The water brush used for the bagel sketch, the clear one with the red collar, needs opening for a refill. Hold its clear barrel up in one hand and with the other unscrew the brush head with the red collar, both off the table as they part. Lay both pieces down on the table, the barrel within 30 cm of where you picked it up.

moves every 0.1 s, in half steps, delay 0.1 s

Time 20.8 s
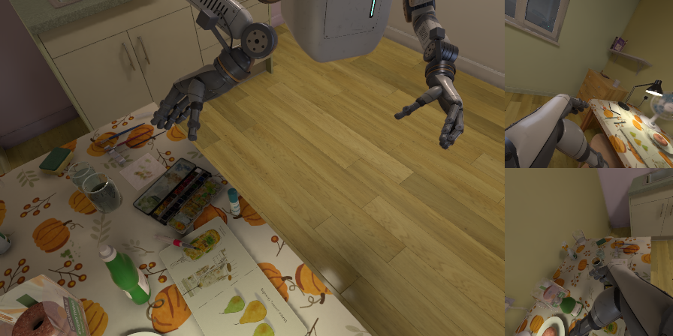C549 R457603368455555430427523565096t515488623i521606624m504606625r487607622l472604602e454540417 L589635392427543446445511583096t515512623i521394624m504394625r487393622l472396602e618620506

hold
Rm500498500
Ri498500500m500481499r500489501l500498501
Ri496500500m500456485r500458494l502476507
Ri495500500m502444462r502436467l506446496
Rm502457456r503448447l507438468
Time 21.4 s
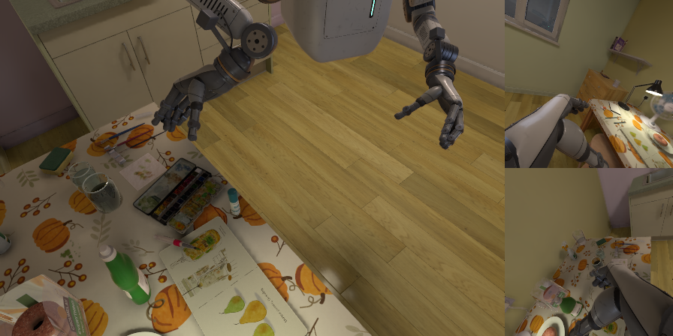C549 R457603368455555430427523565087t515488623i518605624m504574618r487579621l473591608e454540417 L589635392427543446445511583096t515512623i521394624m504394625r487393622l472396602e618620506

Ri498500500m502481467r502476454l504461454
Rr501496475l502487462
Rm500499493r500500493l500501483
Rm500500496
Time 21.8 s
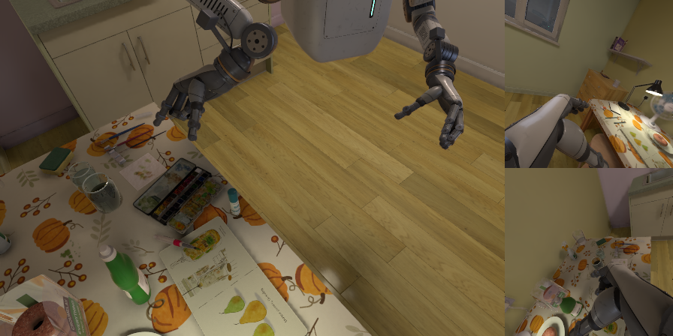C549 R457603368455555430427523565072t515488623i516605624m506544578r490540569l478539563e454540417 L589635392427543446445511583096t515512623i521394624m504394625r487393622l472396602e618620506

Rr500500498 Lm500502500
Rl501500499 Li498500500m500519499r500511501l500502501
Li496500500m500544485r500542494l502524507
Li495500500m502556462r502564467l506554496
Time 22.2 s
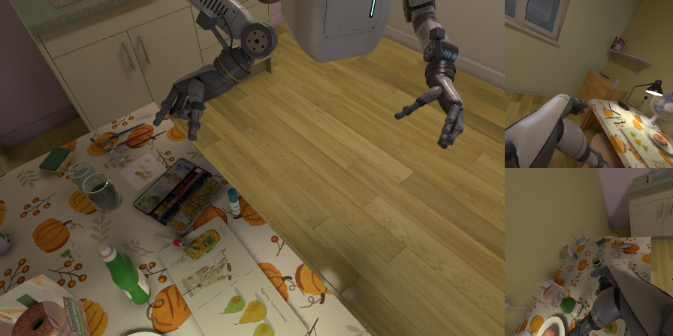C549 R457603368455555430427523565072t515488623i516605624m506544575r490540566l479539560e454540417 L589635392427543446445511583096t515512623i520394624m504405625r487399622l472397603e618620506

Lm502543456r503553448l507562468
Li498500500m502519467r502525453l504539454
Lr501504475l501512464
Lm500501494l501500483
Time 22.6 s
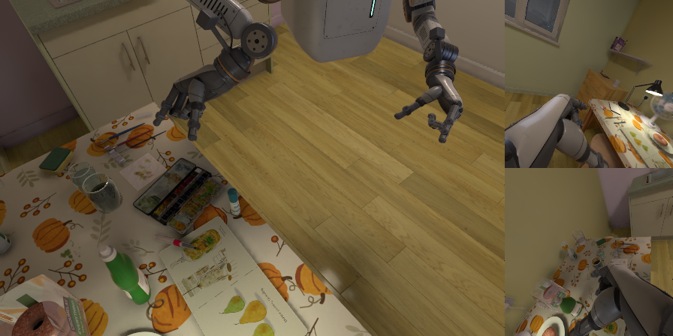C549 R457603368455555430427523565072t515488623i516605624m506544575r490540566l479539560e454540417 L589635392427543446445511583071t515512623i516396624m506456580r490460571l478462570e618620506

Lm500500496r500499497l501500495
R500502500 Lr500500498
R503508499498502495500 Ll500500498
R504518495496504485500
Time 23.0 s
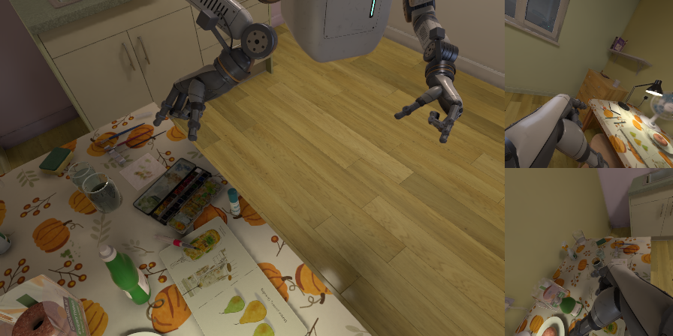C549 R457604368455555430427524565072t515488623i516605624m506544575r490540566l479539560e454540417 L589635392427543446445511583072t515512623i516395624m506456575r490460566l479461561e618620506

R508530493494506475500
R514542489491508467500e484522510
R522550486489510459500e481528511
R529556481486514451500e475540515
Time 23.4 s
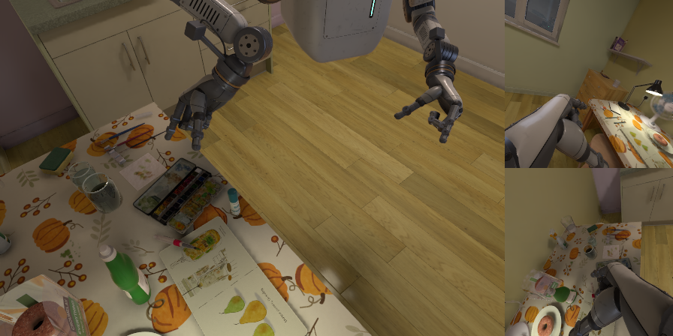C549 R460612366463560428438541566072t515488623i516605624m506544575r490540566l479539560e451544418 L589635392427543446445511583072t515512623i516395624m506456575r490460566l479461560e618620506

R538560476482518440500e473550518
R547562472479522432500e474558521
R556556462477524427500e472568526
R564548455475528422500e477576525
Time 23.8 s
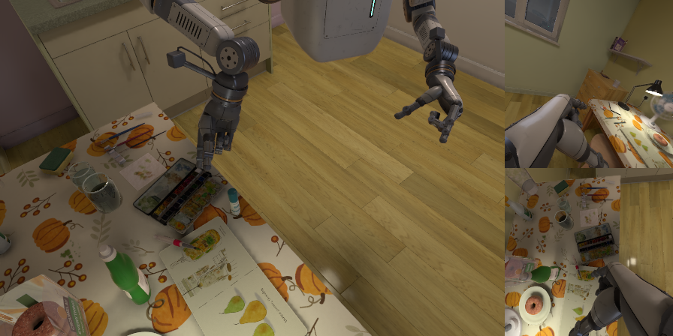C549 R470625360481562424474572565072t515488623i516605624m506544575r490540566l479539560e445554422 L589635392427543446445511583072t515512623i516395624m506456575r490460566l479461560e618620506

R567538448473530418500e483580527
R568526442471534413500e485590526
R562510435470540410500e492592530
R552498429470542410500
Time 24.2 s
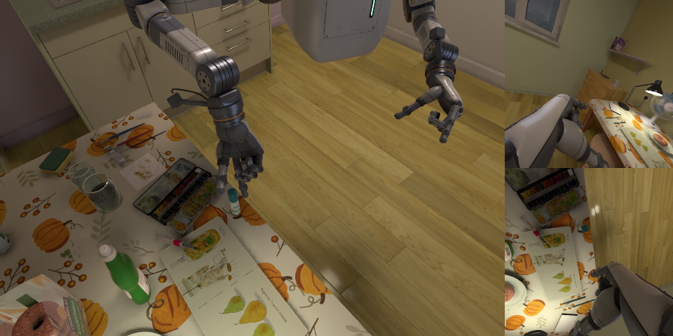C549 R484632348497551414539580546072t515488623i516605624m506544575r490540566l479539560e441571428 L589635392427543446445511583072t515512623i516395624m506456575r490460566l479461560e618620506

R540488426470544410500e510598525
R525480430471548408500e519596525
R507478435471550408500e528594525
R488478441471550413500e533588523
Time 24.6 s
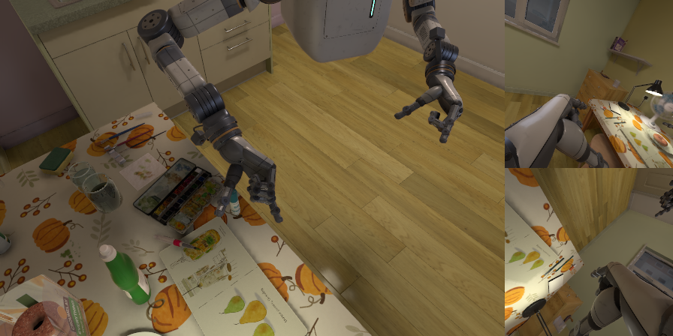C549 R491628332493534406592539508072t515488623i516605624m506544575r490540566l479539560e443591433 L589635392427543446445511583072t515512623i516395624m506456575r490460566l479461560e618620506

R473484449473550418500e540584519
R462492459475550422500e545578517
R457502470477548427500e550572515
R454512480480546435500e551564513
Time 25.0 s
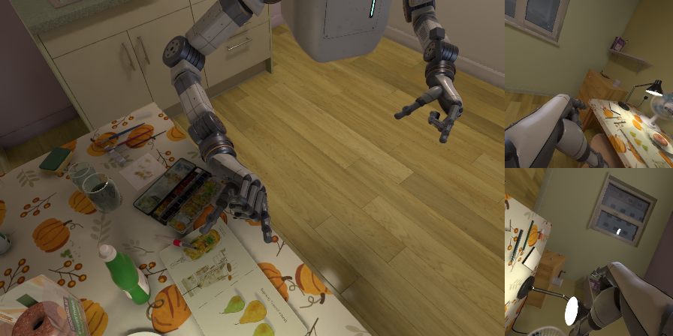C549 R484625322475525406592477469072t515488623i516605624m506544575r490540566l479539560e452609437 L589635392427543446445511583072t515512623i516395624m506456575r490460566l479461560e618620506

R454518489482544440500e550556511
R456526499486542447500e549548508
R462532504487538454500
R470532508490532462500
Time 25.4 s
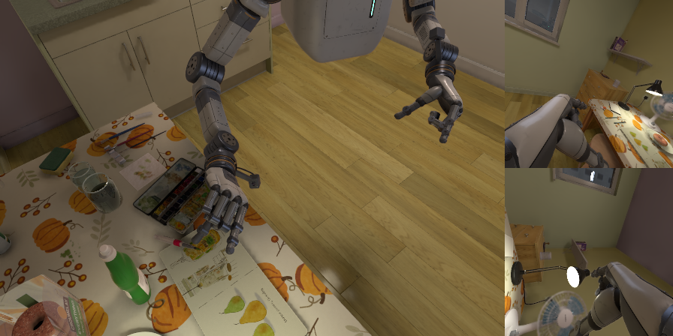C549 R474630320458529414560438449072t515488623i516605624m506544575r490540566l479539560e463621439 L589635392427543446445511583072t515512623i516395624m506456575r490460566l479461560e618620506

R475528510492526470500
R481524511494522475500e527518504
R488520507495516482500e518510500
R493514505498510490500e513508500
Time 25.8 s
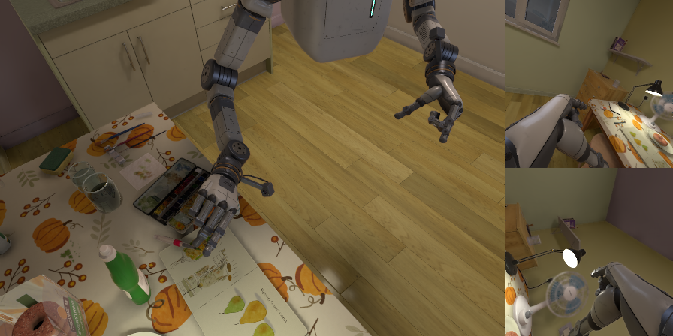C549 R469636323449535421534424445072t515488623i516605624m506544575r490540566l479539560e471627440 L589635392427543446445511583072t515512623i516395624m506456575r490460566l479461560e618620506

R496506503500504496500e506504501
hold
hold
R497498505501502498500t500508501i499493501 L499496493500502496500t500492501i499507501
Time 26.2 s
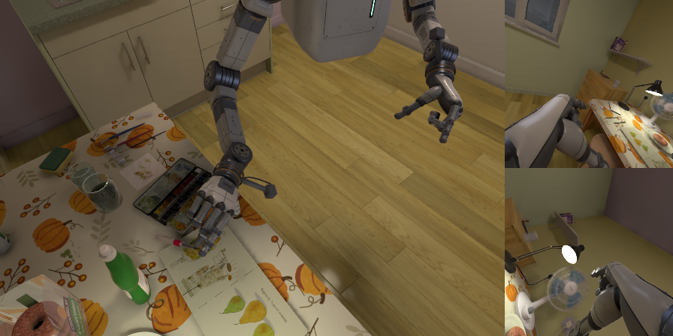C549 R468638323448536422530423444072t515488623i516605624m506544575r490540566l479539560e472628440 L589635392427543446445511583072t515512623i516395624m506456575r490460566l479461560e618620506

R493496514503504495500t500512501i499489501 L500490482500506491500t500488501i499511501
R484496528508506488500t500514501i500488501 L498482468500516478500t500486501i500512501
R471494542512508479500t500511497i500487493 L495474455497524461500t500487500i500513500
R462490555515510474500t500511491i500487487e472482549 L493470450491528445500t500487500i500513500
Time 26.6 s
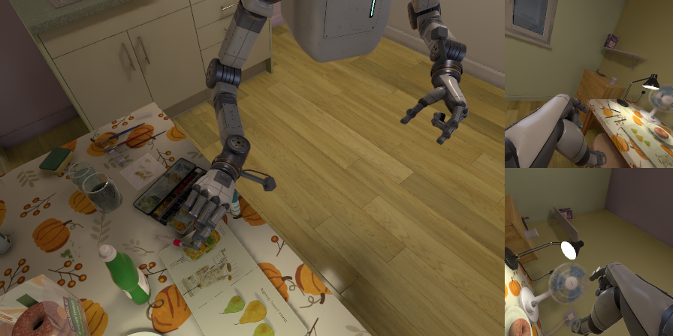C549 R466637328448543426522423440053t515501624i515593625m506544575r490540566l479539560e473629444 L588633387429552452454518587053t515499624i515407625m506456575r490460566l479461560e620623500

R457488562517512470500t501513483i501487483e450464549 L490470451486528431500t500487500i500513500
R452490563518514467500i501490488e442452547 L489472455483528425500t500487500i500513500
R450492563518514467500t501511490i502490495e443446544 L488476461481528424500t500489500i500512500
R449490560518514467500t500511496i501491499 L486478464479526423500t500491500i500505500
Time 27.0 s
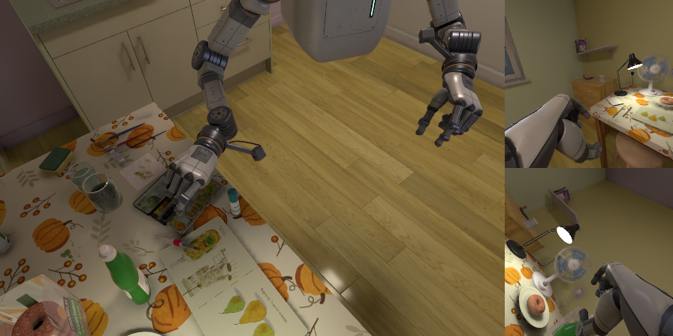C549 R456635342454563437499429430030t517515609i516576608m506544575r490540566l479539560e464622455 L587628377454578458489542590029t515484624i515423625m506456575r490460566l479461560e632627480

R447490559518516467500i501495500 L485480466477526423500t500499500i500504500
R445492558518516467500t500502500i500496500 L483484470475524422500t500498500i500502500
R445492555518514467500t500499500 L484486473475522422500t500498499i500504499m500500499
R447492550517512468500t500499500 L483488474475520423500t501487497i502513497m500500497r500499498l500499498
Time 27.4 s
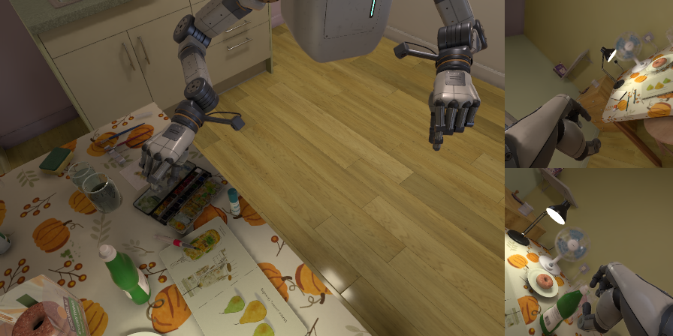C549 R445634355466580451475442422018t517524607i517569608m506544575r490540566l479539560e454609464 L585624370496585448534550580022t515479624i515428625m506456575r490460566l479461560e637625461

R450492545517512470500e484454528 L483492476475520422500t500496499i500504499m500500499r500499500l501500500
R457494535513510477500t500503499i500496499m500500499r500500499l500500499e497478521 L485494480477518427500t501490498i501510498m500500498r500499498l501500498
R466496528510508483500t500503500i500500499r500501500e502492514 L486496482481516433500t499506502i498493502m500500502r500500501l500500501
R478498518508506488500t500503500i500497499r500500499e503500508 L489498486485512444500i499494502
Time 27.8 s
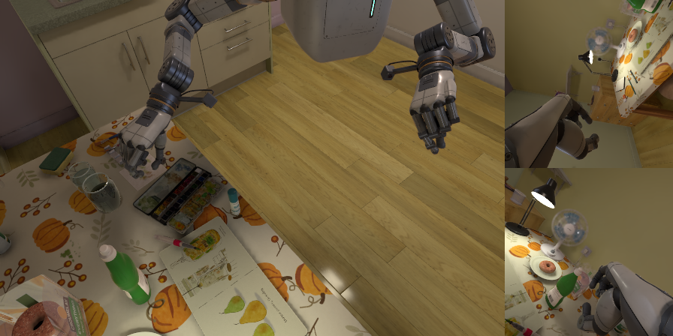C549 R435633364479590463459457419016t517524606i517567608m506544574r490540566l479539560e450599470 L584622364532566432569533565008t516470622i516437623m506457572r490459565l479461559e635624449

R489498510t501501500i500502500m500500501r500500501e505504504 L492498489488508456500l500500501
R496500503501502498500 L496500494492506474500
L499500497495504487500
R500500500 L501500498498502495500
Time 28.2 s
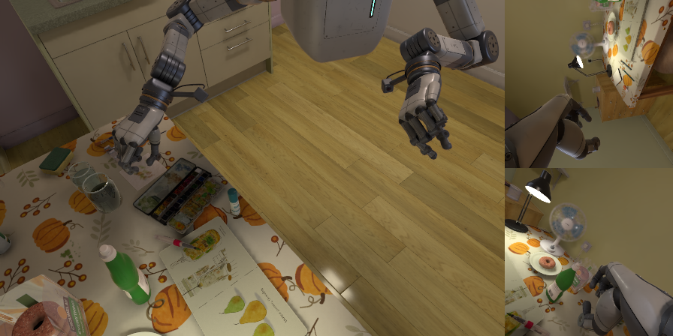C549 R433633366482592466455461419015t517526606i517568607m506544574r490540566l479539559e451600472 L583621362545550426579517559019t515477625i515430626m506456574r490460566l479461559e634623444

L500500500
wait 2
R500502500 L500502500
R500508500e500506500 L500508500e498508499
R500518500e500518500 L500518500e498520499
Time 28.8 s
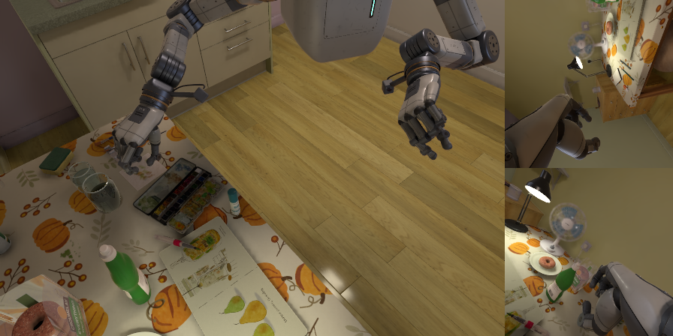C549 R433633367482592465455461419015t518526606i517568607m506544575r490540567l479539559e451600472 L583621362545549425580516558019t515477625i515430626m506456574r490460566l479461559e634623444

R500530500e500532500 L500530500e499532497
R500542500e500542500 L500542500e500540500
R500552500e503546499 L500552500e500544504
R500550500e503546499 L500550500e500544504
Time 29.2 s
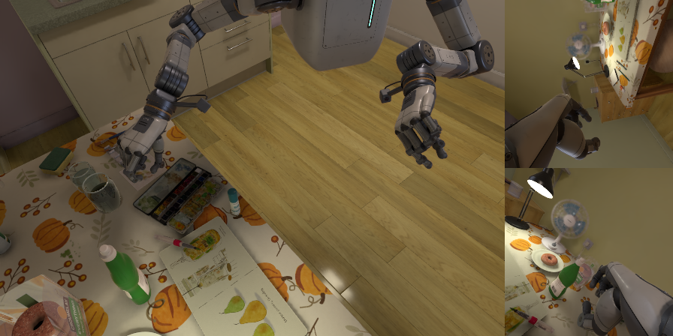C549 R433641367482592465455461419015t518526606i517568607m506544575r490540567l479539559e451606472 L583629362545549425580516558019t515477625i515430626m506456574r490460566l479461559e634629444

R500546500e502544501 L500546500e499542502
R500544500e500542500 L500544500e500542500
R500540500e500542500 L500542500e498542499
R500540500e500542500 L500540500e499542497
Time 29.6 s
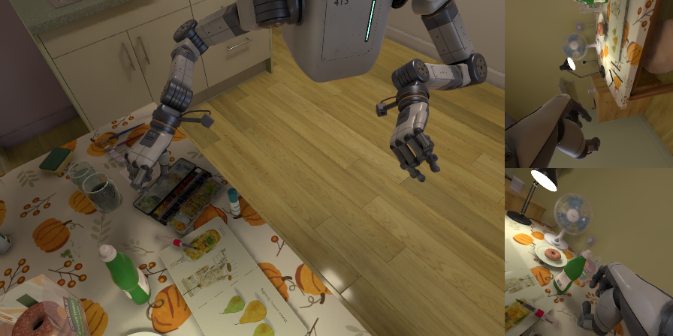C549 R433651366482592465455461420015t518526606i517568607m506544575r490540567l479539559e451616472 L583639362545549425580516559019t515477625i515430626m506456574r490460566l479461559e634639445

R500542500e500542500 L500542500e498542499
R500542500e500542500 L500542500e498542499
R500540500e500540500 L500540500e499542497
R500542500e500542500 L500540500e499542497
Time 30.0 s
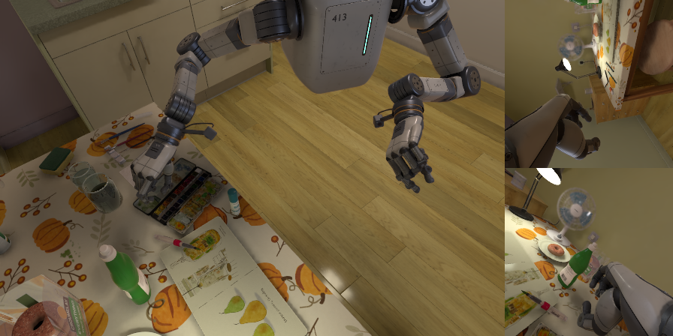C549 R433660366482592465455461419015t518526606i517568607m506544575r490540567l479539559e451625472 L583648362545549425580516559019t515477625i515430626m506456574r490460566l479461559e634648445

R500544500e500542500 L500542500e498542499
R500540500e500540500 L500538500e499542497
R500528500e497536501 L500530500e499540493
R500514500e497520501 L500516500e499524493
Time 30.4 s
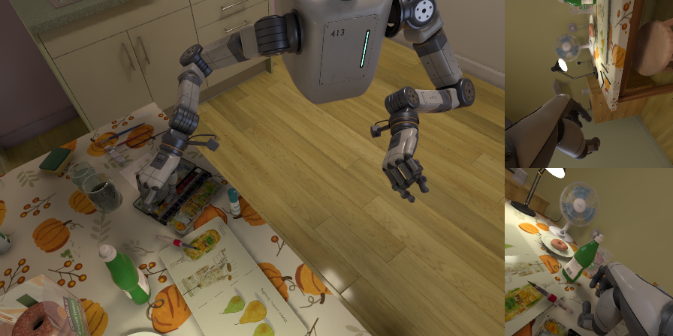C549 R433669366482592465455461420015t518526606i517568607m506544575r490540567l479539559e451634472 L583657362545549425580516558019t515477625i515430626m506456574r490460566l479461559e634657445

Re500506500 L500504500
hold
hold
hold
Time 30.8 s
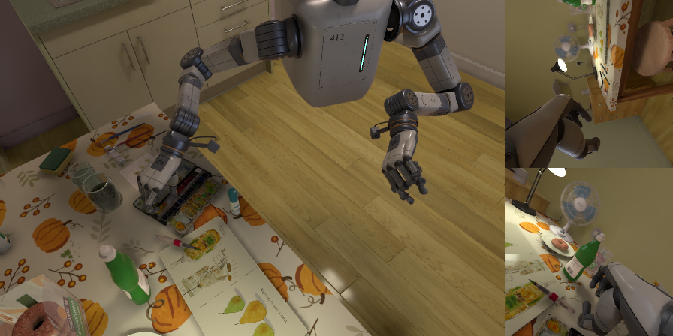C549 R433670366482592466455461419015t518526606i517568607m506544575r490540567l479539559e451637472 L583658362545549425580516558019t515477625i515430626m506456574r490460566l479461559e634660444

hold
R497504496502498496500t500501500i500499500m500500499r500500499
R494508490505498494500t500504499i500496499m500500498r500501498l500500499e494502486
R490518484511496490500t500501500i500499500m500500499r500500499l500500501e489502472
R486526478516494485500t500504499i500497499m500500499r500500498l500500499e482496463
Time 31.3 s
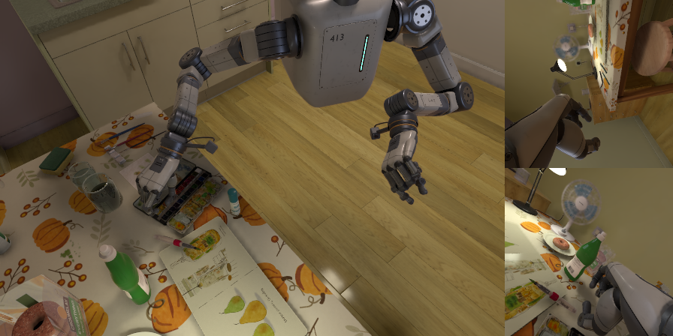C549 R432671366485593467455464418013t518527606i517567607m506544574r490540566l479539559e450637470 L583658362545549425580516558019t515477625i515430626m506456574r490460566l479461559e634660444

R484532477518494480500t500498501i500501501m500500501r500500501l500500501e481490457
R484536477519492478500e481490451
R488538479519492478500e484490450
R489540481521492479500e484484450
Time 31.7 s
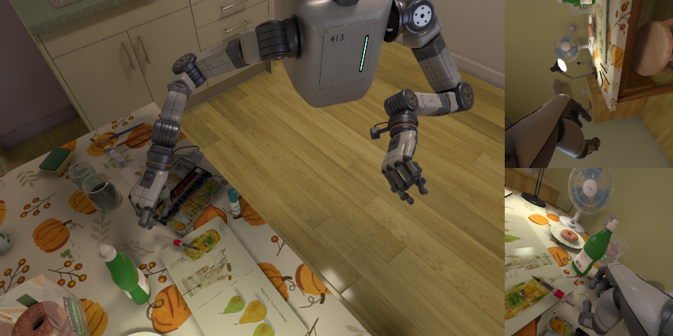C549 R430678361499598479456481412012t518528606i517567608m506543574r490540566l478539559e446635461 L583658362545549425580516558019t515477625i515430626m506456574r490460566l479461559e634660444

R493538488518492480500
R494536490518494482500
R496530494514496485500
R497522496510496489500
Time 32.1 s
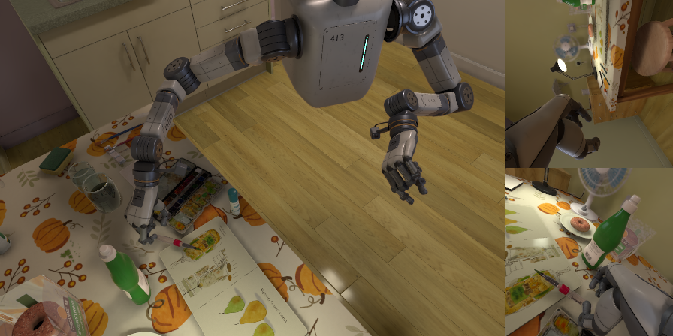C549 R428686359515599494459501409014t518527606i517567608m506543574r490540566l478539560e443631450 L583658362545549425580516558019t515477625i515430626m506456574r490460566l479461559e634660444

R498514499505498494500
R498508499504500497500
R500504500
hold
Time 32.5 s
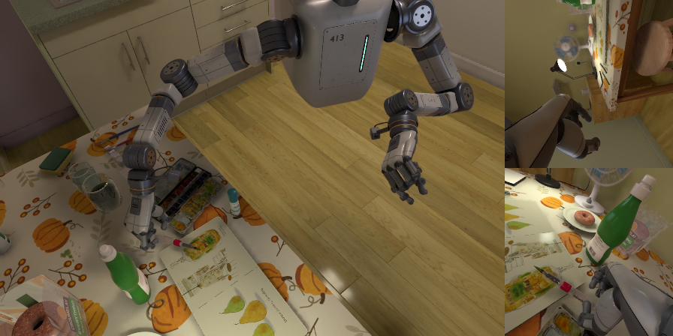C549 R428689358521598500461508408014t518527606i517567608m506543574r490540566l478539560e443630446 L583658362545549425580516558019t515477625i515430626m506456574r490460566l479461559e634660444

hold
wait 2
R500508500
R502516501
R502522501
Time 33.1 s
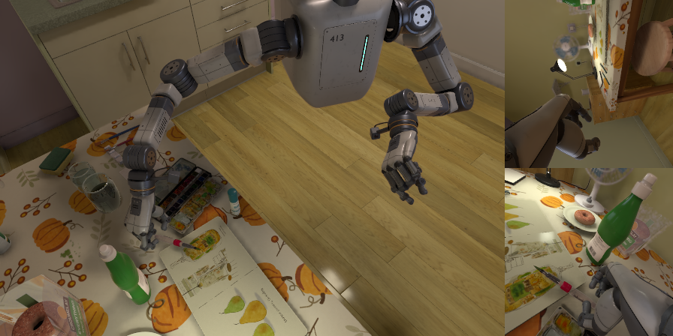C549 R428690358521598500461508408014t518527606i517567608m506543574r490540566l478539560e443630446 L583658362545549425580516558019t515477625i515430626m506456574r490460566l479461559e634660444

R500526500
R500526500
R500520500
R500512500
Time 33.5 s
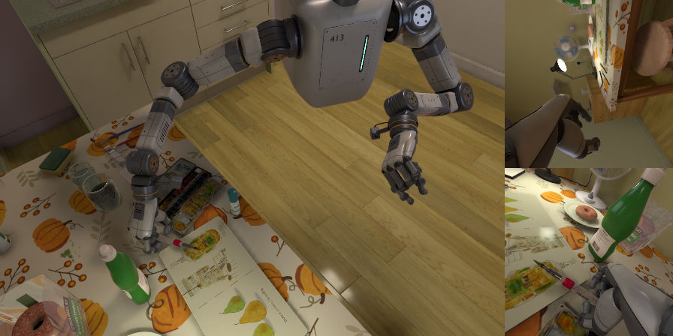C549 R428695358521598500461508408014t518527606i517567608m506543574r490540566l478539560e443632445 L583658362545549425580516558019t515477625i515430626m506456574r490460566l479461559e634660444

R500506500
hold
R499502502
hold
hold
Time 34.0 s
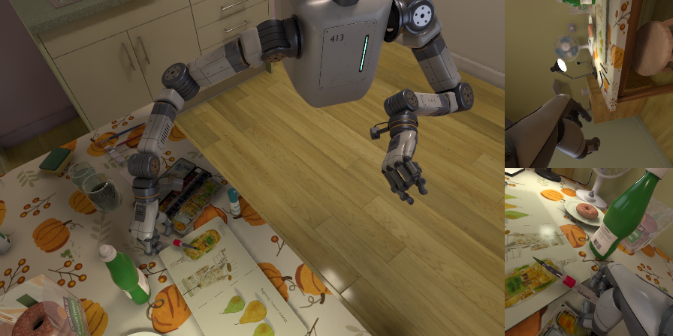C549 R428697359521598500461508408014t518527606i517567608m506543574r490540566l478539560e443632445 L583658362545549425580516558019t515477625i515430626m506456574r490460566l479461559e634660444

Rt500505500i501495500
hold
Ri501495500
Ri500495500
Rt500502500i500495500
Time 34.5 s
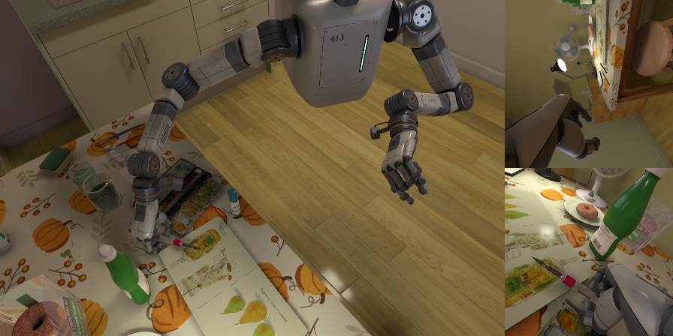C549 R428697359521598500461509408008t518530607i519562608m506543574r490540566l478539560e443632445 L583658362545549425580516558019t515477625i515430626m506456574r490460566l479461559e634660444

Rt500502500i500495500
Rt500500499i500499499
Rt500502498i500498498r500500499l501500499
Rt500504497i501496497m500500497r500500497l501500497
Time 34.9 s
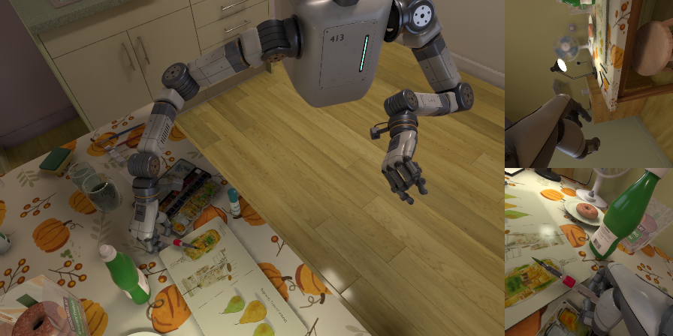C549 R428697359521598500461509408006t518530607i518559608m506543574r490540566l478539560e443632445 L583658362545549425580516558019t515477625i515430626m506456574r490460566l479461559e634660444

Rt500506497i501495497
Ri501495498m500500497r500500497
Rt500504499i501493498m500500497r500500497l501500498
Rm500500497l501500498
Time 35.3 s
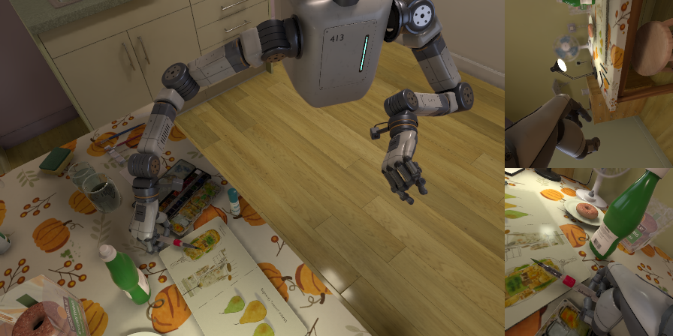C549 R428697359521598500461508408003t518533605i519559607m506544571r490540563l479539557e443632445 L583658362545549425580516558019t515477625i515430626m506456574r490460566l479461559e634660444

Ri501493497m500500497r500500497l500500498
Rt500504498m500500497r500500497l500500498
L500500500499500497500
R500498500t500505497m500500497r500501497l500501498 L501500498495504493500
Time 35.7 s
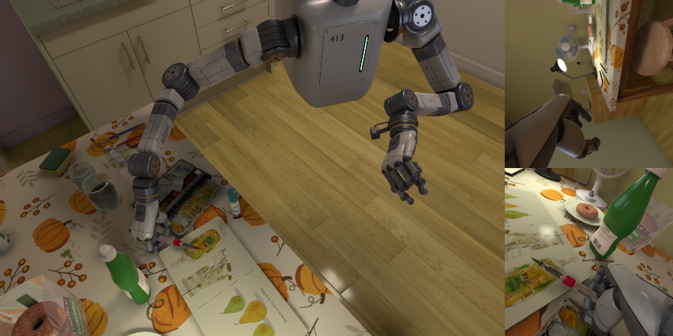C549 R428697359521598500461508408003t518533606i518558608m506544567r490540559l479539554e443632445 L583658362545549425580516558019t515477625i515430626m506456574r490460566l479461559e634660444

R500494500i501493496m500500497l500501498 L499502497485508484500
R503486499 L502504496471512468500
R503476499500498500500m500501498r499501499l500501499 L502504492456516452500
R507466499498496499500t500502499i501495498l500501499 L503504488449516440500
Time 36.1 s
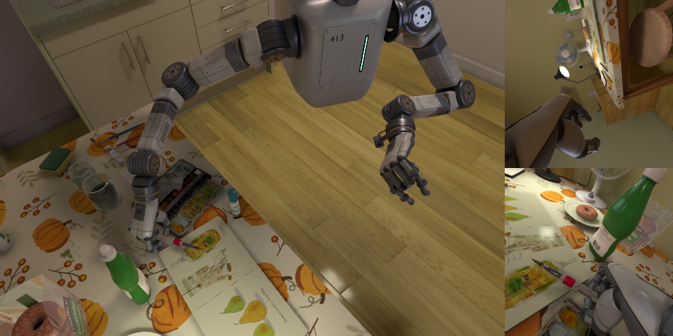C549 R428695359521598500461508408003t518533606i518558608m506544564r490541557l479540552e443632445 L583658361547527416586510551019t515477625i515430626m506456574r490460566l479461559e636660447

R516462499496492498500t500500499i501496499m500501500r499502499 L502504487443512433500
R535460497491482496500i501496498m500500501r500501500l500500501 L502504487443508428500e500504513
R549460495487474494500m500500502r500500501e500502518 L502506486446502428500e497500496
R563462495486472493500r500500502 L503502484446496428500e495500482
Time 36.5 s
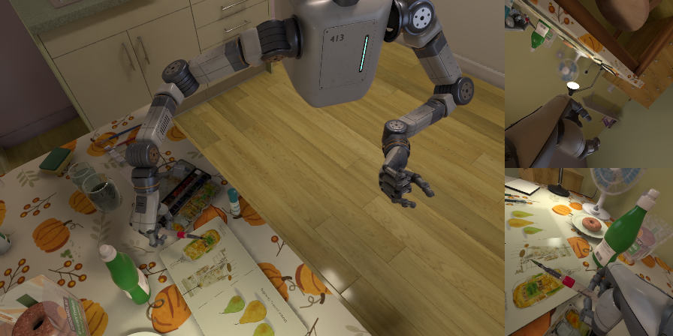C549 R434687358523597497470504405004t518533606i519558608m506545564r490542557l478541552e443632448 L583656358539469413587484546019t515477625i515430626m506456574r490460566l479461559e637661452

R575466492486470493500 L502502483447492426500e491498473
R581472492486470493500m500500501 L502500481449486427500e489498468
R584476492487472496500t500502500 L504498482451482427500
R587478491487474494500 L504498482451478426500
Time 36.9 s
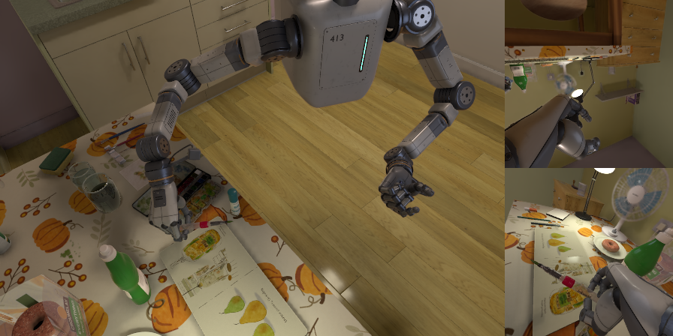C549 R451680356528596493492495400004t518532606i519558608m506545565r490542558l478541553e444633451 L583655355514423438566461564019t515477625i515430626m506456574r490460566l479461559e636660447

R587478489487476494500 L503498484452474428500
R589482490487476494500 L502498483452472428500
R588484491487476494500 L502496483452470428500
R589484490489478495500t500502498e498496481 L502496486454470429500
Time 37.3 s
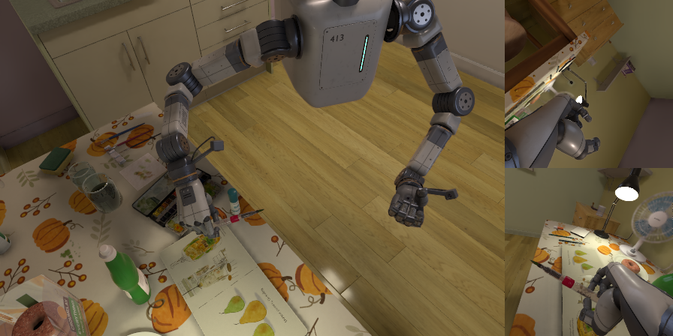C549 R470675354533594489510485402004t518532607i519558608m506545565r490542558l478541553e445635450 L582654352476408468528462588019t515477625i515430626m506456574r490460566l479461559e632660440

R591486490489478495500e496492476 L502496487453468431500
R592486489489478495500 L502496487453466431500
R592488489489480495500t500502499i501495498 L498494490451468432500
R591488490489480495500t500503498m500500499r500500499l501500499 L497494492450470434500
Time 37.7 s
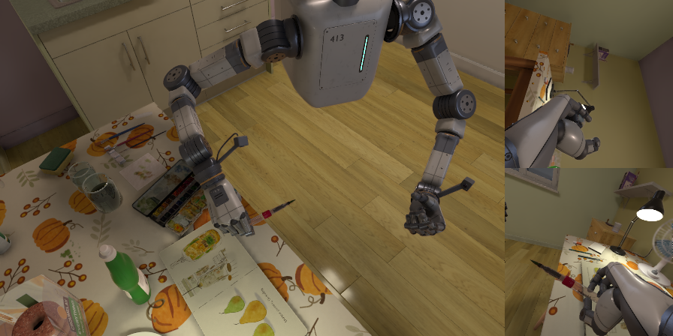C549 R490672351538592488526477406004t518533606i519558608m506545566r490542558l478541553e444634445 L580654350435425488491491599019t515477625i515430626m506456574r490460566l479461559e630658434

R592490489489480495500t500504498i501494497m500500498r500501498 L497494492448470433500
R592490489489480495500t500505497i501493496 L495494493446470432500e512472475
R592490489489480495500l500501499 L493494497445474434500e520462472
R594492490489480495500m500500499 L492496498443478435500e521456470
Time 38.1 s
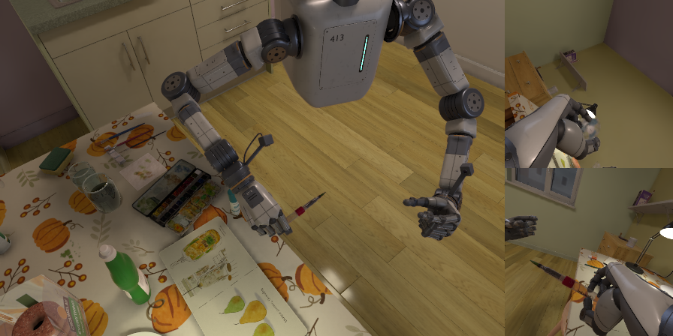C549 R510670349543590487539469413003t518533606i519558608m506545564r490543557l479541552e445633435 L578654349408462493477539589019t515477625i515430626m506456574r490460566l479461559e631654429

R594494490489480495500r500500499 L489496499440480436500e520454472
R592494489489480495500 L487498498437484437500e519448469
R593494487489480495500 L485498499435490436500e517444468
R592496489489482495500 L486500498435496438500e511440468
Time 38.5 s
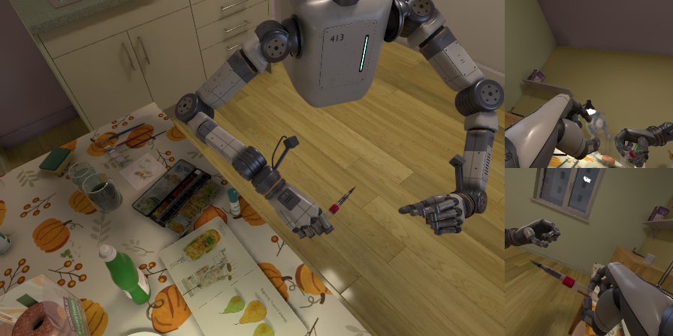C549 R531668347548587487550461423003t518533606i519558608m506545563r490543556l478542551e453643425 L575655349401505487497581558019t515477625i515430626m506456574r490460566l479461559e635644422

R589496490491482496500 L485500499436502440500e506434465
R580496490491484496500 L484500501436506445500e500434467
R569498491491486496500 L486502502441510452500e494440471
R556500494493488497500 L488504501452512461500e491456478
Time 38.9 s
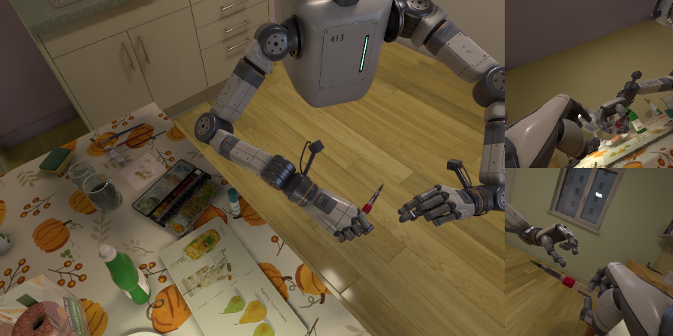C549 R550668344552585488559454433003t518533606i519558608m506545563r490543556l478542551e465652415 L572657348411538477536592514019t515477625i515430626m506456574r490460566l479461559e637630415

R542498496496490498500t500502499i500495498 L491502500463510471500e494472486
R526498497498494499500 L493502501477508482500
R512500497498498499500t500500499i500496499m500500501r500500501 L495500502488504492500
Ri501496498m500500502l501499501 L497502501495502496500
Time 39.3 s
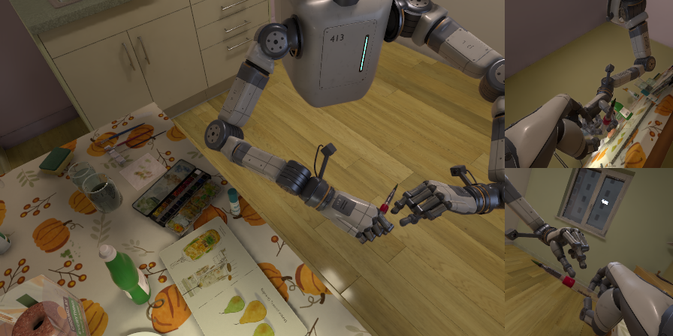C549 R558668344553584489563452439003t518533606i518558608m506545563r490543556l478542551e472654411 L571658348417549472553584490019t515477625i515430626m506456574r490460566l479461559e636623411

R500500500t500501499r500499502l501499502 L500500500
Rm500500502
hold
hold
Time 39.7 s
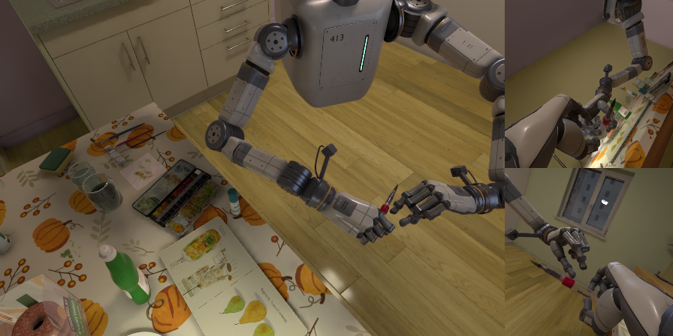C549 R558668343553584488562452439004t518533606i519558608m506545565r490542558l479541553e472654411 L570658348418549472554583488019t515477625i515430626m506456574r490460566l479461559e636622411

R500500500504498495500 L496498503
R500502500508498493500 L491498509
R501500498508498493500 L486502515
R500500500508498493500 L482504520
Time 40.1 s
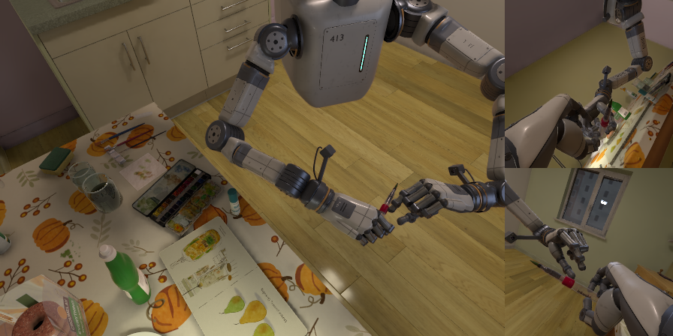C549 R558668344556582492561452437004t518533606i519558608m506545566r490542558l479541553e472654411 L569657350418549472554583488019t515477625i515430626m506456574r490460566l479461559e636622412

L482508518
L483510516
L490508511
L495504506
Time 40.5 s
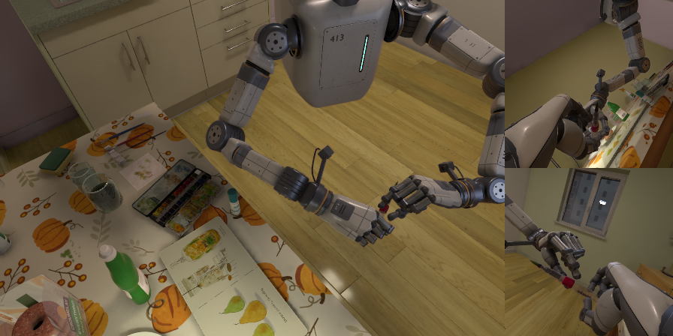C549 R559668344559581495560452437004t518533606i519558608m506545566r490542558l479541553e473654411 L565659354418549472554583488019t515477625i515430626m506456574r490460566l479461559e638622413

hold
hold
hold
L500500504t500495499i500504499
L500500509t501489498i501510498m500500498r500500498l500500498
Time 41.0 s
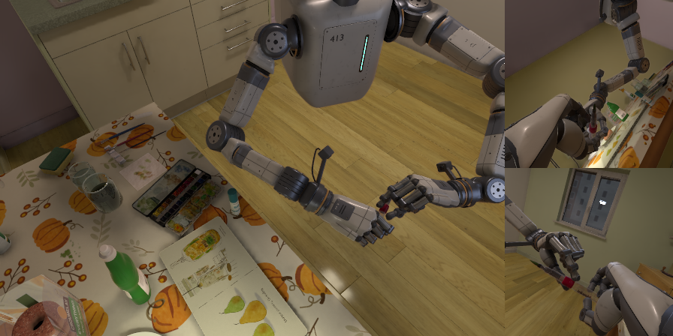C549 R559668344559581495560452437004t518533606i519558608m506545566r490542558l479541553e473654411 L565660354418549472554583488019t515477625i515430626m506456574r490460566l479461559e638622413

Lt501494500i500505500m501500500r500500501l501500500
Lt500497501m500500501r500500501l500500501
Lt499499501i499501501m500500501l500500501
Lt500497500i500504500
Lt500495500i500505500
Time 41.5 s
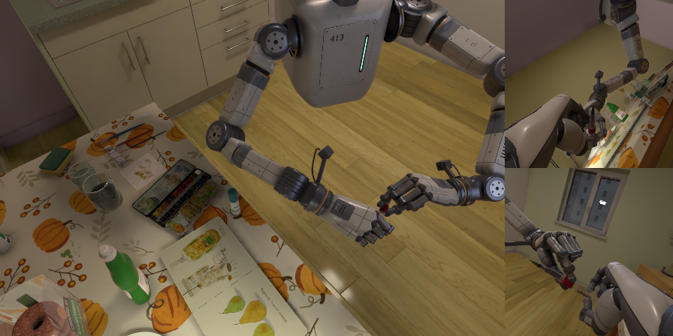C549 R559668344559581495560452437004t518533606i519558608m506545566r490542558l479541553e473654411 L565660355418549471554583488009t515470625i515435625m506457574r490460566l479461560e639622414

Lt500495500i500505500
Lt500499500i500502500
Lt501489496i502512496m500500498r500500498l500500499
Lt502478491i504522490m500500497r500500497l501500497
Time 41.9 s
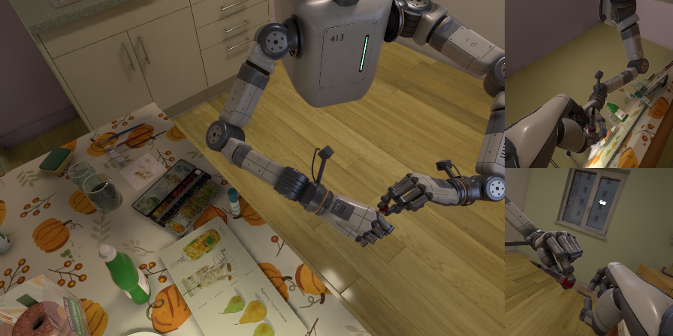C549 R558668344559581495560452437004t518533606i519558608m506545566r490542558l479541553e473654411 L565659355418549472554583488005t515467625i515439626m506457574r490460566l478461560e639622414

Lt503472488i505526487m500500497
Li505525488m500500497r500500497
Lt504472488i505526488m500500497r500500497l501500498
Lm500500497l501500498
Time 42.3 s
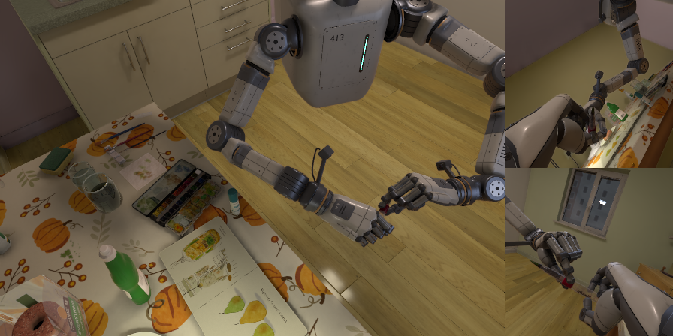C549 R559668344559581495560452437004t518533606i519558608m506545566r490542558l479541553e473654411 L565660355418549471554583488002t515466624i516441625m506456571r490460563l479461557e639622414

Lm500500497r500500497l500500498
Rt500502499 Lm500500497r500500497l500500498
Rt501505498i501493497 L500500500501500503500
Ri501493496m500500498r500501499l500500499 L500500500504498506500t504473489m500500497r500499497l500499498
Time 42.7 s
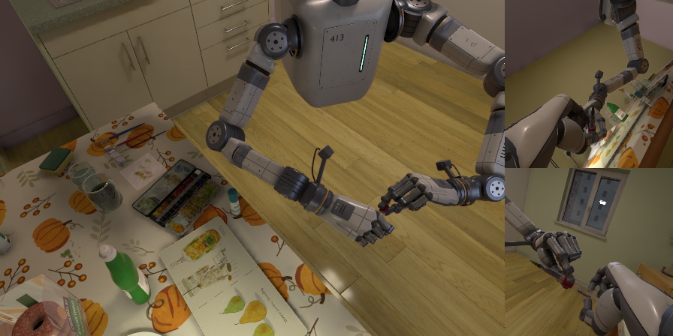C549 R559668344559581495561452437004t518533606i519558608m506545566r490542558l479541553e473654411 L565660355418549472554583488002t515465624i516441625m507456567r490460560l479461554e639622414

Rt500506497i501492496r500501498 L500502500509496513500
Rl500501498 L503502499515494520500
Rm500500499 L503502499522490528500m500499498r499499499l500499499
L502504501528486538500
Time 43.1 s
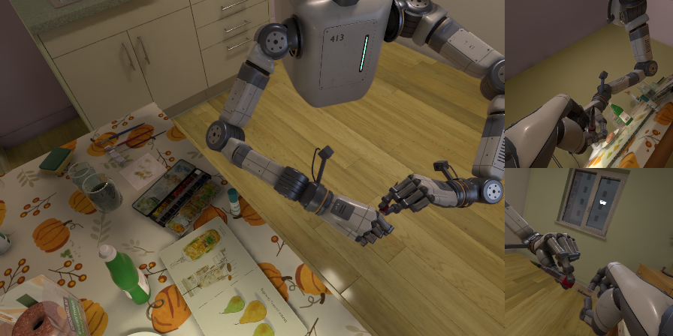C549 R559668344559581495561452437003t518534606i518558608m506545564r490543557l478541552e473654411 L565660355414543472546589495002t515465624i516441625m507456565r490459557l479460552e639626415

L501506503536482550500
L501508503541480557500r500499499l500499499
L501508503547478565500
L498508504552476572500e484564534
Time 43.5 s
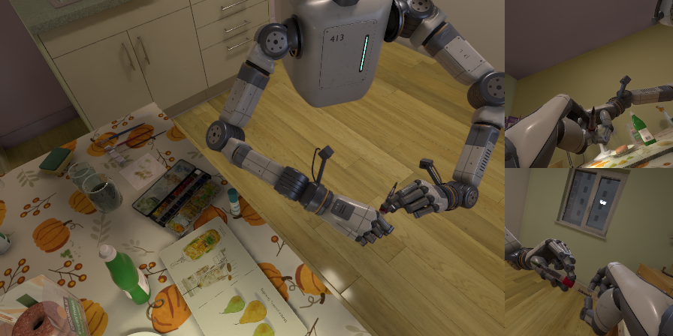C549 R559668344558581495561452437002t518534605i518558608m506545563r490543556l478542551e473654411 L565660355407519469512596524003t514465624i516441625m507455563r490458557l478459552e637637419

L497510505555474575500e482562538
Rt501504499i502491495m500501499 L497510507558474579500e479562543
L495508506558472579500e474558545
L493506505558472577500
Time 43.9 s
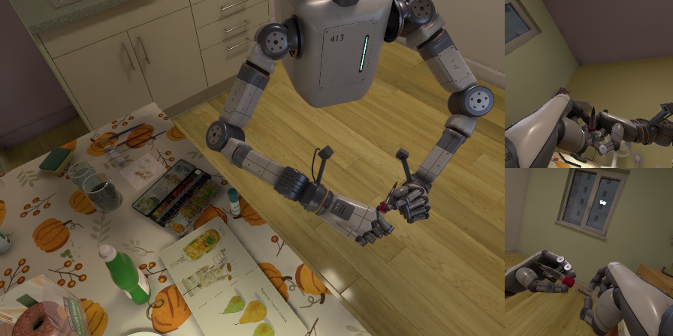C549 R559668344559581495561452437003t518534606i518558608m506545563r490543556l478542551e473654411 L566660355414483453455570556003t515465624i516441625m507455563r490458556l478458551e633651428

L492504507557474576500
L492502507556474578500
L491500505558472579500
L491498505558472579500e442536519
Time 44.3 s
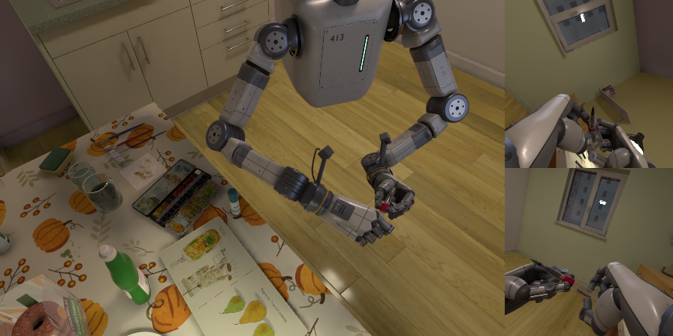C549 R559668344559581495560452437004t519533606i519558608m506546562r490543556l478542551e473654411 L565661356442465426420504560003t515465624i516441625m507455563r490458556l478458551e626662437

L491498505557474576500e438528508
L492496503558474579500e442510483
L492494503558474579500e455488450
L493494501558474577500e454482447
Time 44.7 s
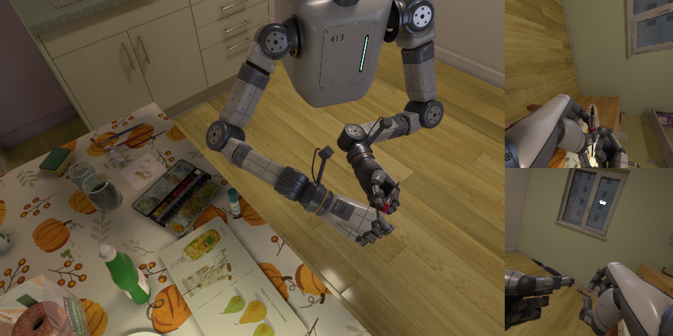C549 R559668344559581495560452437004t519533606i519558608m506546562r490543556l478542551e473654411 L565661356478479405430436530003t515465624i516441625m507455563r490458556l478458551e613668438

L493494501558474577500e457480451
R500500500 L496492500558474579500e474468443
L496492498558474579500e494458439
L497492496560474578500e511454445
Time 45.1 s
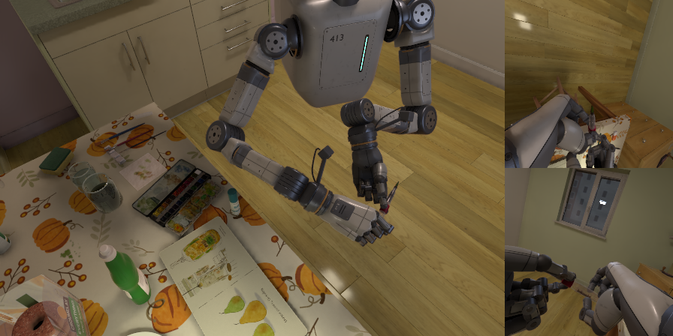C549 R558668344559581495560452436004t519533607i519558608m506546562r490543556l478542551e473654411 L565660356499516401478404485003t515465624i516441625m507455563r490458556l478458551e605663426

L499492497558476577500e525456457
L502492496558474579500e541462471
L504494495559474580500e553466481
L504496495558476579500e561470494
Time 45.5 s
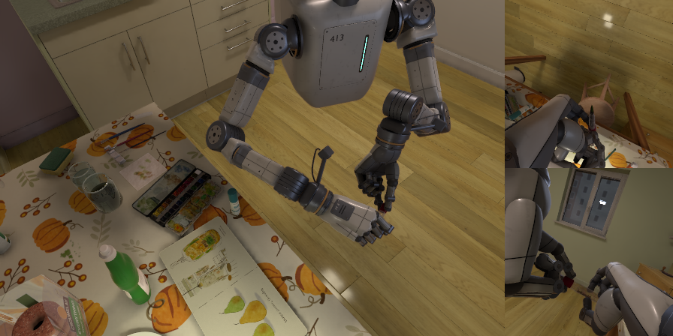C549 R559668344559581495560452437004t518533607i519557608m506546562r490543556l478542551e473654411 L564660356496556417539424447003t516465624i516441625m507455563r490458556l478458551e609654417

L504496495558474579500e559480506
Rt500506497 L505496494559474580500
L507496495558474579500
L506500496555474580500e500528527
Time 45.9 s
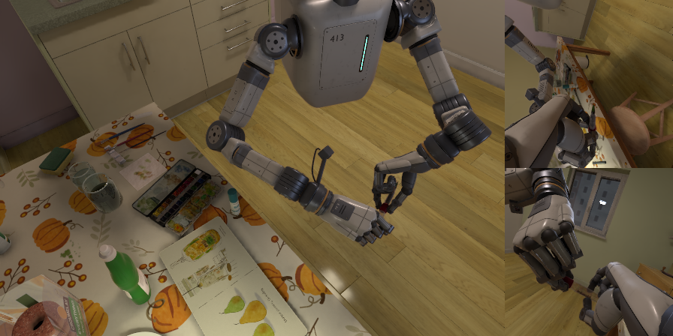C549 R559668344559581495560452437004t518533607i519557608m506546562r490543556l478542551e473654411 L565659356469577444578488439003t516465624i516441625m507455563r490458556l478458551e620650417

L506504496556474578500e504528529
L508504497555474575500
L505504498549478568500e492530531
L504506497541482557500
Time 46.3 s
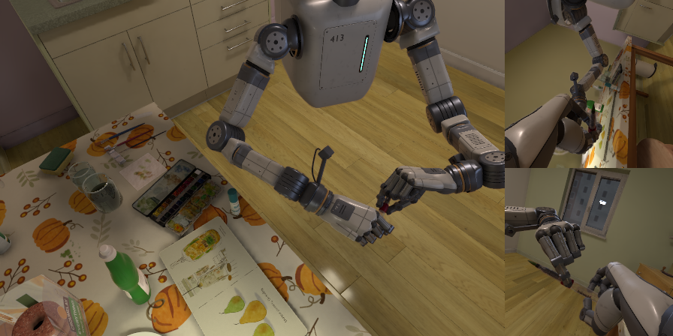C549 R559668344559581495560452437003t518533606i519557608m506546562r490543556l478542551e473655411 L565659355434567466575557465003t516465624i516441625m507455563r490458556l478458551e619656423

L503504499528486538500e499518521
L500502500516492523500
Le508502506
L500500500501500503500
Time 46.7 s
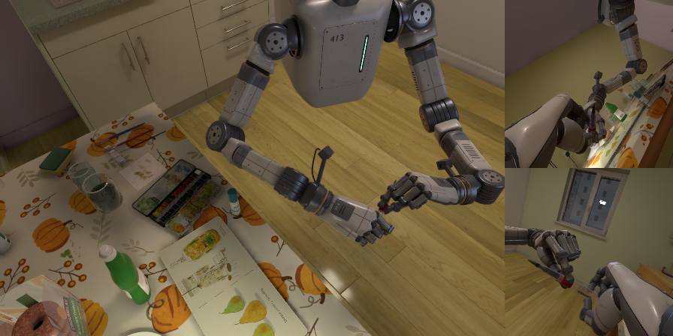C549 R559668344559581495560452437003t518533606i519557608m506546562r490543556l478542551e473654411 L565659355418550472554583488003t516465624i516441625m507455563r490458556l478458551e618660428

hold
hold
Lt502479492i503520492r500499500
Rt501505498i501493497 Lt501493498i501507498r500499500
Rt501504498i501494497 Lt500501500i500499500r500501500
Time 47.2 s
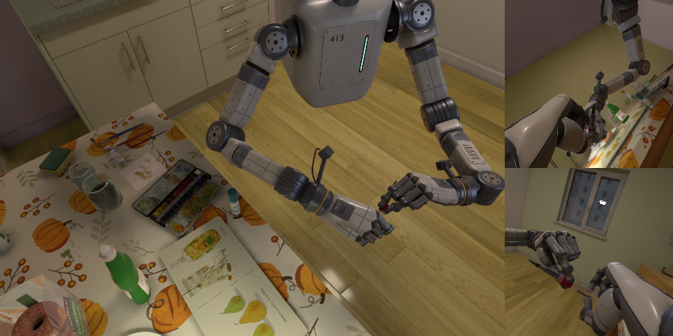C549 R559668344559581495560452437003t518533606i519557608m506546562r490543556l478542551e473654410 L565659355417549472553584489003t516466624i516441625m507455563r490458556l478458551e619660428

Lt500503500i500497500r500501500
Rt500503498 Lt500505500i500495500
Ri500495497m500499501 Lt500510500i500491500m500502503r500501504l500502504
Rl500500501 Lt499508500i499493500m500501504l500501503
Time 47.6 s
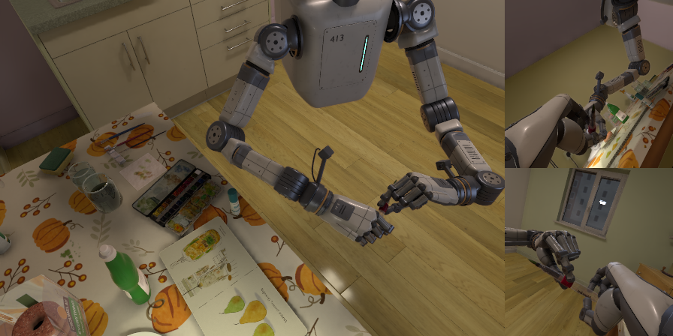C549 R559668344559581495560452437004t518533607i519558608m506546562r490543556l478542551e473654410 L565659355417549472553584488008t516469624i516438625m507455563r490458556l478458551e619660428

Rt500503499 Lt499505500m500501509r500501507l501502506
Rm500500501r500500501l500499501 Lt499501500m500501507l501500503
Ri501495498 Lm500500503r500500504l500500503
L500500500499500497500t500501500i500499500m499500502r500500502l500500502
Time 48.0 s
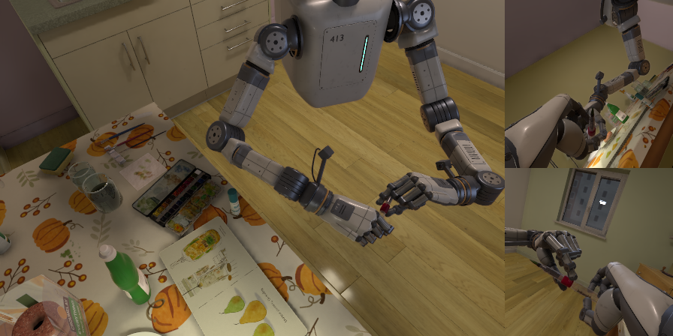C549 R559668344559581495560452437004t518533607i518558608m506545563r490543557l478542552e473655410 L565659355417549472553584488018t515476624i515430625m507457571r490460563l479460556e619660428

Rm500500501 L499500502494502490500m499500502r500500502
Rt500503498 L497498501486506482500m500500502r500500502
L497496501472514462500m500499502l500500501
L495496502459520443500
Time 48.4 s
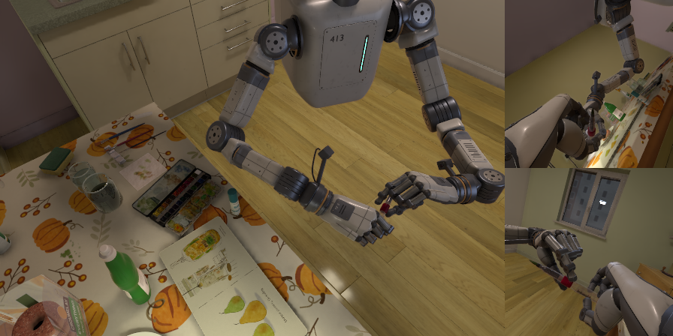C549 R559668344559581495560452437004t518533607i518558608m506545565r490543557l478541552e473655410 L565659355420553471559579483019t515477624i515429625m506457573r490460565l478460558e620659427

L494496504449524431500
L493496505445526425500l501501501
L493498505443526424500
L493500505443526424500
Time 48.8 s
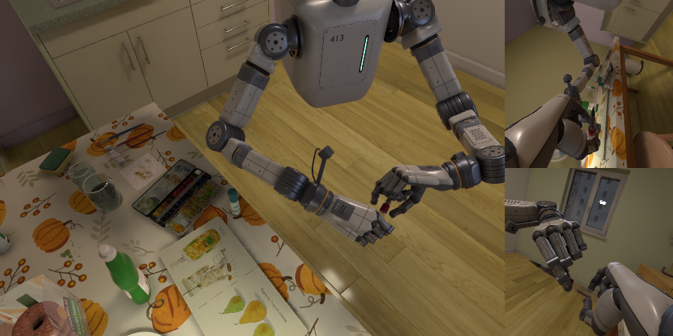C549 R559668344559581495560452437004t518533607i518558608m506545565r490543557l478541552e473655410 L565659356447574458581530450020t515477624i515429625m506456574r490459566l478460559e625650420

L492502507443526424500
L494502508443526424500
L495504506445526425500
L496506505445524425500
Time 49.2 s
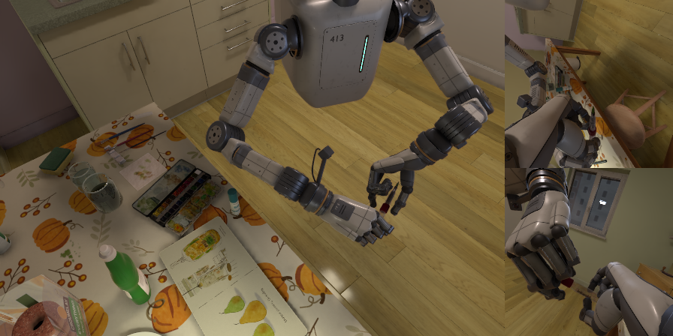C549 R559668344559581495560452437004t518533607i518558608m506545565r490543557l478541552e473655410 L564660356480571433567459438020t515477624i515429625m506456574r490459566l479461560e627642415

L497508505445524425500
L498508504444526422500
L499508502443526424500
L502510501443526424500
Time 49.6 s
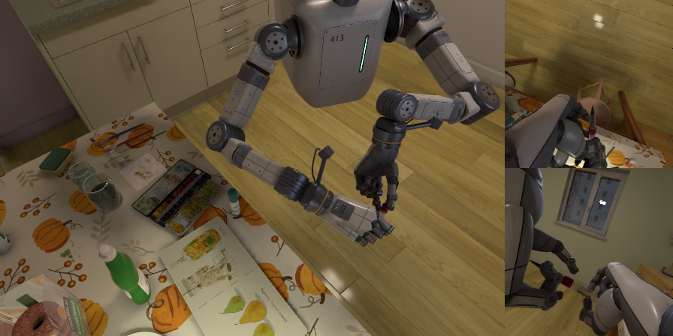C549 R559668344559581495560452437004t518533607i518558608m506545565r490543557l478541552e473655410 L564660356499543410517411458020t515477624i515429625m506456574r490459566l479461560e624636409

L504510502444526422500
L504508500444526422500
L505508498445526425500
L508508497445526425500e478502494
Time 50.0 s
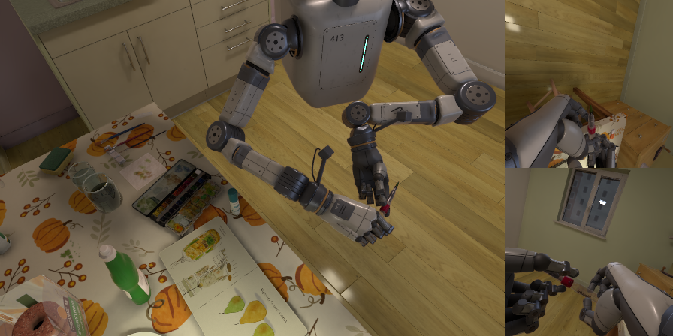C549 R559668344559581495560452437004t518533607i518558608m506545565r490543557l478541552e473654410 L565661356493502400457410501020t515477624i515429625m506456574r490459566l479461560e618632405

L508506497443526424500e495528511
L508506497443526424500e514548527
L508504497443526424500e530548534
L506502496445526425500e540538537
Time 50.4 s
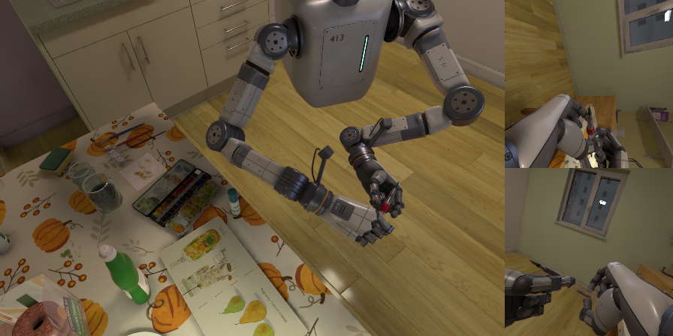C549 R559668344559581495560452437004t518533607i518558608m506545565r490543557l478541552e473654411 L565661356466472410421457543020t515477624i515429625m506456574r490459566l479461560e617637407

L506498496443526424500e544528539
L506498496443528424500e547516536
L506496496443528424500e541498522
L506494496443526424500e533484509
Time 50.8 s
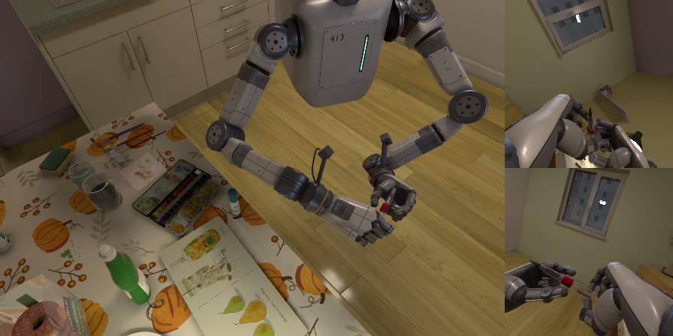C549 R559668344559581494560452437004t518533607i518558608m506545565r490543557l478541552e473654411 L566660355432468434426526562020t515477624i515429625m506456574r490459566l479461560e626643415

L504492495443526424500e530474503
L503492495444528422500e529470500
L502490496444528422500e527462495
L501490498443526424500e524452492
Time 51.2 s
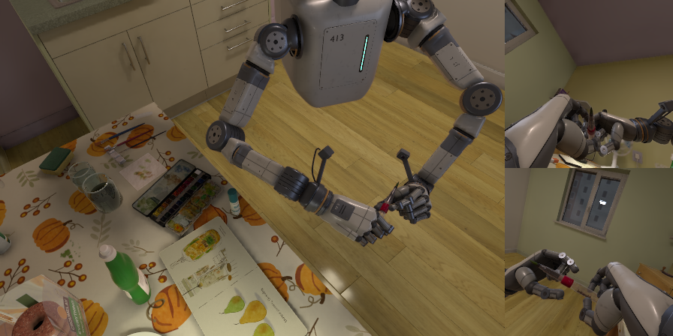C549 R559668344559581495560452437004t518533607i518558608m506545565r490543557l478541552e473654411 L566660355409493459471582549020t515477624i515429625m506456574r490459566l479461560e632638416

L498490499444526427500e518444486
L498490499448526428500e516438485
L498492499456522439500
L497494501465516452500
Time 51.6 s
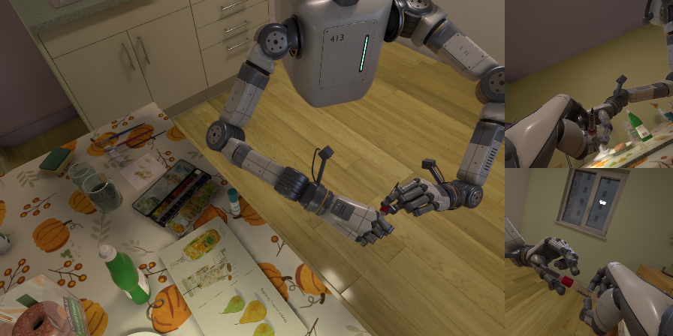C549 R559668344559581495560452437004t518533607i518558608m506545565r490543557l478541552e473654411 L565660355409531471530595510020t515477624i515429625m506456574r490459566l479461560e637627414

L496496503477512469500
L499498502488508483500
hold
hold
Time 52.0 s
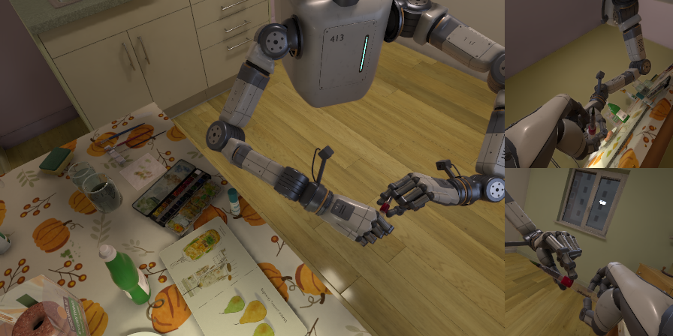C549 R559668344559581495560452437004t518533607i518558608m506545565r490543557l478541552e473654410 L565659355417549472553584489020t515477624i515429625m506456574r490459566l479461560e638618412

L499500502500500500500
hold
hold
hold
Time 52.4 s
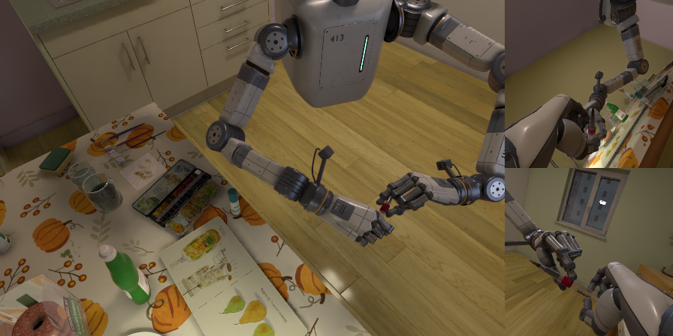C549 R559668344559581495560452437004t518533607i518558608m506545565r490543557l478541552e473654411 L565659355418549472554584488020t515477624i515429625m506456574r490459566l479461560e638618412

L503500499t500498500i500502500
L504500500t500493499i501507499m500500499r500500498l500500499
Lt500495500i500505500m500500501r500501500l500499500
L502500501t500496500i500504500m500500501l500499500
Lt500498500i500503500m500500501r500500501l500500501
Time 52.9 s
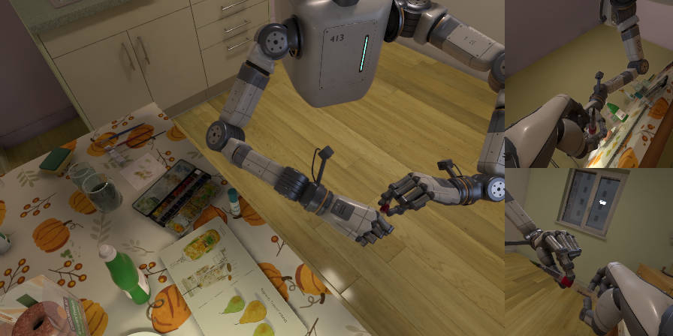C549 R559668344559581495560452437004t518533607i518558608m506545565r490543557l478541552e473654411 L566659355418549472554584488013t515473624i516434625m506456574r490460565l479461559e638618412

Lt500497500i500504500
Lt500497500i500504500
Lt500497500i500504500
Lt499497500i500504500
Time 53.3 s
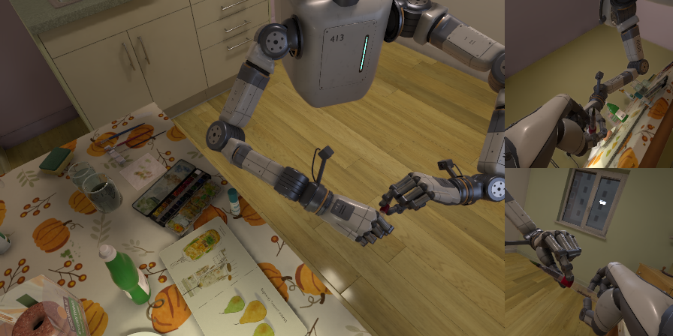C549 R559668344559581495560452437004t518533607i518558608m506545565r490543557l478541552e473654411 L566659355418549472554584488007t515469624i515438625m506457575r490460566l479461560e638618412

Lt499497500i500504500
Lt500501500i500501500
Lt501495498i501506498m500500499r500500499l500500499
Lt501489496i502511496m500500497r500500497l500500497
Lt502484495i503514495l501500497
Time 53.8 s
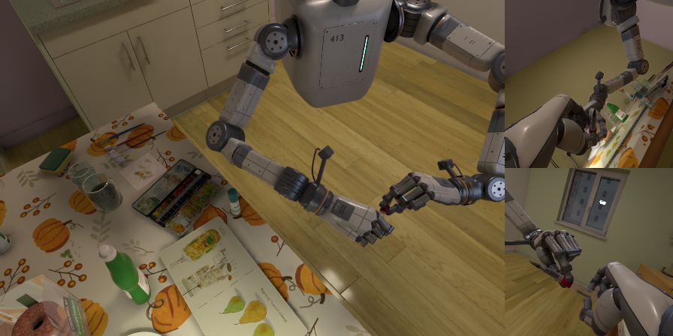C549 R559668344559581495560452437004t518533607i518558608m506545565r490543557l478541552e473654411 L566659355418549472554584488006t515469624i516440625m506456575r490460566l479461560e638618412

L500502500504498506500i502513495m500500497r500500497
L502502501511494514500m500500497r500500497l501499497
L502504501523490531500i501514495m500500497
L502506501535484548500m500500497r500500497
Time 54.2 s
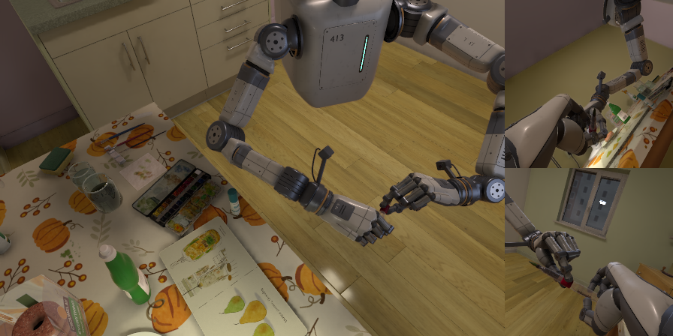C549 R559668344559581495560452437004t518533607i518558608m506545565r490543557l478541552e473654411 L566660355416546472550586493003t515467624i516441625m506456571r490460562l479461557e638619412

L502510501548478563500m500500497r500500497l500500498
L502508501552474572500
L501510503555474575500m500500497r500499497l500500498
L500510504555474575500e484566532
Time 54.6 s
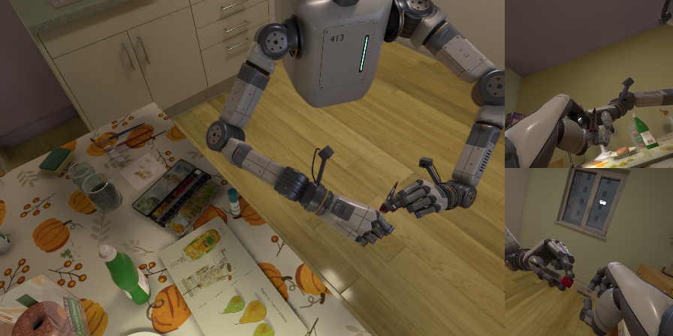C549 R559668344559581495561452437004t518533607i518558608m506545565r490543557l478541552e473654411 L566660355406515469506596528003t515467624i516441625m506456567r491460559l479460554e637634417

L497510505556474578500m500500497l500499498e483560532
L495508506555474575500
L495506506557474576500m500499498r499499499
L495504506557472576500
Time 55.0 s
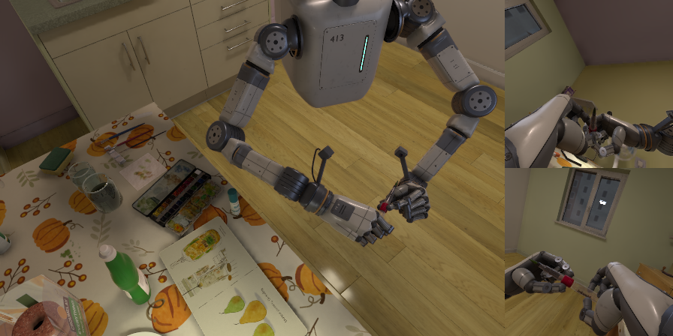C549 R559668344559581495560452436004t518533607i518558608m506545565r490543557l478541552e473655410 L566660356416479450450564558003t515467624i516441625m507456564r491459557l479459552e633648424

L493504505555472575500
L493502505555474575500m500500499r500498499l500499499e464538520
L490500506557474576500
L491498505557474576500
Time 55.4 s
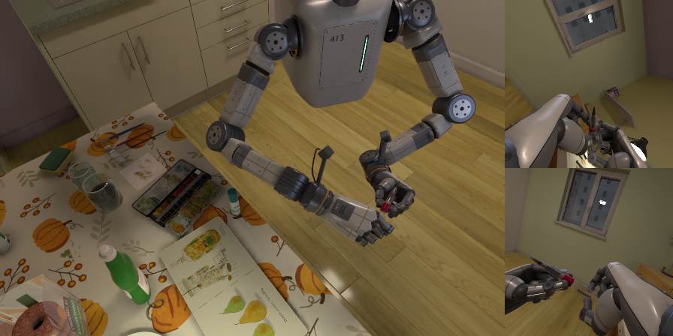C549 R559668344559581495560452437004t518533607i518558608m506545565r490543557l478541552e473654410 L566661356446465423419498558004t515467624i516441625m507455563r490458556l478459551e627658431

L491498505555474575500
L492496503557474576500
L492494503557474576500
L495494502557474576500e442502479
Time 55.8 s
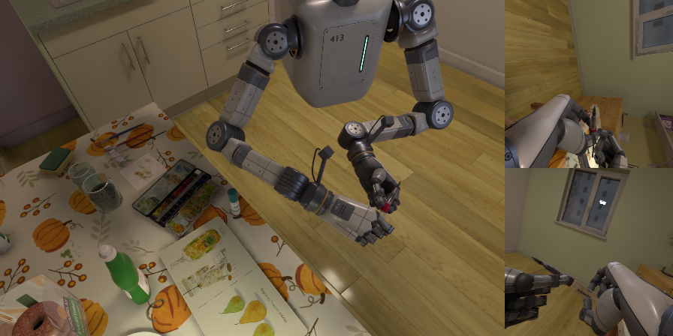C549 R559668344559581495560452436004t518533607i518558608m506545565r490543557l478541552e473654410 L566661356480481404431433528004t515467624i516441625m507455563r490457556l478458551e615665433

R500500500500498500500 L496492500557474576500e457484460
L496492498557476576500e478468445
L496492498557476576500e498458444
L499490497557474576500e513454449
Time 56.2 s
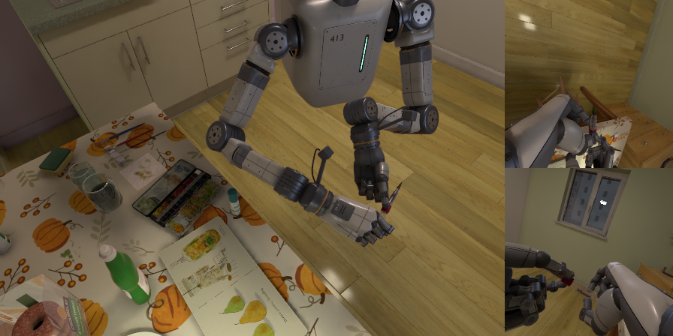C549 R559668344559581495561452437004t518533607i518558608m506545565r490543557l478541552e473654410 L565661357499518402480404483004t515467624i516441625m507455563r490457556l478458551e606662426

L500492496557474576500e529456458
L503494495557474576500e543460470
L504494495557474576500e555464482
L505494494557474576500e560470495
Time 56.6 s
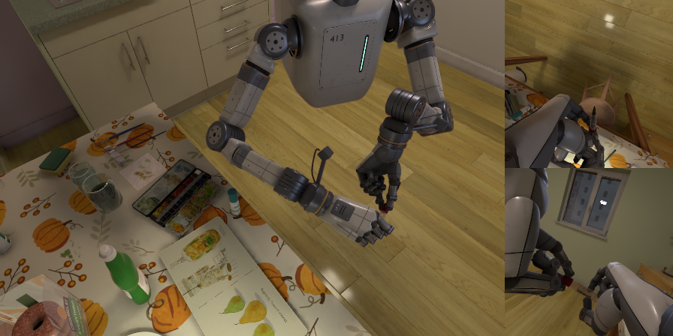C549 R559668344559581495561452437004t518533607i518558608m506545565r490543557l478541552e473654410 L565660357495556417539425447004t516467624i516441625m507455563r490457556l478458551e611653417

L507496495556474578500e552482507
L508498493556474578500e527504517
L508498493556474578500
L507500495555476575500
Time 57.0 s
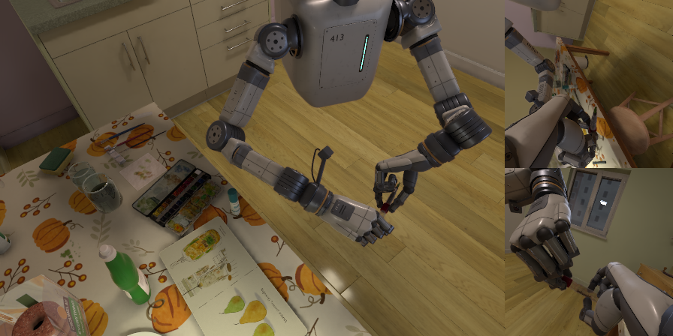C549 R559668344559581495561452437004t518533607i518558608m506545565r490543557l478541552e473654410 L566659356469576443578487439004t516467624i516441625m507455563r490457556l478458551e621650418

L506504496555476575500e496530527
L506506496555474575500
L508506497555474575500e494534535
L505506498556474578500e489536541
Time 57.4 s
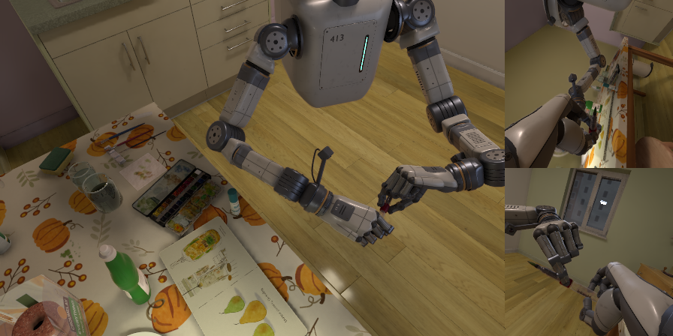C549 R559668344559581495561452437004t518533606i518558608m506545565r490543557l478541552e473654410 L566659356435567465575554463004t516467624i516441625m507455563r490457556l478458551e619656423

L505508498555474575500e485538546
L503508499554474572500e469542551
L504508500548476565500e458542551
L502508501539480557500e455534547
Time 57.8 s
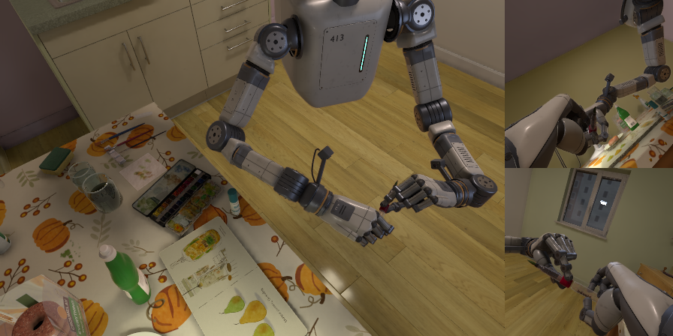C549 R559668344559581495561452437004t518533606i518558608m506545565r490543557l478541552e473654410 L566659356410534472534594507004t516467624i516441625m507455563r490457556l478458551e615665433

L499504502527488537500
L499502502515494520500
L501500503505498509500
L503498504501498503500
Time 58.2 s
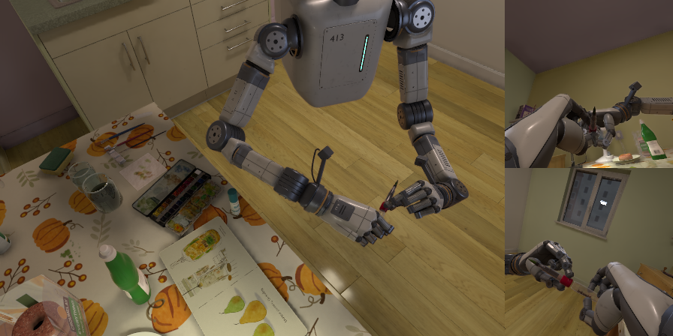C549 R559668344559581495561452437004t518533606i518558608m506545565r490543557l478541552e473654410 L567660356406513468502595530004t516467624i516441625m507455563r490457556l478458551e608670440

L504496506
L504498506
L503498504
L503498504
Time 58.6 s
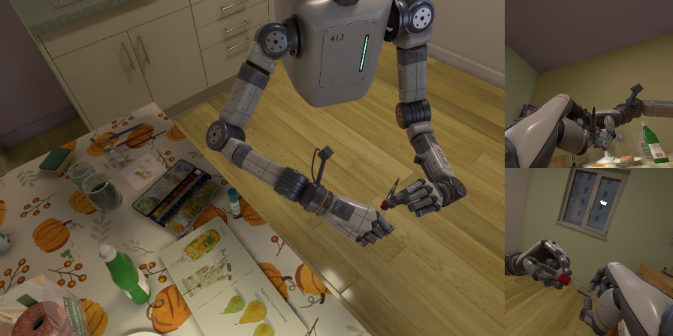C549 R559668344559581495561452437004t518533606i518558608m506545565r490543557l478541552e473654410 L567659357406511467501595531004t516467624i516441625m507455563r490457556l478458551e608670442

hold
hold
hold
R490502497 L499500506
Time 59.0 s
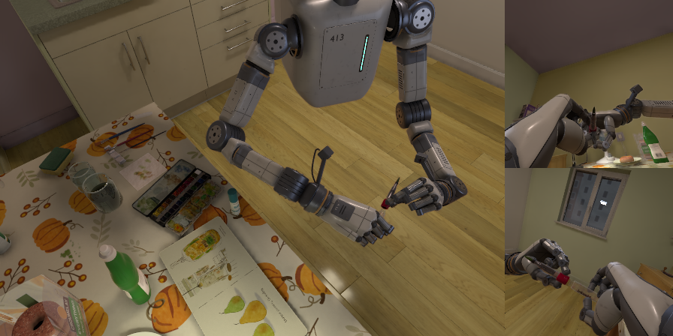C549 R559668344559581495561452437004t518533606i518558608m506545565r490543557l478541552e473654410 L568659357406512467501595531004t516467624i516441625m507455563r490457556l478458551e608670442

R476504495500502500500 L497498510501500498500
R451506496502504501500 L480502506497500492500
R428506498503506504500 L460506496493498483500
R411508501505510504500 L448508488489496477500e496498489
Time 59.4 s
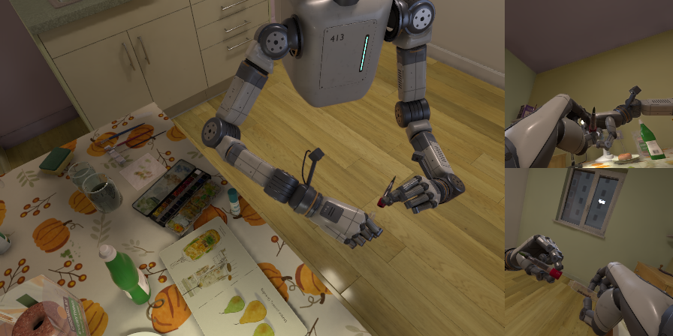C549 R551669343558581494560453435004t518533606i518558608m506545565r490543557l478541552e470653412 L565660358407515467505595529004t516467624i516441625m507455563r490457556l478458551e608671444

R406508506505514504500 L445508485487496472500e507494486
R404508510505514504500t499503499i501494497 L446510483488496470500e507494481
R404508510505514504500m500500499 L449512482487496472500e500494482
R403508509506516505500t499504498i501493496r500500499 L449512482485496471500
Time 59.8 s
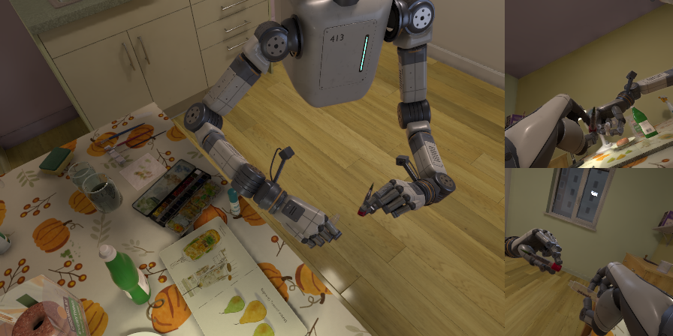C549 R530670344555583491554457428004t518533607i518558608m506545565r490543557l478541552e458648421 L553662355413531462524595521004t516467624i516441625m507455563r490457556l478458551e608670441

R404508510506516505500t500505498i501492496l501501499 L449512482486496469500
R406508510505516507500t501506497m500500499 L451512483486496469500
R404510511507518508500t501507496i502491495 L451512483487496467500
R404510511508520506500t501508496 L451514483485496466500
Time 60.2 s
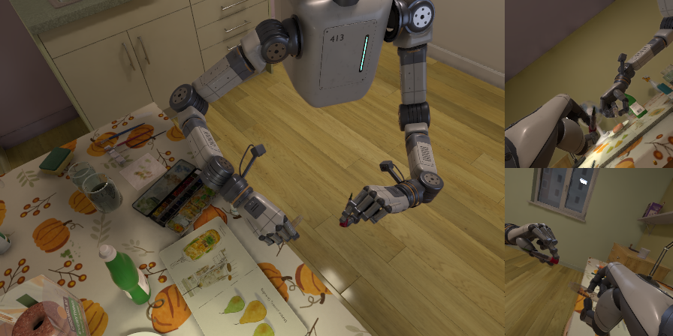C549 R509672346550586488546462420003t517533607i518557608m506545563r490543557l479542551e449640431 L542666350423545455545588512004t516467624i516441625m507455563r490457556l478458551e607669437

R405510512508520506500i502491495 L453514482484496468500
R405510512507520508500 L455516483484496468500
R404512511507520508500 L454516485485494466500
R404512511507522508500 L455516483485494466500
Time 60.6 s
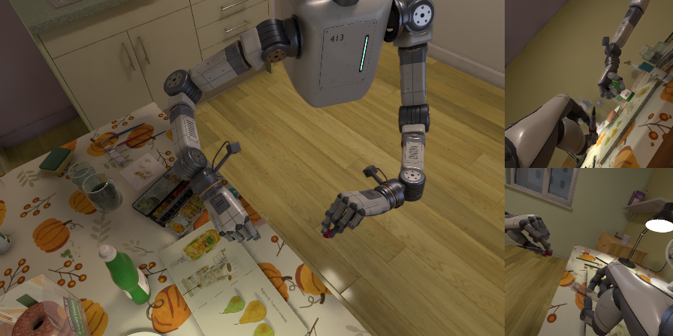C549 R488674349544589486535468412003t517533606i519557608m506545563r490543556l479542551e445635441 L533670346438557447566575504004t516467624i516441625m507455563r490457556l478458551e605666431

R404512511509522509500 L455516483485496466500
R405514512509524509500 L454518485485496466500
R407514513509524509500 L456520485485494466500
R407514513509524509500t501506497i501492496r499501499e496490518 L459520485485494466500e488474465
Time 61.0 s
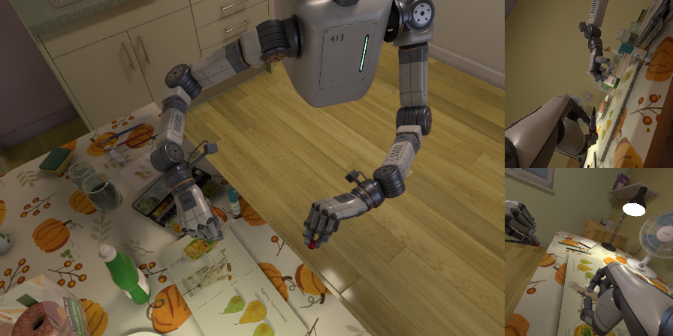C549 R467677351536592484521476405003t517533606i519557608m506545563r490543556l479542551e444635447 L523674342456565438583556500004t516467624i516441625m507455563r490457556l478458551e602663425

R407514513509526509500t501507497e496488513 L459522483484496464500e489468459
R408516511509528509500t501504498i501494497e497488512 L460524485484496464500e477468465
R410516512509528509500t501503498 L461526488485496466500e466474475
R410518512510530511500t501502499i501495498 L464530487484496468500e458478482
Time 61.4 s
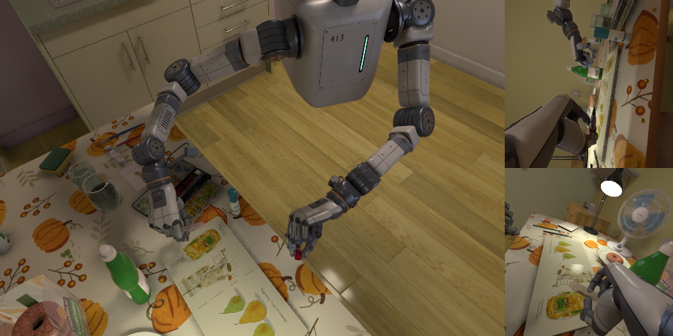C549 R446680354527595484503483402003t518533606i519558608m506545563r490543556l478542551e444633451 L515679338476567429595532498004t516467624i516441625m507455563r490457556l478458551e598656418

R411520510510530511500t500503498r500499501 L467534486487496472500e453482486
R413526511512532512500 L474534490491498478500e460482490
R417528511512534512500m500500501l500499501 L481532493494498486500e470484492
R429532510510532511500i501494497 L487530496496498494500e480488495
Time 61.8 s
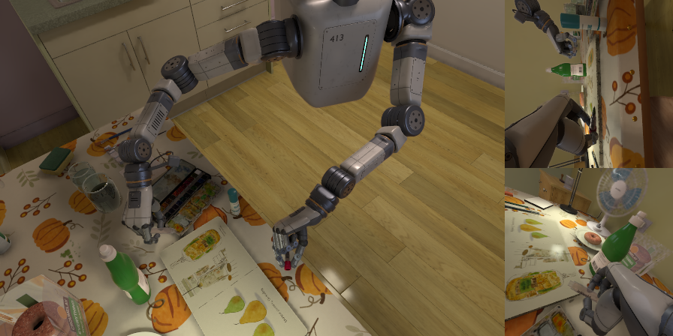C549 R426685357516598487481490402003t518533607i519558608m506545563r490543557l478542551e443630450 L509686336490564423599514498004t516467624i516441625m507455563r490457556l478458551e588652414

R441536507509530509500t500504498i501493496r500500499 L493528497499500497500e487492496
R460538505507522508500t500505498i501492496m500500499l500500499 L496522498e491494496
R475534501504514506500i500493496r500501499l500501499 L498520499e495494496
R487532500503508504500t500504498i500494497 L500518500e497496496
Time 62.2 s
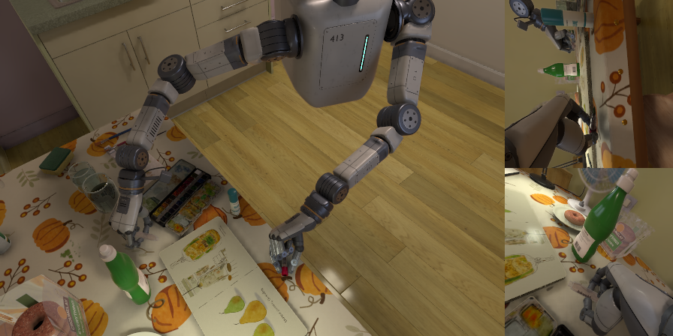C549 R415693359508599491463494407003t518533607i519557608m506545563r490542556l478541551e442627447 L507692335491563423599512499004t516467624i516441625m507455563r490457556l478458551e585650413

R496526500t500503499i500495498 L500514500e497496496
R499520502i501495498m500500501r500500501l501500501 L500512500e497494496
R500514500 L502514501e499496497
R500510500i501495497l501499501 L503514499t505487496i502514495e499496497
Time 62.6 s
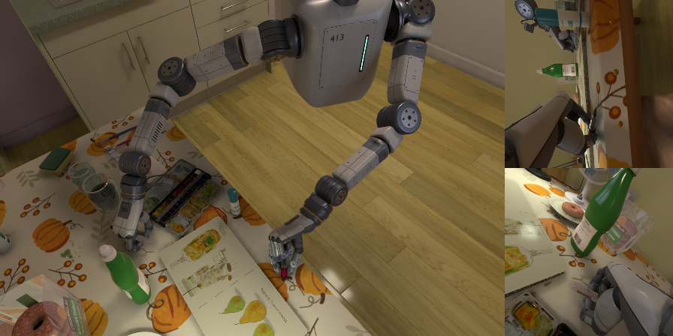C549 R413697359506599491461494408003t518533607i518558608m506545563r490543556l478542551e442628444 L507693335491562422599512498003t513466623i516441625m507455563r490457556l478458551e584649413

R500510500t500504498i501494496 L503514499e499496497
Ri501493496r500500499 Le501498498
Rt501505498m500500499l500500499
Rt501506498i502492496 Lt507487496
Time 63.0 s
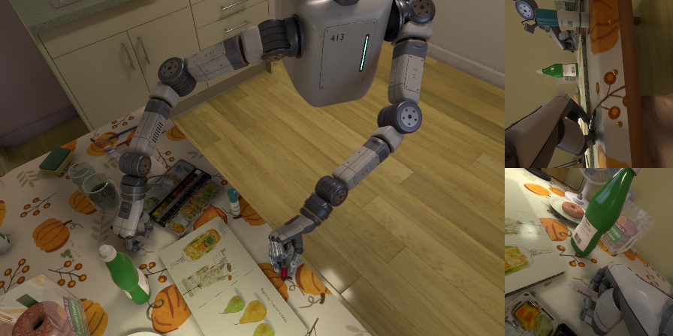C549 R413698359506599491461494408003t518533606i518558608m506545564r490543557l478541552e442628444 L507693335491562422599512498003t513466623i516441625m507455563r490457556l478458551e584648412

Rt501507497i502491495l500501499
hold
R500504500 L503508499
R500502500t501505498i501493496 L503504499t506490497i502510496
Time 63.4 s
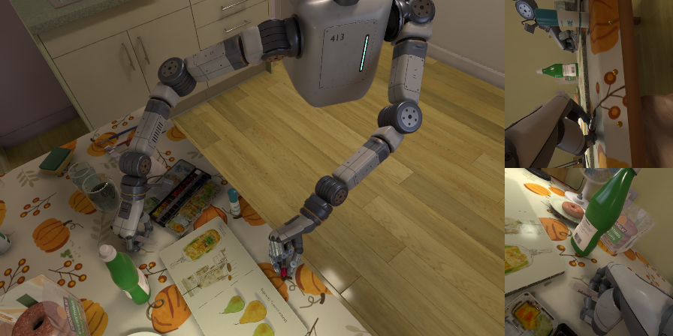C549 R413698359506599491461495408002t518534605i519558608m506545563r490543556l478542551e442628444 L507693335491562422599512498003t513466623i516441625m507455563r490457556l478458551e584648412

R500500500t500502500i500497499 Lt502497499i501504499
Rt500499500i500501500 Lt499501500i500499500
Rt500496500i500503500 Lt499503500i500497500
Rt500494500i500504499 Lt499505500i499495500
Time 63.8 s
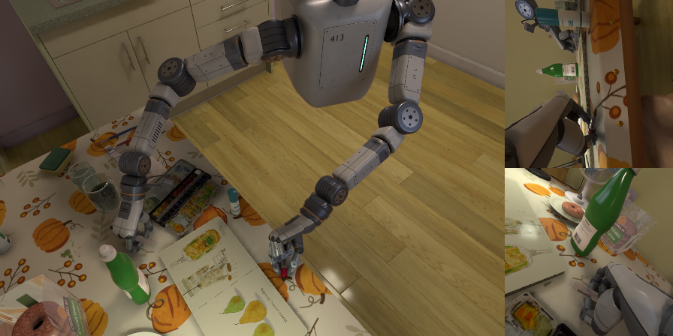C549 R413698359506599492461495408004t518533606i519559608m506545563r490543556l478542551e442628444 L507693335491563423599512498005t513467623i516439625m507455563r490457556l478458551e585648412

Rt499492500i499509499m500499505r500498503l500500503 Lt501509501i499491500m500501505r500502504l500502504
Rt499492501i499507500m500498507r500498506l501498505 Lt503511501m500501504l500501503
Rt499493501i499504500m500499509r500499504l501497505 Lt505511501i500496500m500501508r500502507l501502506
R500502500t499495501m500500506r500500503l501498505 Lt506510501i500499500m500500505l500501502
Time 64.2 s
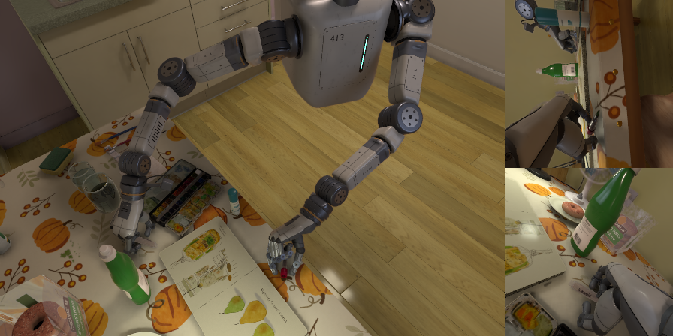C549 R413697359506599492461495408015t517525606i518567607m506543568r490541560l478541554e442628444 L507693335491563423599512498015t511474623i515431625m507456566r490459559l478459554e585648412

Rt499497501m500501504r500500502l500500503 Ll501502503
Rl500500503 Lt507507502m500500502r500500502l501501503
Rt500500501r500500502 Lm500500502r500500502
Rm500500501r500500502 Lt507505502r500500502
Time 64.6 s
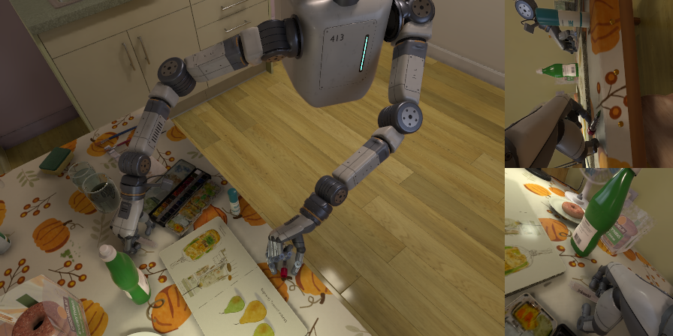C549 R413697359506599492461495408018t517523606i518567607m506544573r490541563l478540558e442628444 L507693335491562422599512498020t512478624i515431625m507457571r490459564l479461558e585648412

Rr500500502 Lt508504501m499500502l500500501
Rt500501501r500500502 Lm499500502r500501501
Lt508504501
Rr500499501
Rt500501500 Lt508503501
Lt509503500e504498497
R500500500 L504506500
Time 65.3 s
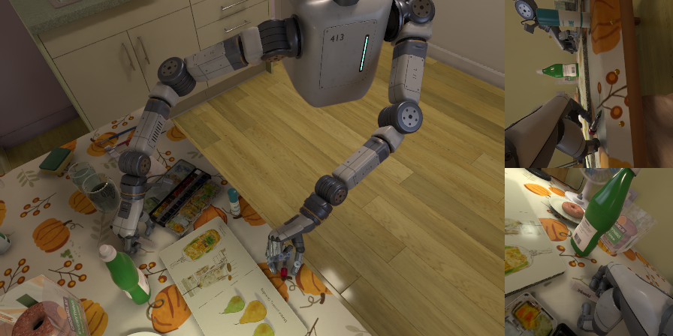C549 R413697359506599492461495408016t517524607i518567607m506544574r490540566l478539559e442628444 L507693335491562422599512498020t514478625i515430625m506457574r490460566l479461559e585648412

R500494500t500501501 L504502500
R498482499 L504494502t509502501e509494495
R500470500t500502500 L504484502e513490491
R501458503497500501500 L504474500t505501500e519488489
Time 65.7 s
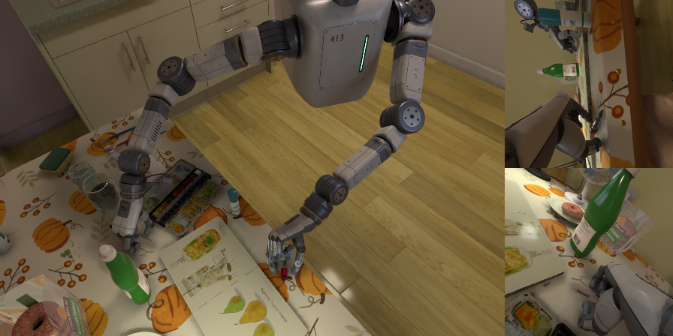C549 R413696359506599492461495408015t517525607i518567607m506544574r490540566l478539559e442627445 L507692335491563423599511498020t518479624i515430625m506457574r490460566l479461559e586647411

R500450509496500505500 L504462500t498498500e522484486
R502444514490500511500e511524547 L508450502t494496499e528478483
R504444520485500517500e522550560 L513444502t493496500e535470479
R502450523482500520500e529554560 L521440503e542468478
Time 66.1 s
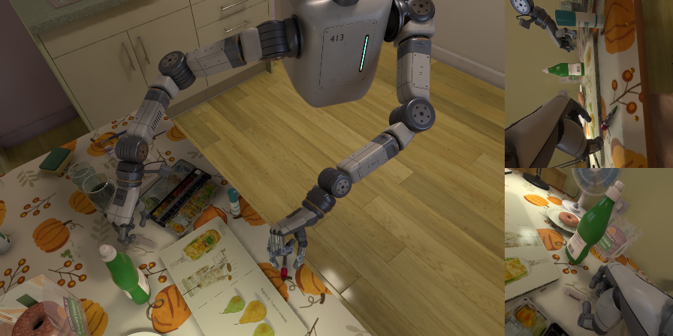C549 R414685361502599488461490408014t517526607i518567607m506544574r490540566l478539559e442628452 L508684335491563423599512499020t520478625i515430625m506457574r490460566l479461559e591643408

R502454528479500521500e533548556 L529438505e546470482
R503458530482500518500e530534552 L533444505e545476489
R503464530487500514500 L531456506e541480493
R502476523494500508500 L522474504
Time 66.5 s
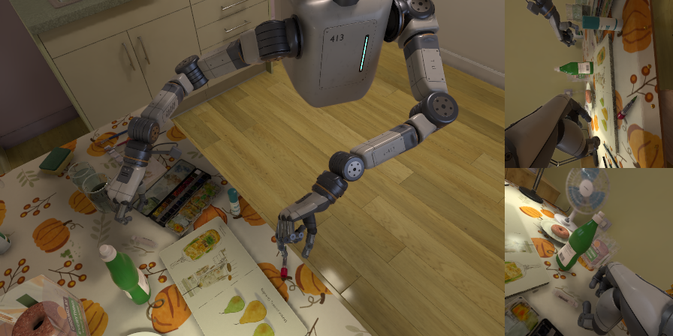C549 R414675366488596474464471411014t517526607i518567607m506544574r490540566l478539559e449638464 L514671336491563423599512498017t515476625i515430625m506457574r490460566l479461559e600637404

R499486515498500504500e511510514 L514486502
R499494506 L506494501
hold
hold
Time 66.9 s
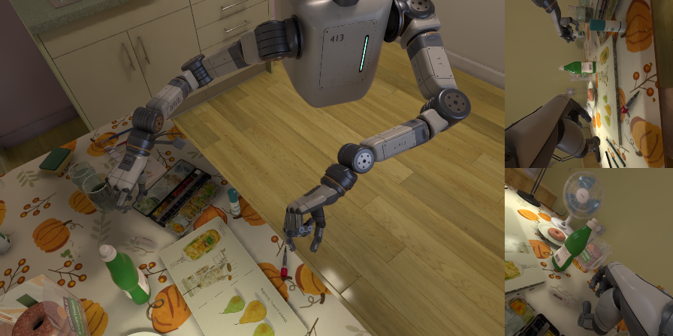C549 R414671370484594471465467412014t517526607i518567607m506544574r490540566l478539559e451640469 L518667337491563423599512499017t515476625i515430625m506457574r490460566l479461559e605635403

R500502500
hold
hold
hold
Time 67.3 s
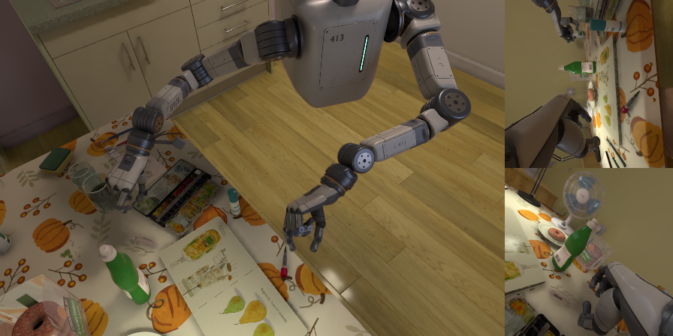C549 R414671370484594471465467412014t517526607i518567607m506544574r490540566l478539559e451640469 L518667337491563423599512498017t515476625i515430625m506457574r490460566l479461559e605635403

hold
hold
hold
hold
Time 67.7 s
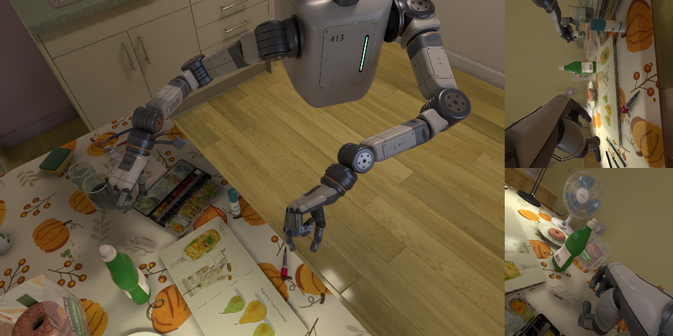C549 R414671370484594471465467412014t517526607i518567607m506544574r490540566l478539559e451640469 L517667337491563423599512498017t515476625i515430625m506457574r490460566l479461559e605635403

done
